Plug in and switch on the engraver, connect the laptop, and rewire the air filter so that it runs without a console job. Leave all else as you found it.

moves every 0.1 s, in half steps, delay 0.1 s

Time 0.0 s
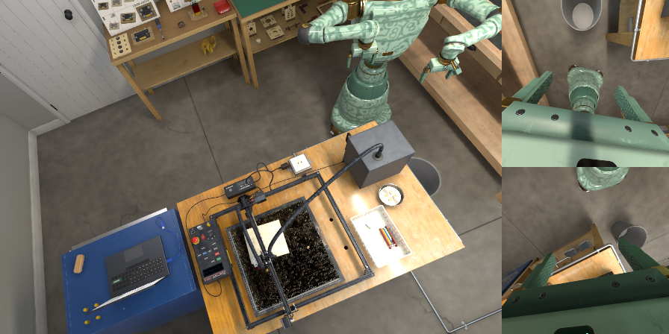C563 R597813537499600500600501506110e531774559 L681818505500600500400500495110e742773544

hold
R501494502 L501492502e500478504
R499478503e500470507 L499478503e499448510
R499462503e500450512 L499460503e495426515
R499450503e502446511 L499450503e493422516
R501454502e502454508 L501452502e493436511
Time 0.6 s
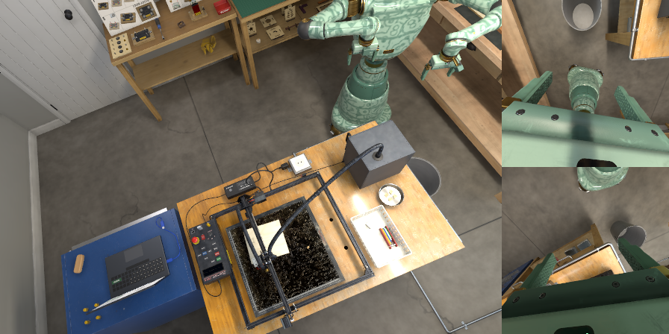C563 R597807537499600499600501506110e531768560 L681812505500600500400500495110e741763546

R500460500e501456506 L500458500e495444510
R500462500e501454509 L500462500e495444510
R500470500e500458507 L500470500e495452508
R500486500e500474504 Le495470503
hold
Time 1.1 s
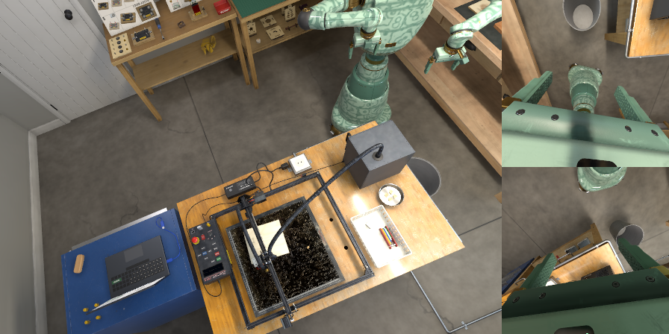C563 R598797537500600500600500506110e531755562 L681802505500600500400500495110e739747549

hold
hold
hold
R524512504501494490500 L513508510493510504500
R554528507505490478500 L526520519487522510500
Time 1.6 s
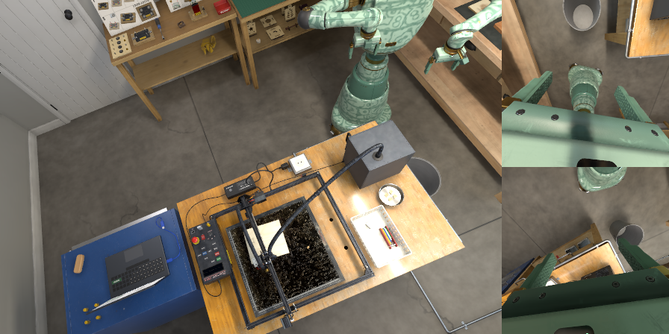C563 R598798537501600500600499507110e531754562 L681802505499600499400499496110e739746549

R587538515510486463500 L540532527482532516500
R611540523513486449500 L547538534478538518500
R624534534518490437500 L547538539475542517500
R625520538520496434500 L547536539475542517500
R620502539525504433500 L547538539475542517500
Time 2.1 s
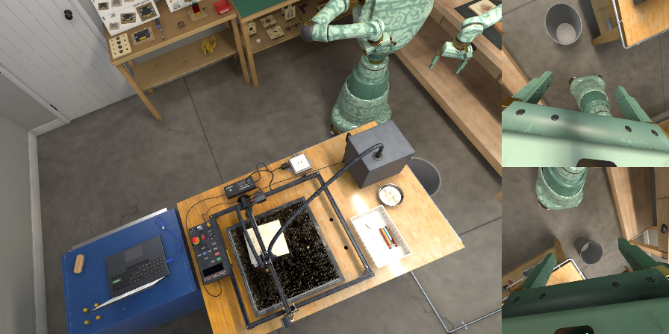C563 R621807542535593511592463515110e534769557 L691811512484597484404488526110e761758560

R614486536528510436500 L547538539478540518500
R602472529531516436500 L546538540478540518500
R588462521534522437500 L547538542477542519500
R572456510534526441500 L547536542475542517500
R562452497536530445500e511570526 L547534542475542517500
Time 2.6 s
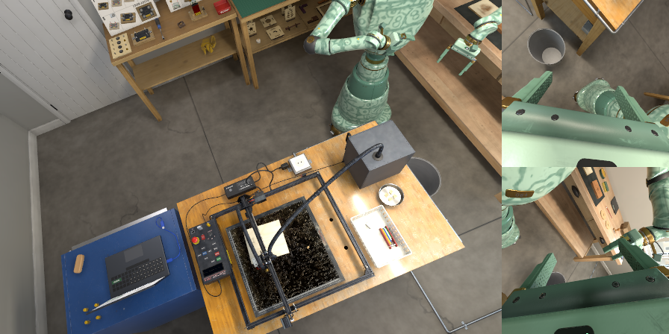C563 R652801550585547524551415487110e539791558 L705822524457586474428484567110e781773585

R548452482539532448500e512566528 L545534543477542519500
R534454472540534450500e513566532 L547536542477542519500
R521462461542538453500 L547536542475542517500
R509470454542538458500 L547534542477540516500
R499482456536534466500 L533524531481530512500
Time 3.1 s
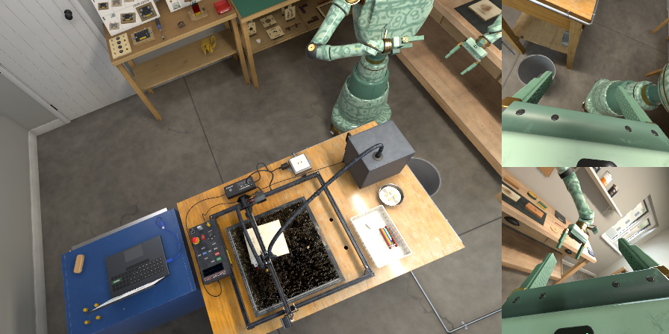C563 R662790544600503506505414449110e542809565 L717831534435573477458491590110e788774608

R494492459529530475500 L521516520486520508500
R493492466524522478500e485466488 L517512516491516505500
R486498462526526477500e478438471 L512510512493512504500
R473516441536538478500e482456483 L506504506497506502500
R460526435544544476500
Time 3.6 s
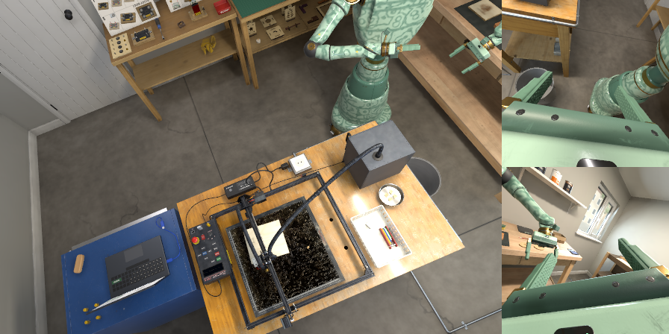C563 R660788532594479472465438429110e540806565 L724837540425564482477500597110e789773612

R453544435546548476500 L498498501
R445558442548548480500
R438572449548550482500
R431584460548552487500
R425596473548552490500
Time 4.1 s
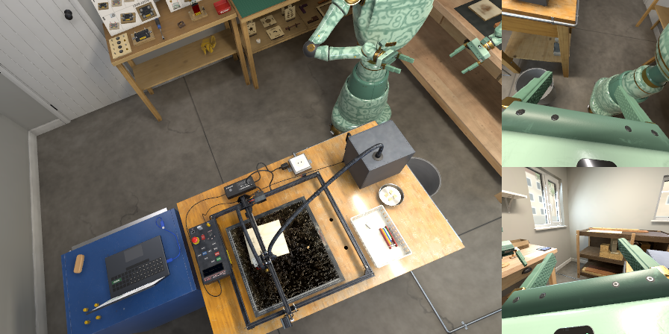C563 R646802515567485427426481436110e539810570 L724836540425564483478500597110e789773613

R422604487547550492500e504538545
R420608500547548497500
R422606515545546501500
R422606529544546503500
R422602541542544507500
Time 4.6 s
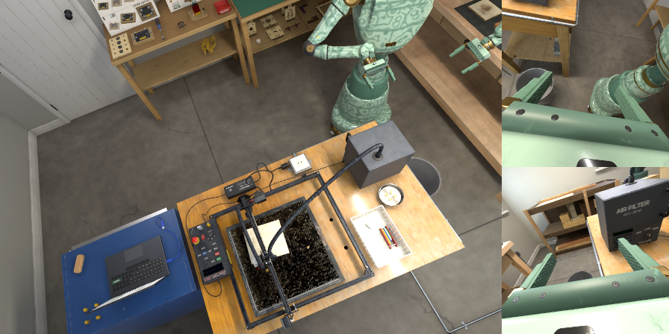C563 R625831514528521406404505472110e540820583 L724836540425564483477500597110e789773612

R425596553541540510500
R431586556537534510500
R448562549529526508500
R467540534519518507500
R486516516
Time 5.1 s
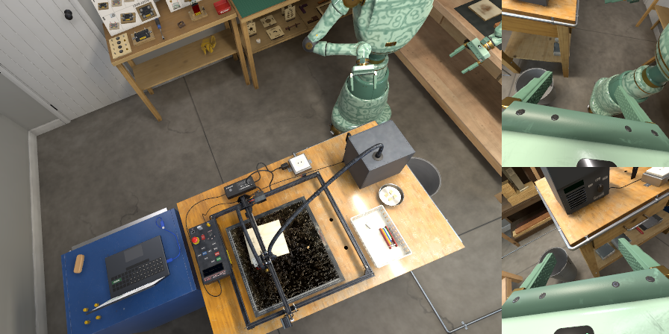C563 R608853526498551414400501503110e541827597 L724836540425564483478500597110e789773612

R496504505503504501500
hold
hold
B500499500
B501495502
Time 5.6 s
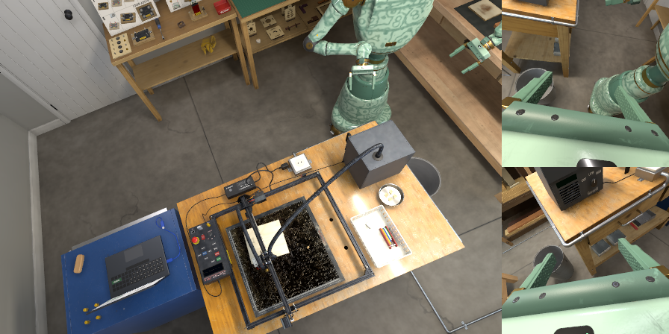C563 R607854528495553415400500506110e542828599 L724836540425564483478500597110e789773612

B502490504
B504484505
B505478507
B506473510
B507468511
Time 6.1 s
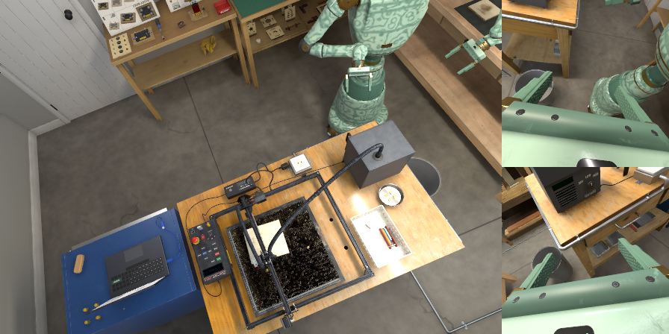C563 R601854524497553415400500504110e535828595 L717836539426564481476500597110e782773613

B509463513
B510457515
B511453516
B512449517
B512446519
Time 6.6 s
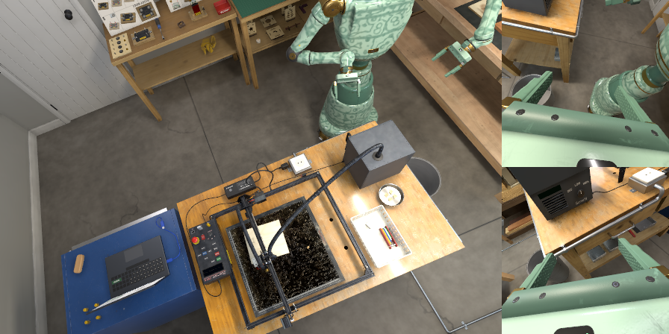C563 R584854515502553415400500498110e516828583 L700836536427564477470500595110e762773613

B513442520
B515439521
B515437522
B516435523
B516434523
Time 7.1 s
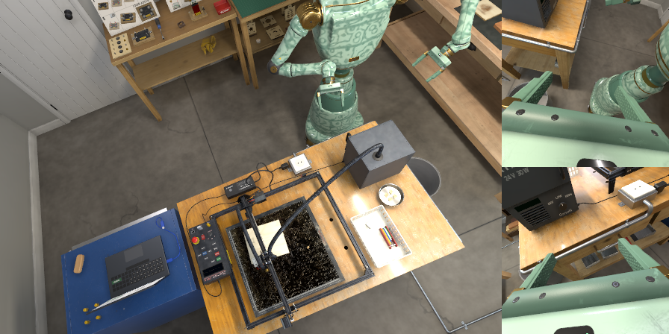C563 R563854502508553415400500491110e488828562 L677836531429564472464500593110e731773612

B516432523
B516432523
B516431524
B516432523
B516433523
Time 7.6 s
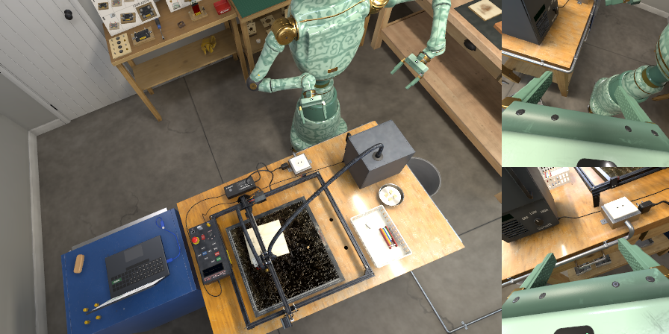C563 R536854481516553416402500481110e458828537 L646836521432564465455500589110e695773608

B516436522
B515437522
B514439522
B514442520
B513445519
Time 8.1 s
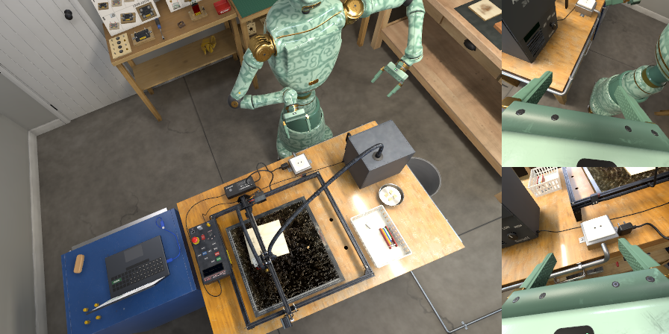C563 R514854461523553418404500473110e432828510 L621836510435564459447500585110e662773601

B512449517
B511453516
B510458515
B509462513
B507467511
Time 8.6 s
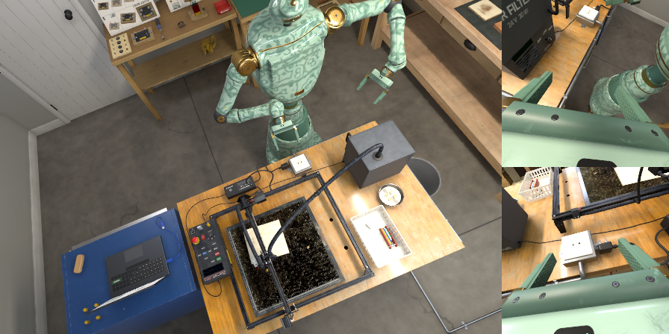C563 R500854446528553420405500468110e413828487 L604836501437564456442500582110e637773593

B506473509
B505478507
B504483506
B502489504
hold
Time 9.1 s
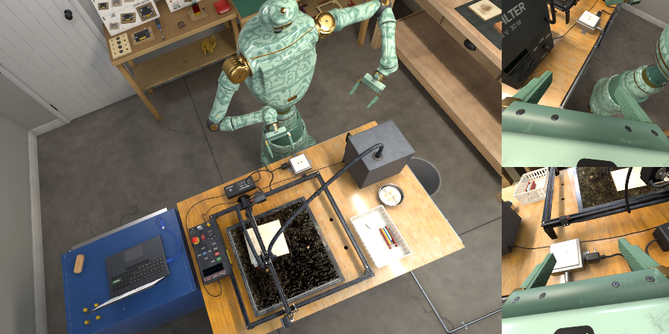C563 R492854436530553421407500464110e404828475 L594836495439564454440500580110e624773588

hold
hold
hold
hold
hold
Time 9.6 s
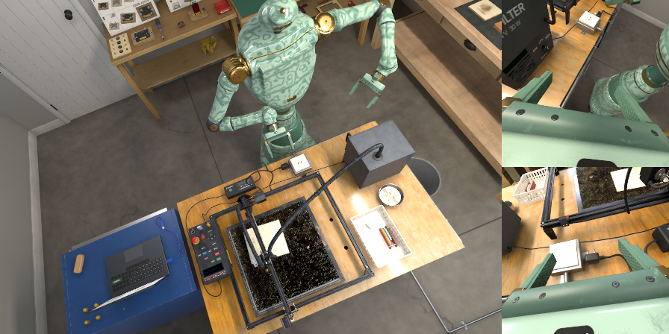C563 R492854436530553421407500464110e403828474 L594836495439564454440500580110e623773588

hold
R503514493497500499460
R504532483493498497460
R506544475490496495460
R507552472488496496472
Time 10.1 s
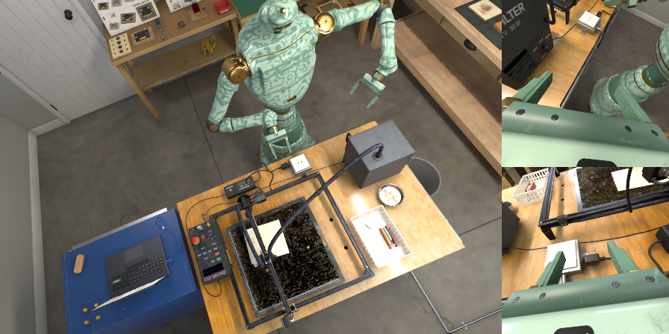C563 R493857434531551420407500464074e404828474 L594836495439564454440500580110e623773588

R507546477489498497500
R506536482491498496500
R504520491
R501506497
hold
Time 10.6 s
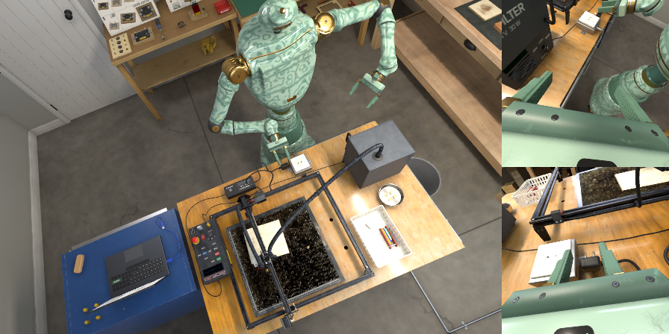C563 R494868429534542416407500462046e405828473 L594836495439564454440500580110e623773588

hold
R499512498
R498526497500502500500
R496526498
R493520500
R492512498
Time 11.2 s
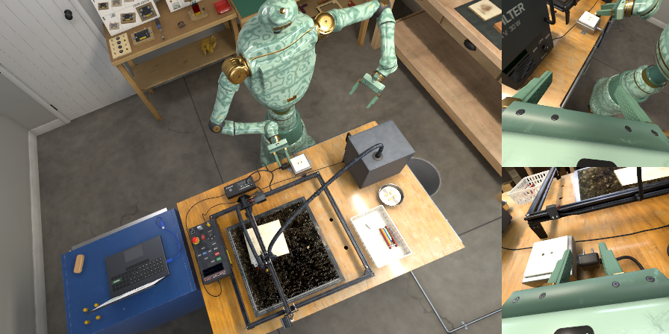C563 R494872428534542416407500463046e406829474 L594836495439564454440500580110e623773588

R493504497
R493504497
R493508497
R494512499
R497512499
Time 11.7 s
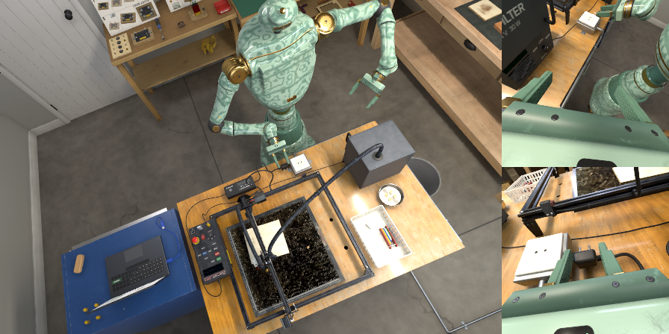C563 R492874427534542416407500463046e405829473 L594836495439564454440500580110e623773588

hold
R500502500
hold
hold
R498500501500500500460
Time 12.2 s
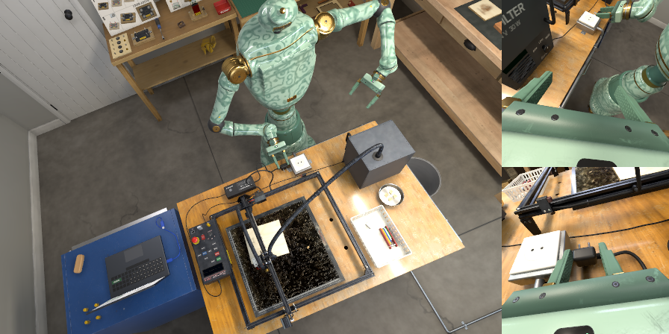C563 R492876427534542416407500463046e406829474 L594836495439564454440500580110e623773588

R498500501500500500460
R498500501500500500461
hold
R500500500
hold
R500498500
R501486502506500501500
R500470500513500506500
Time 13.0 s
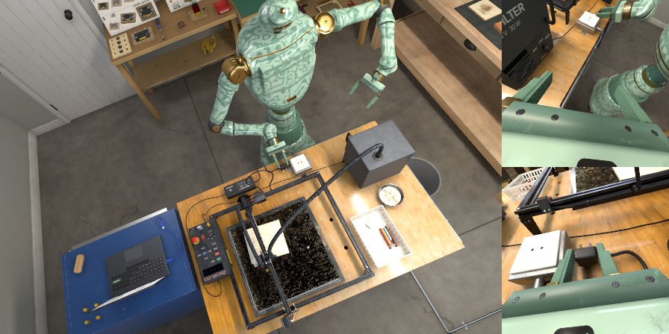C563 R492876427534542416407500463039e406829474 L594836495439564454440500580110e623773588

R502450499526502512500
R507440500540502515500e505482466
R515456502548502517500e525490461
R523476502552502520500
R524486504553500521500
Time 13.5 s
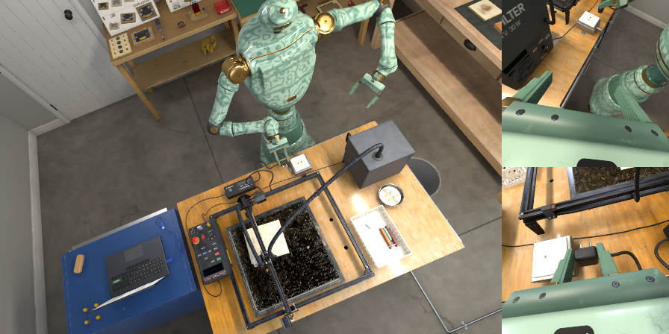C563 R493866428528563428407500463039e407826467 L594836495439564454440500580110e623773588

R525488506555500520500
R526488505556500522500
R528488504553500521500
R537494503553500521500
R543502502553500521500
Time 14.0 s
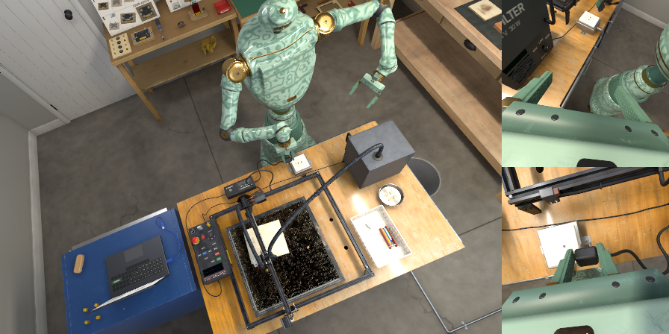C563 R500862429511596473407500463039e425826457 L594836495439564454440500580110e623773588

R545506501555500520500
R545504501552502520500
R539500502545502517500
R532500502537500515500
R524500501528500511500
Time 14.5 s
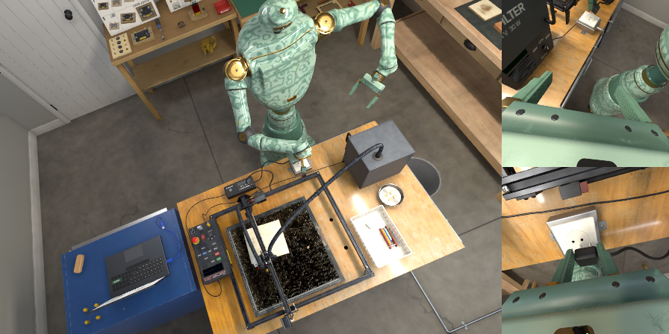C563 R511864428492597521407500464039e450817446 L594836495439564454440500580110e623773588

R517498501519500507500
R507498500509502504500
hold
R498500501500500500500
hold
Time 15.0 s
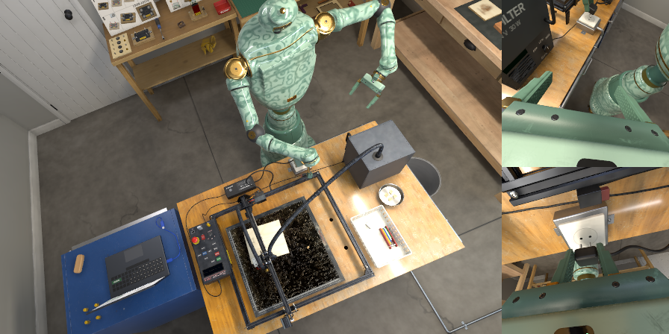C563 R516864428486592536407500464039e461813445 L594836495439564454440500580110e623773588

R500500500501500502500
R500502500506500501500
R499506498508500502500
R498508497508500502500
R498506497508498502500
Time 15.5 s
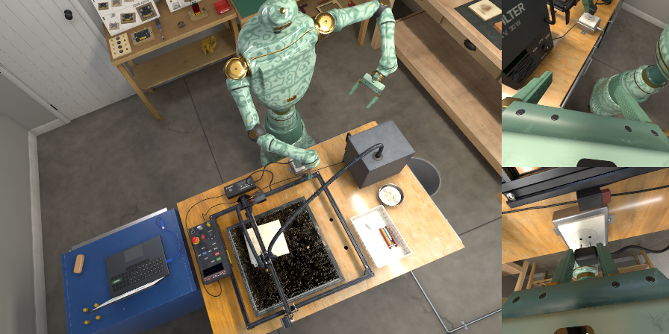C563 R515865428485591539407500464039e463812445 L594836495439564454440500580110e623773588

R499506498508498502500
R500508500
R500510500
R498510501
R499510503
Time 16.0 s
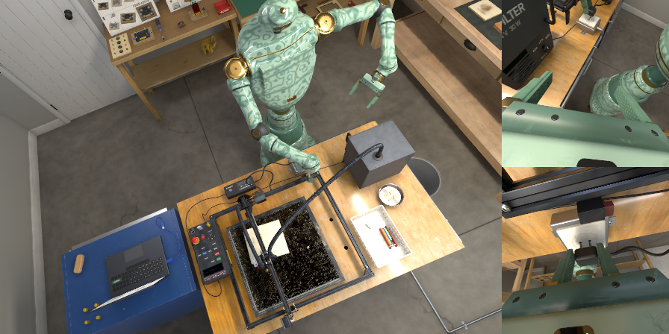C563 R515867427483588545407501463039e467811446 L594836495439564454440500580110e623773588

R498510501
R499512503
R499512503
R498514504
R498516504
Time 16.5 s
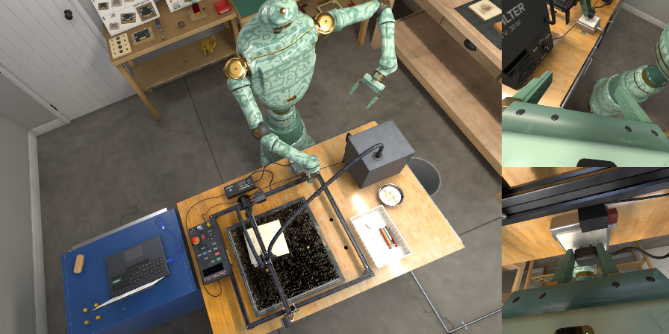C563 R515870427483588544407501463039e468812447 L594836495439564454440500580110e623773588

R498516504
R498516504
R498518504
R498522504
R498524504
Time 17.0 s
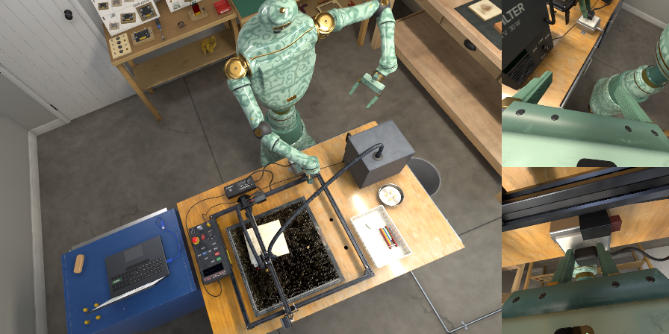C563 R515872427483588545407502462039e470812448 L594836495439564454440500580110e623773588

R498516504
R498506504
R498502504
R498496504
R498494504
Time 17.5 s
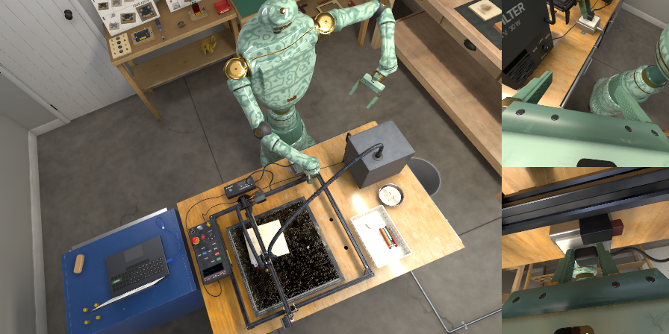C563 R515873427483588545407502462039e469813448 L594836495439564454440500580110e623773588

hold
hold
R499498503500500500500
hold
hold
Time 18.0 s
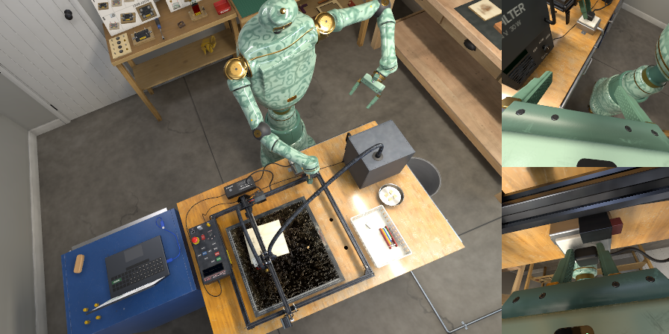C563 R515873427484588544407502463039e468813448 L594836495439564454440500580110e623773588

hold
R498498501
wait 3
R498498501500500500513
hold
hold
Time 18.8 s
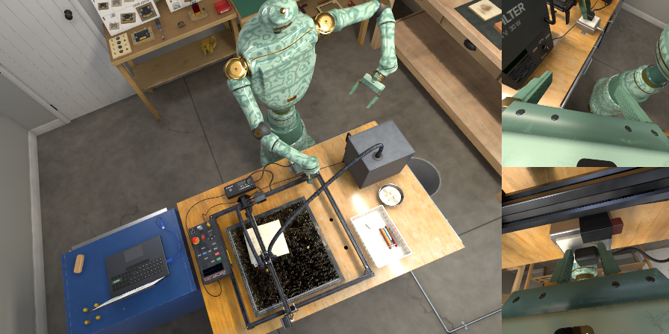C563 R515873427484588544407502462052e468813448 L594836495439564454440500580110e623773588

hold
hold
R501486502496502500500
R502468499489502497500
R496452498477502493500
R493440500464504487500
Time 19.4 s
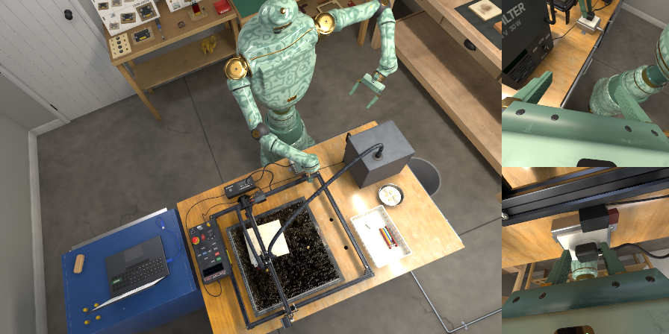C563 R516870427485590540407501463052e465813447 L594836495439564454440500580110e623773588

R484446508454506486500
R475468520447508486500
R469480526442510486500e420530519
R467482527442512486500e430530524
R467482527442512486500e440524525
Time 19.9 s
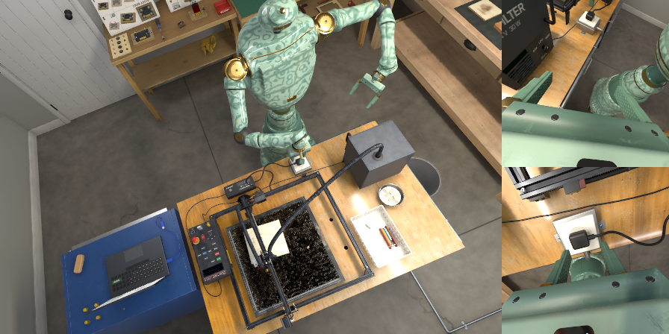C563 R511859430497600502405498468052e442818446 L594836495439564454440500580110e623773588

R466480528441512487500e450522529
R466478528441512487500e459524532
R466476528439512486500e465530538
R469476526445510487500
R474478523454508491500
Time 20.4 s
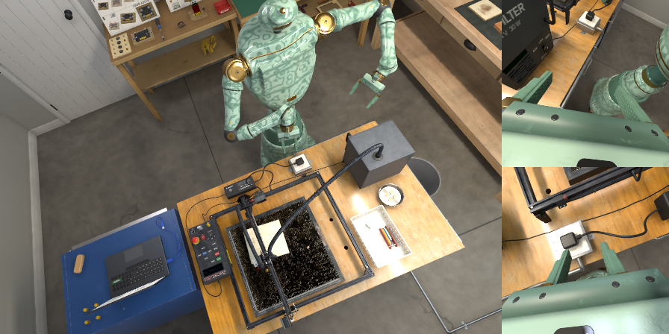C563 R502853438507586449402497481052e428825455 L594836495439564454440500580110e623773588

R482484516470506493500
R493494507486502497500
hold
hold
hold
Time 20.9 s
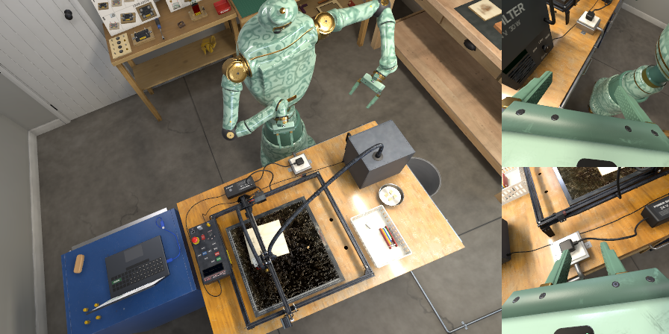C563 R497849443510567427401500487052e425829460 L594836495439564454440500580110e623773588

B500499500
B499497501
B498493502
B498488503
B497484505
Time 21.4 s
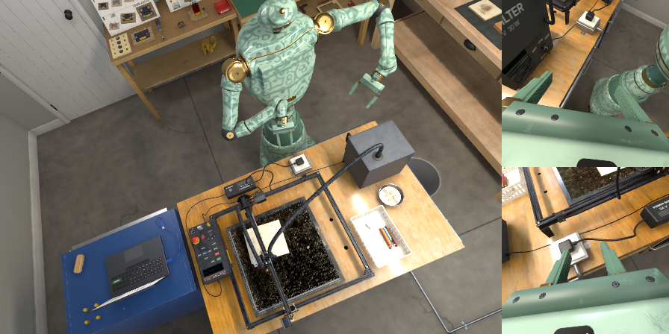C563 R496849442510567427401500487052e424829459 L593836495439564453439500580110e622773588

B496481506
B496478506
B495474507
B494470509
B494467510
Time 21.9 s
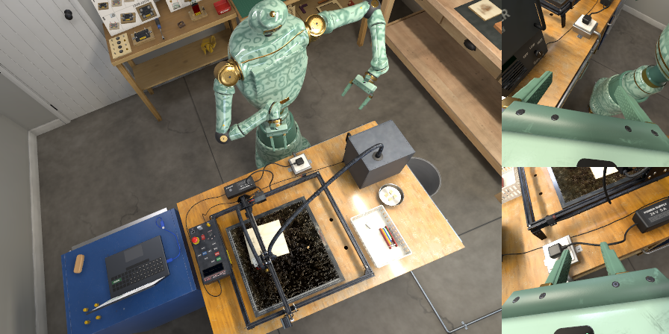C563 R487849439511567427401500484052e415829454 L583837494440564452438500578110e610773588

B494463511
B493461511
B492458512
B492455513
B491453513
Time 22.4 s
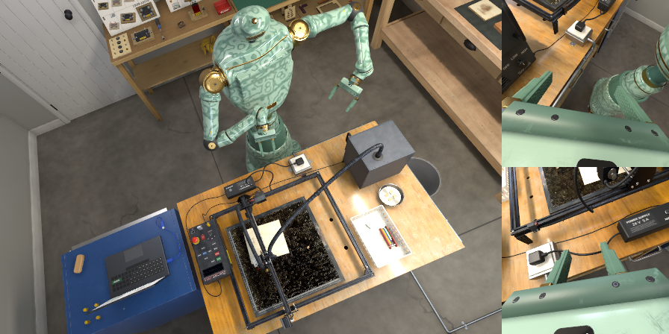C563 R474849433514567427402500481052e399829445 L567836492442564450435500576110e588773586

B491451514
B491449515
B490448515
B490446515
B490444516
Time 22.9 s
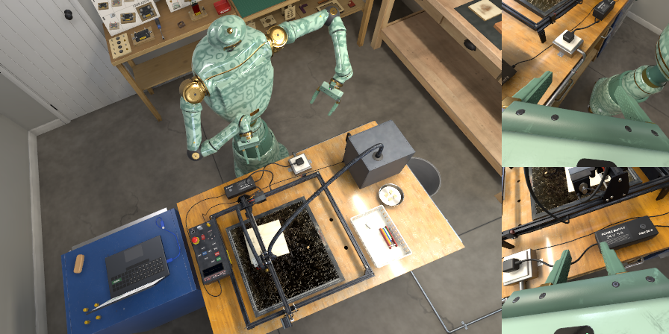C563 R451849423518567428403500475052e378829432 L541836487445564447430500572110e559773583

B490445516
B490444516
B490443516
B490444516
B489444516
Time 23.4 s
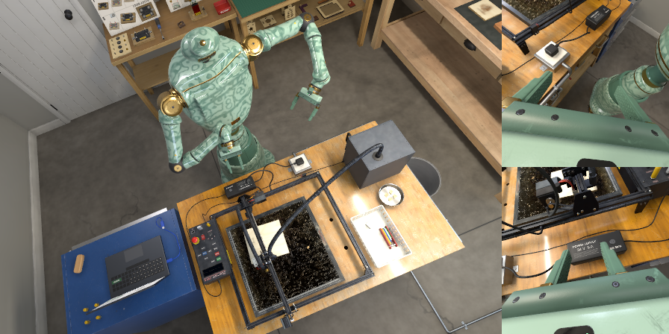C563 R429849411523567430405500469052e356829415 L515836481448564443426500567110e527773578

B490445516
B490446516
B490447515
B491448514
B491449515
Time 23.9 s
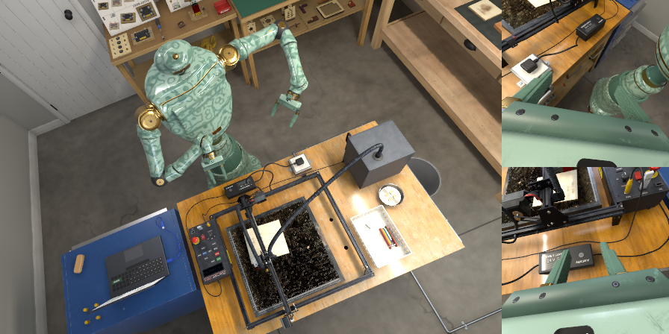C563 R410849400527567431407500464052e334829398 L492836474452564441423500563110e496773570

B491453514
B491454513
B492457512
B493459512
B493461511
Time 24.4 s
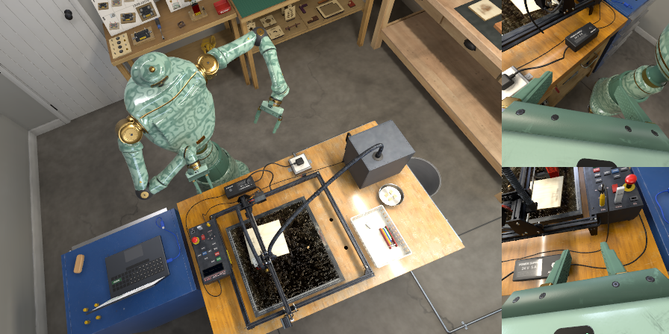C563 R392849388530567432409500459052e317829382 L469836466455564438419500559110e469773563

B493465510
B494469509
B495472508
B495475507
B496479506
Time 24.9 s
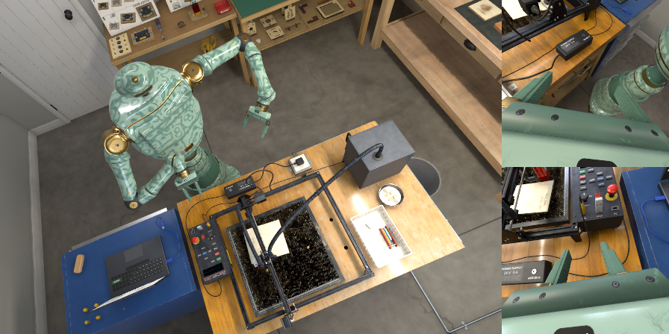C563 R378849377533567434411500455052e305829370 L452836459457564436417500556110e450773556

B497483505
B497487504
B498490503
B499494502
hold
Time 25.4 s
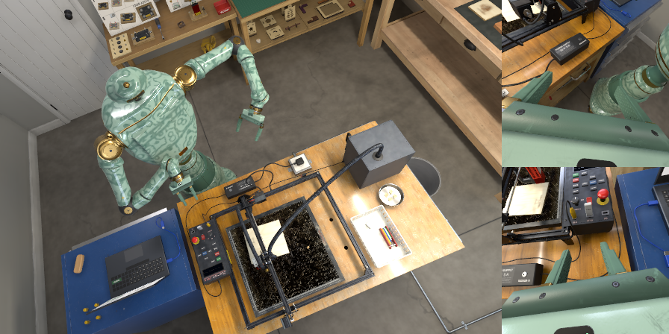C563 R373849373534567434411500454052e300829364 L445836455459564436416500554110e442773553

hold
hold
hold
hold
R508498474509502504460
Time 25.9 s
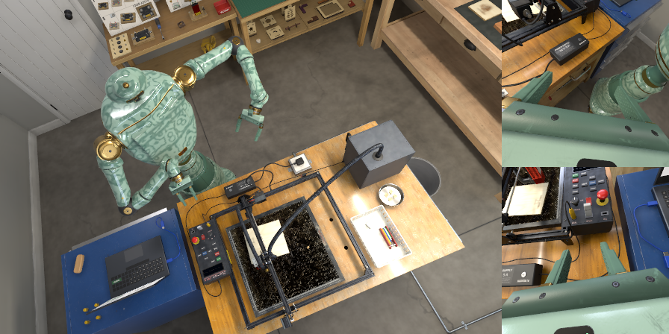C563 R372849372534567434411500453052e299829364 L445836455459564435416500554110e441773553

R517496447519504507460
R523496423526506512460
R526494409532508513484
R528492405534510514500
R530494404534508514500
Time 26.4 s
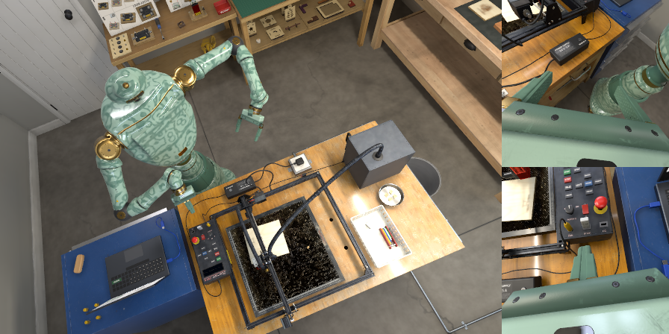C563 R377849357525580446410500457000e300819354 L445836455459564435416500554110e441773553

R531512408532508513500
R530530416528506511500
R526538432524504509500
R520536448518504506500
R514528461510502505500
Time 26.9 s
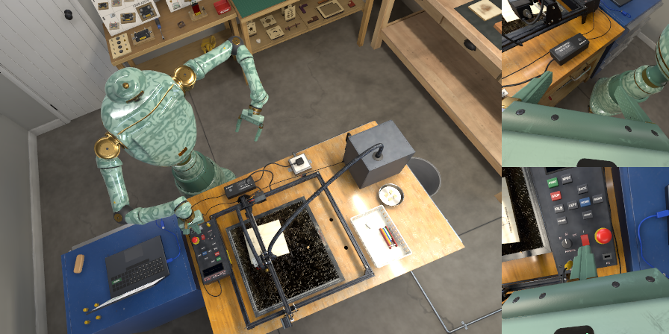C563 R386853333512595470407500464000e308811349 L445836455459564436416500554110e441773553

R509520476507502503500
R504512488
R501504497500500500500
hold
hold
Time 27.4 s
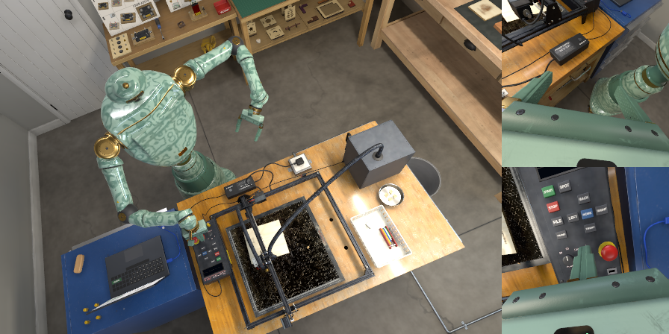C563 R388858327509597476406500465000e312811350 L445836455459564435416500554110e441773553

R500508500498498501500
R500516500498496501500
R500520500
R498518501
R498514501
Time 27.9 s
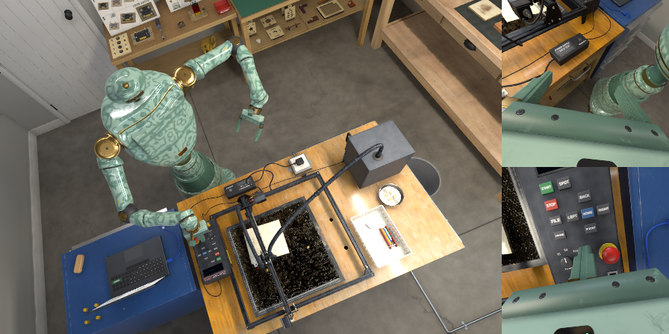C563 R388861327509597476407500464000e312812350 L445836455459564435416500554110e441773553

R498510501
R498508501
hold
R498506501
hold
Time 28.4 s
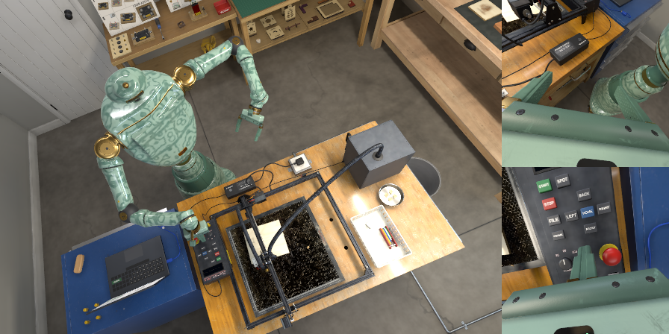C563 R388863327509596475407500464000e312813351 L445836455459564435416500554110e441773553

hold
R498508501
hold
R498508504
hold
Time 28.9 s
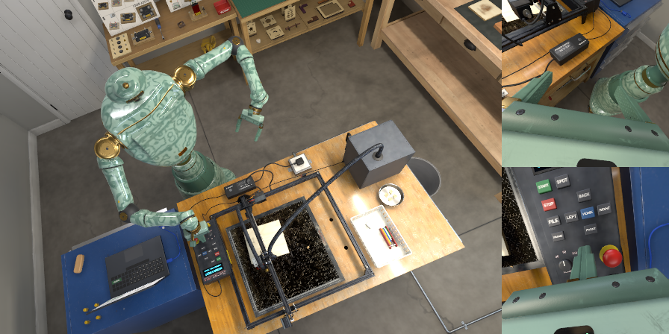C563 R388863327509596475407500464000e312813351 L445836455459564436416500554110e441773553

hold
R499488506
R497466507503500501540
R485438507499500498500
R468430513492500495500
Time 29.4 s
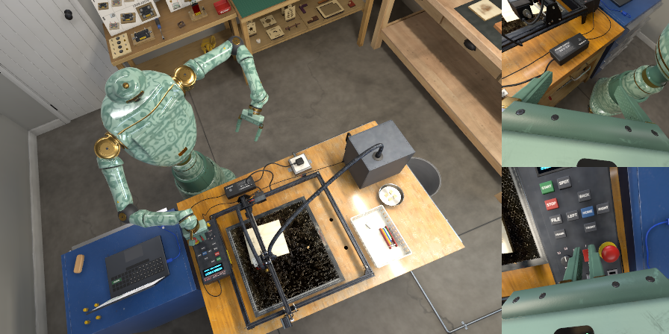C563 R388858328510596476407500464027e311812350 L445836455459564435416500554110e441773553

R441452522484500493500
R418484531477502493500e407504498
R407502536474502492500
R407506536476500491500
R410518537473500491500
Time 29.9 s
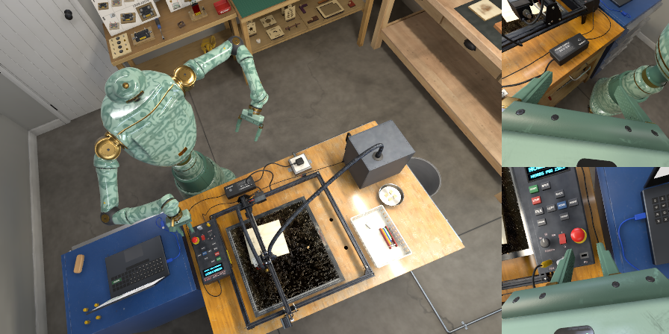C563 R371851334515590460407500464040e292810348 L445836455459564435416500554110e441773553

R412530536470500490500
R417540532470500490500
R419548533472500489500
R424548533472500489500
R422548534470500490500
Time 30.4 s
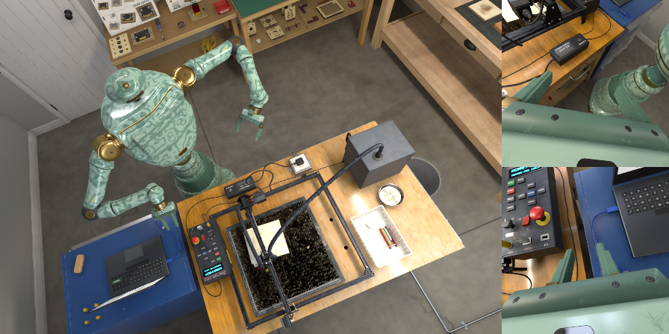C563 R348860344524575439407500464040e268808354 L445836455459564435416500554110e441773553

R420548535470500490500
R422546534470498490500
R435538528473498491500
R449530524480498494500
R464522518485500495500
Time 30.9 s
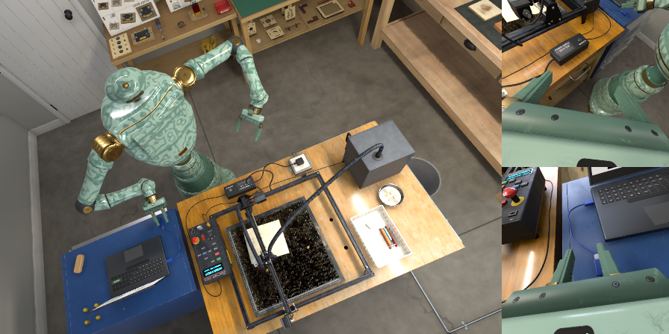C563 R327873353531553421407500464040e256810363 L445836455459564435416500554110e441773553

R474514511491500496500
R487508506494500499500
hold
R500500500
hold
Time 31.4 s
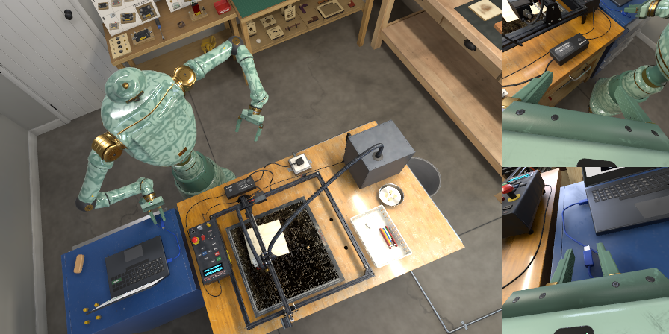C563 R322876355532547418407500464040e254812367 L445836455459564435416500554110e441773553

R500500500500500500487
R499504498
R501508497
R502510499
R500510500
R500510500
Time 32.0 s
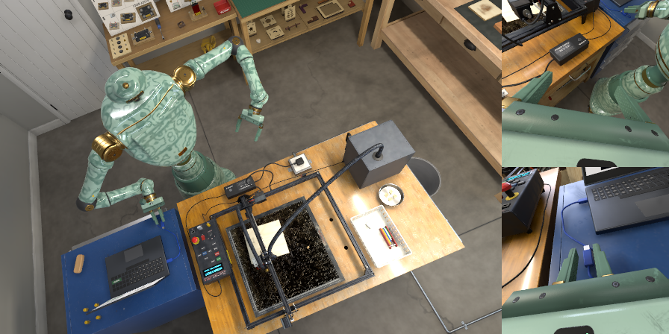C563 R322878355532547418407500464027e255813367 L445836455459564435416500554110e441773553

R500510500
R500512500
R500512500
R498510501
R498510501
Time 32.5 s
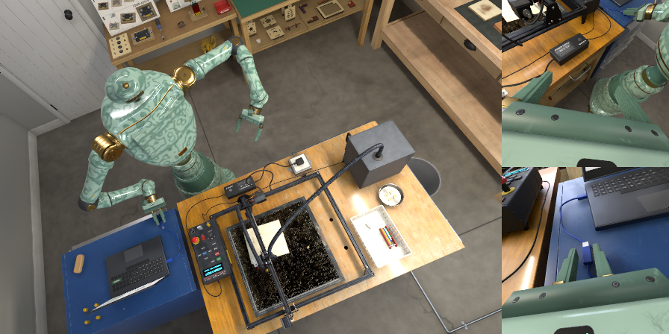C563 R322880355532547418407500464027e255814368 L445836455459564435416500554110e441773553

R500512500
R500510500
R500506500
R500500500
hold
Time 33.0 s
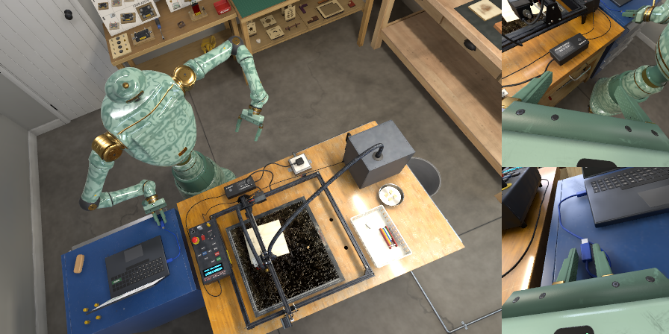C563 R322883355532547417407500464027e256815368 L445836455459564435416500554110e441773553

hold
hold
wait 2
R498500501500500500473
R498498501
hold
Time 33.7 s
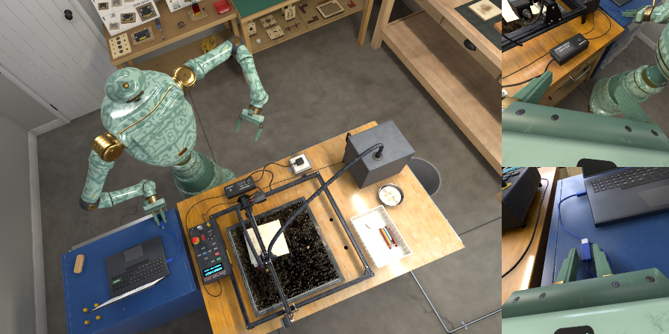C563 R322883355532547418407500464022e256815368 L445836455459564435416500554110e441773553

hold
hold
hold
R500496500
R500484500506500501500
R502468499514500503500
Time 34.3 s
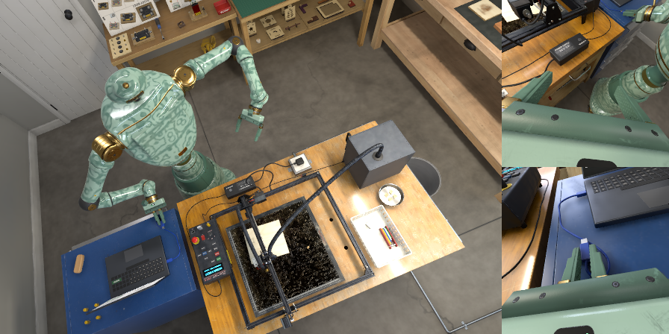C563 R322882355532548418407500464016e256815368 L445836455459564435416500554110e441773553

R514446492528502511500
R533430485543502516500
R555430478553500517500
R570438476555498518500
R578440473558498518500
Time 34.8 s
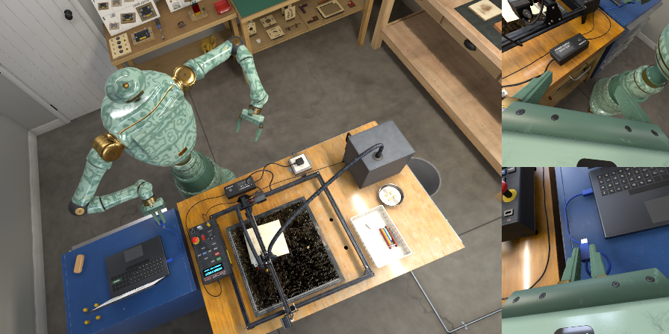C563 R331866352524576440407501464016e255801358 L445836455459564435416500554110e441773553

R579442475558498518500
R583450475560498517500
R586464475560498517500
R588484472557496517500
R591500472557496517500
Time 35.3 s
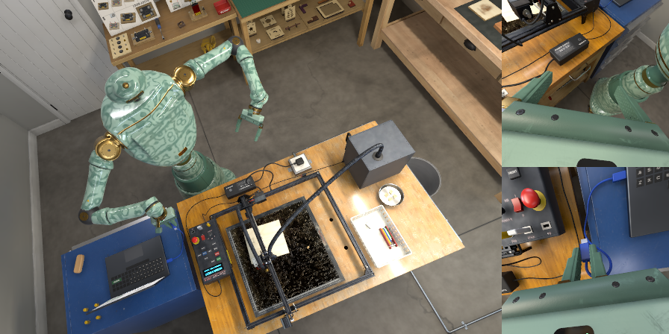C563 R350855345510598484407504463016e272799347 L445836455459564436416500554110e441773553

R582506477550498516500
R570504480541498513500
R550504486531500509500
R533502489520500506500
R515502493509500504500
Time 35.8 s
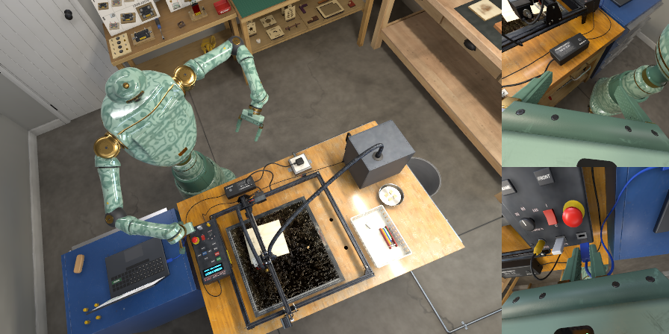C563 R370855339497596527408508463016e303803344 L445836455459564436416500554110e441773553

hold
R498500501
hold
hold
hold
R498502501
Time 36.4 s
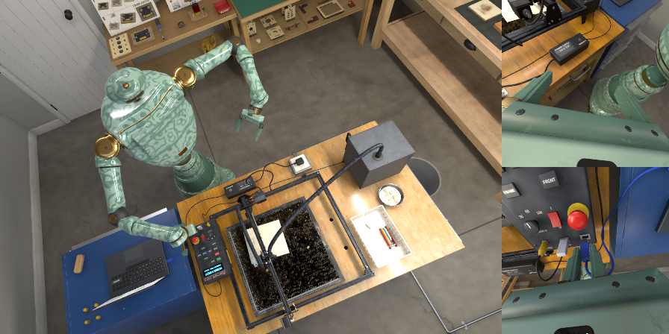C563 R373855338495595531407508463016e307803344 L445836455459564435416500554110e441773553

R498506501
R499510503
R499510503
R498508501
R500506500
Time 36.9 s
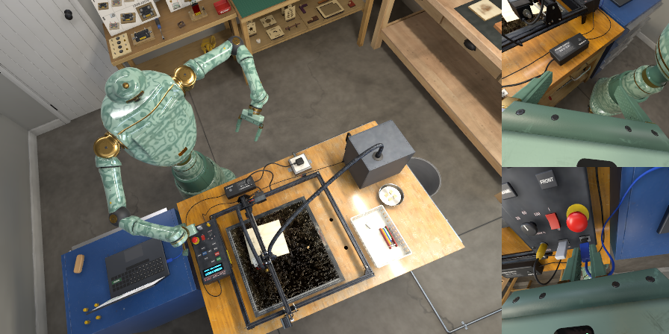C563 R372858338495595531407508463016e307804344 L445836455459564436416500554110e441773553

R500504500
R497502502
R490502504
R490502504
R491502501501500502500
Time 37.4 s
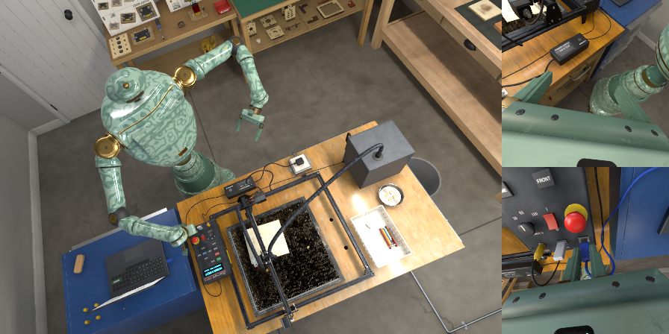C563 R372858339496595531407508463016e306804345 L445836455459564435416500554110e441773553

R493504500504500507500
R494504499510500513500
R496506498511500514500
R498508497508500514500
R499508498507500512500
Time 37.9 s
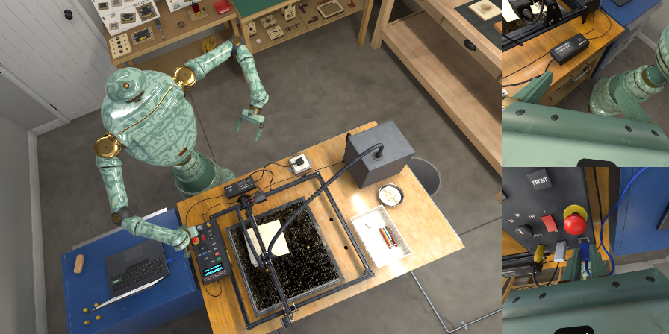C563 R372859338491592537407506464016e310803345 L445836455459564435416500554110e441773553

R501508497508500509500
R501508497508500509500
R501508497505500509500
R500512500
R500514500
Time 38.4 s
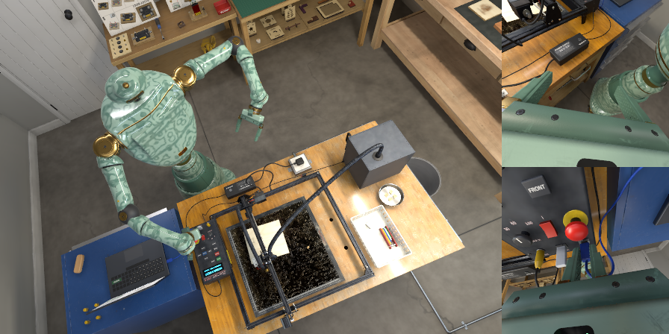C563 R373860337483588544407500464016e318802346 L445836455459564436416500554110e441773553

R497518499
R497512499
R497504499
R498500501
R500494500
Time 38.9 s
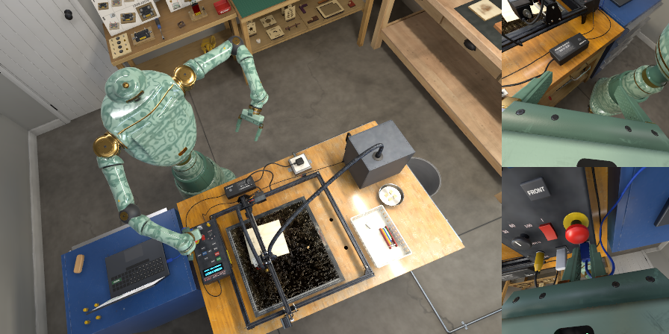C563 R373861337483588544407500464016e319803347 L445836455459564435416500554110e441773553

hold
R500492500
hold
hold
R498498501500500500500
hold
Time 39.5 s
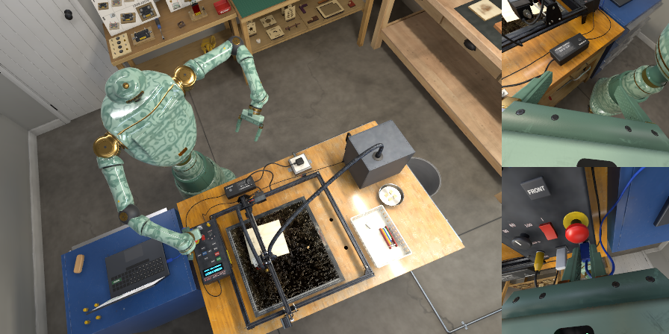C563 R373861338483588543407499464016e318803346 L445836455459564436416500554110e441773553

hold
hold
hold
R498498501500500500500
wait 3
R498498501500500500511
hold
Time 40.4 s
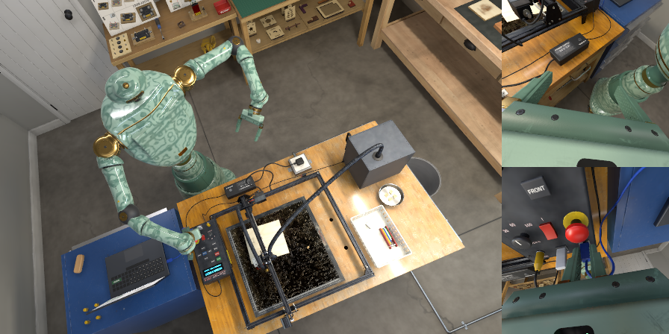C563 R373861338483589543407500464016e318803346 L445836455459564436416500554110e441773553

hold
R500500500
R502496499
R503480493499500498500
R507462489493500497500
R515442486481498493500
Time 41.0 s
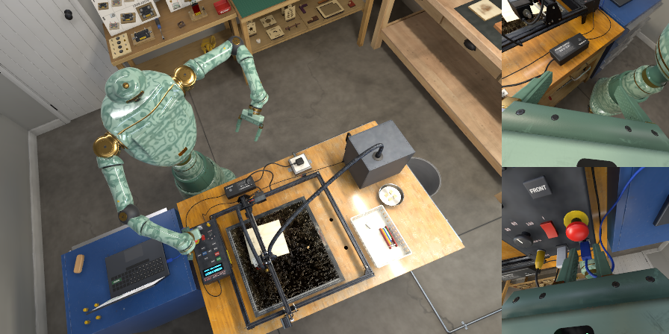C563 R373859337484589543407500464027e318802346 L445836455459564436416500554110e441773553

R525436491469498488500
R544450510457500484500
R559470532451500481500
R568484542447500479500
R563504541451500478500
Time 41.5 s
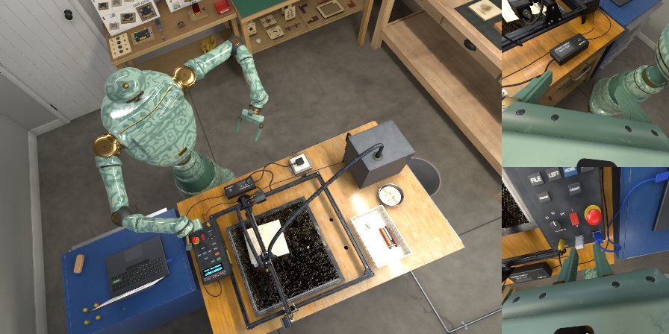C563 R381847337493598517407499464027e315798343 L445836455459564435416500554110e441773553

R544536529466500486500
R522562517481500493500
R507564507
R499554503499498498500
R498540501
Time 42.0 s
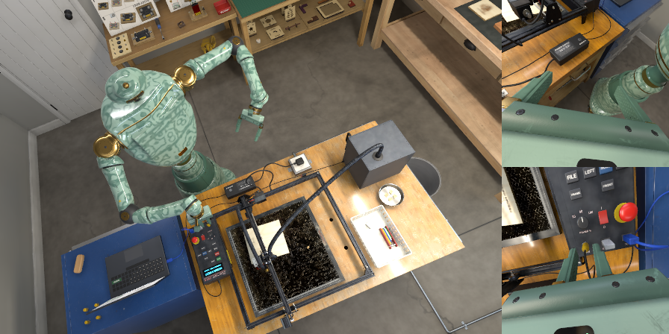C563 R393854345506599485407500464027e318806348 L445836455459564436416500554110e441773553

R498528501
hold
R497502499
hold
hold
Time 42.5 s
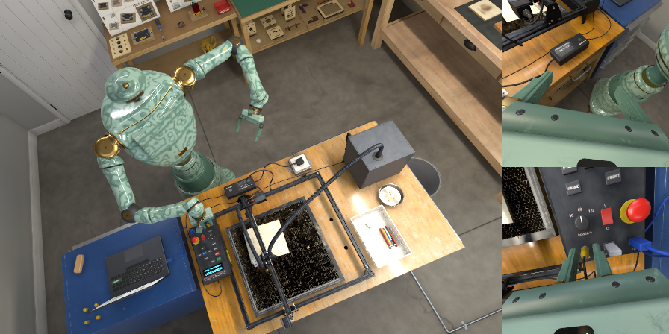C563 R393862345507599485407501463027e317809349 L445836455459564435416500554110e441773553

R501502502
R501504506500500500473
R500504504
hold
hold
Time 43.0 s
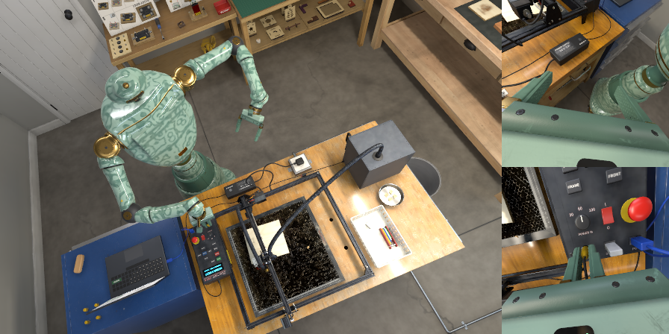C563 R393863346507599485407501463012e318809350 L445836455459564435416500554110e441773553

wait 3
R499498503
R499492503
R499480503
R501464509
R498460539
R495468571
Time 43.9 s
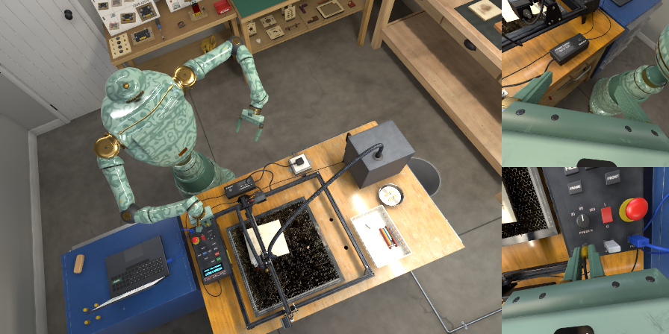C563 R393860346507599485407501463012e318807349 L445836455459564436416500554110e441773553

R497480591e517506508
R500494599
R516508598500500500500
R534518589
R550526582
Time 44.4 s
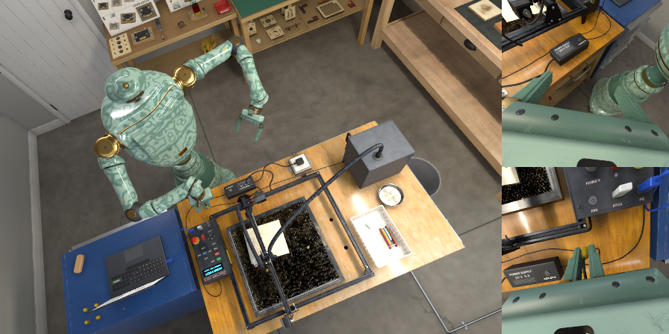C563 R394855370507599484407501463012e324809351 L445836455459564436416500554110e441773553

R561528575500500500500
R563530572
R560528571
R553526564e550516563
R546522552
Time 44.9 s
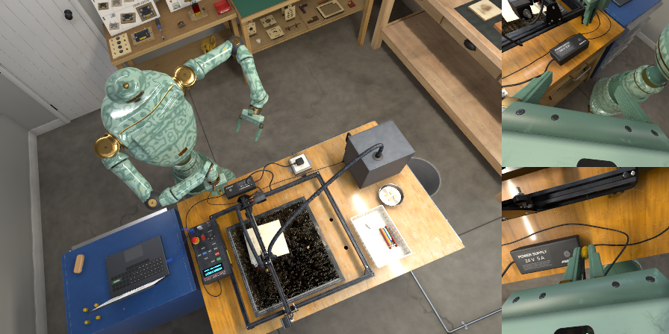C563 R410864391506599485407500464012e343813366 L445836455459564436416500554110e441773553

R536516539
R524510528
R511506514
R502502503
hold
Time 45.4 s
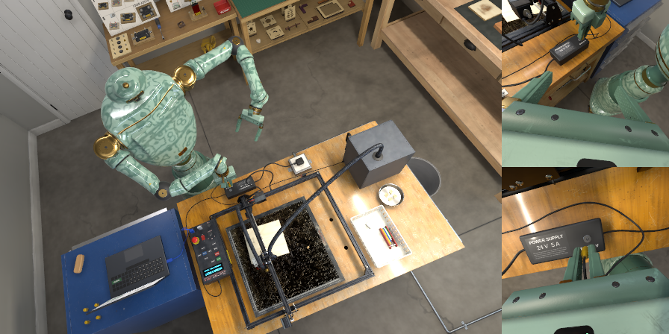C563 R418868400506599485407500464012e350814377 L445836455459564436416500554110e441773553

hold
hold
R500502496
R499504491
R498506489
R496506490
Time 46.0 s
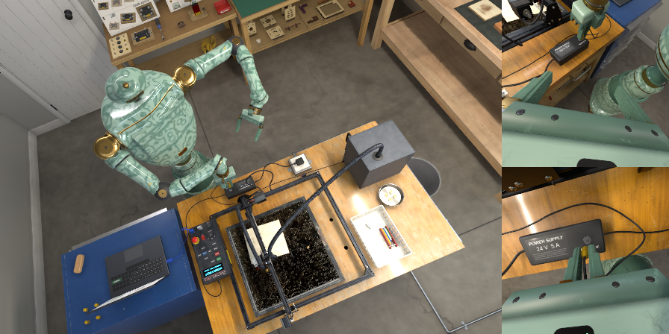C563 R418868399507599485407501464012e350814376 L445836455459564435416500554110e441773553

R496506490
R499506491
R499506491
R500506493
R501508494
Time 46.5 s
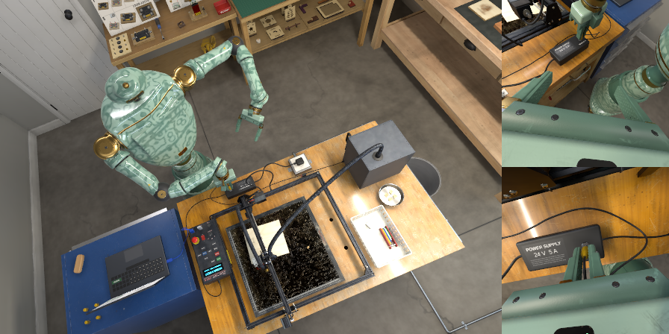C563 R418870397507599485407501464012e349815375 L445836455459564435416500554110e441773553

R502508499
R500508500
R498506501
R500510500
R500512500
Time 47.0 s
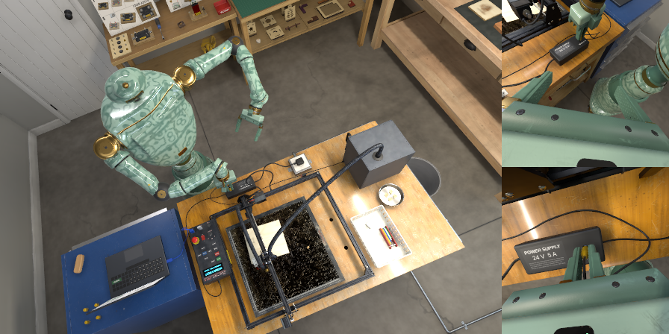C563 R418872396507599485407501464012e349815376 L445836455459564435416500554110e441773553

R500500500
hold
hold
hold
hold
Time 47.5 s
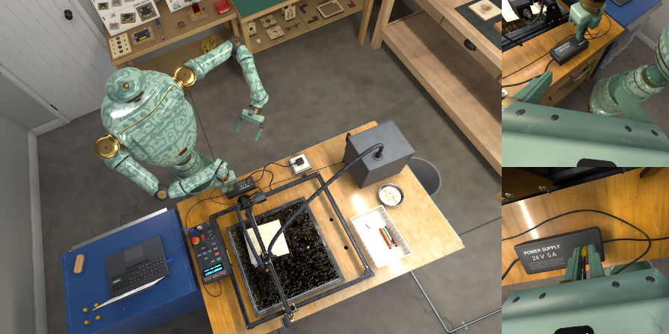C563 R418872396507599485407501464012e349815376 L445836455459564436416500554110e441773553

hold
R498500501499500503523
hold
R500498500
hold
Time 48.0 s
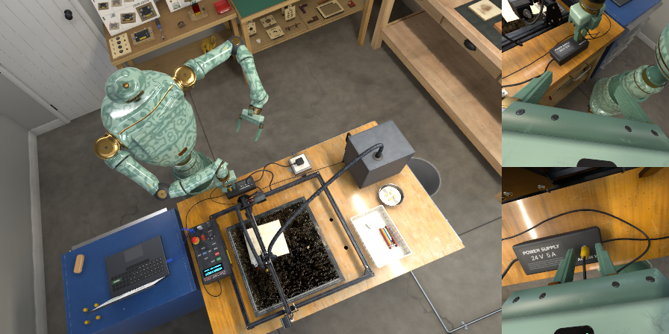C563 R418872396506599485407500464035e349815376 L445836455459564435416500554110e441773553

R500492500
R500474500
R500450500
R500426500
R495408503
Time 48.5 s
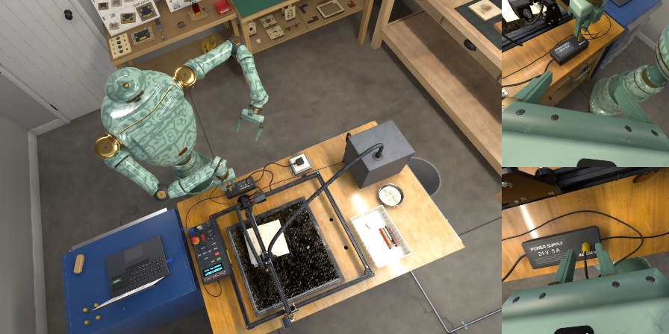C563 R418864396506599485407500464035e350813374 L445836455459564435416500554110e441773553

R483404506500500500500
R472414508
R466432509
R471452511
R484476505
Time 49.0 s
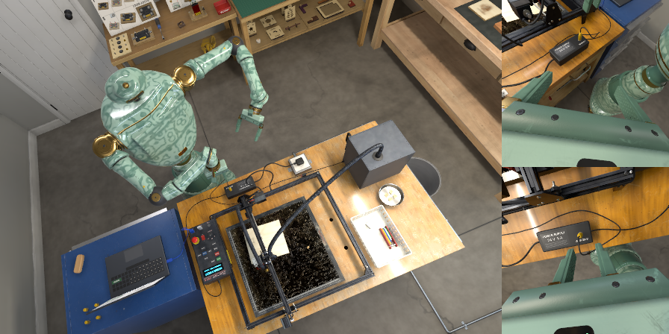C563 R412842398507599484407501463035e351801366 L445836455459564435416500554110e441773553

hold
R498500501
hold
hold
hold
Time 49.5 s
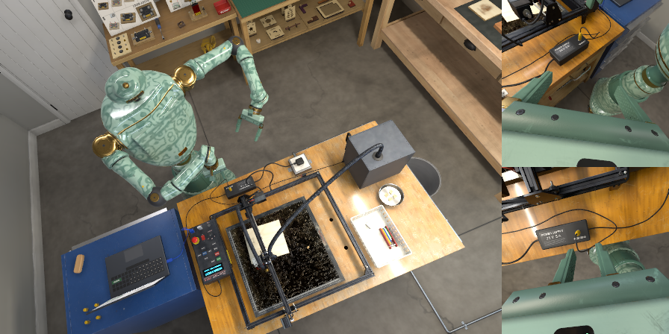C563 R411841399506599485407500464035e351799364 L445836455459564435416500554110e441773553

hold
hold
hold
hold
hold
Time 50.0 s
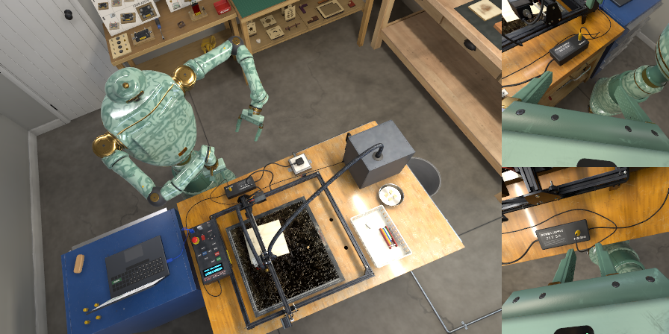C563 R411841399506599485407500464035e351799364 L445836455459564435416500554110e441773553

done
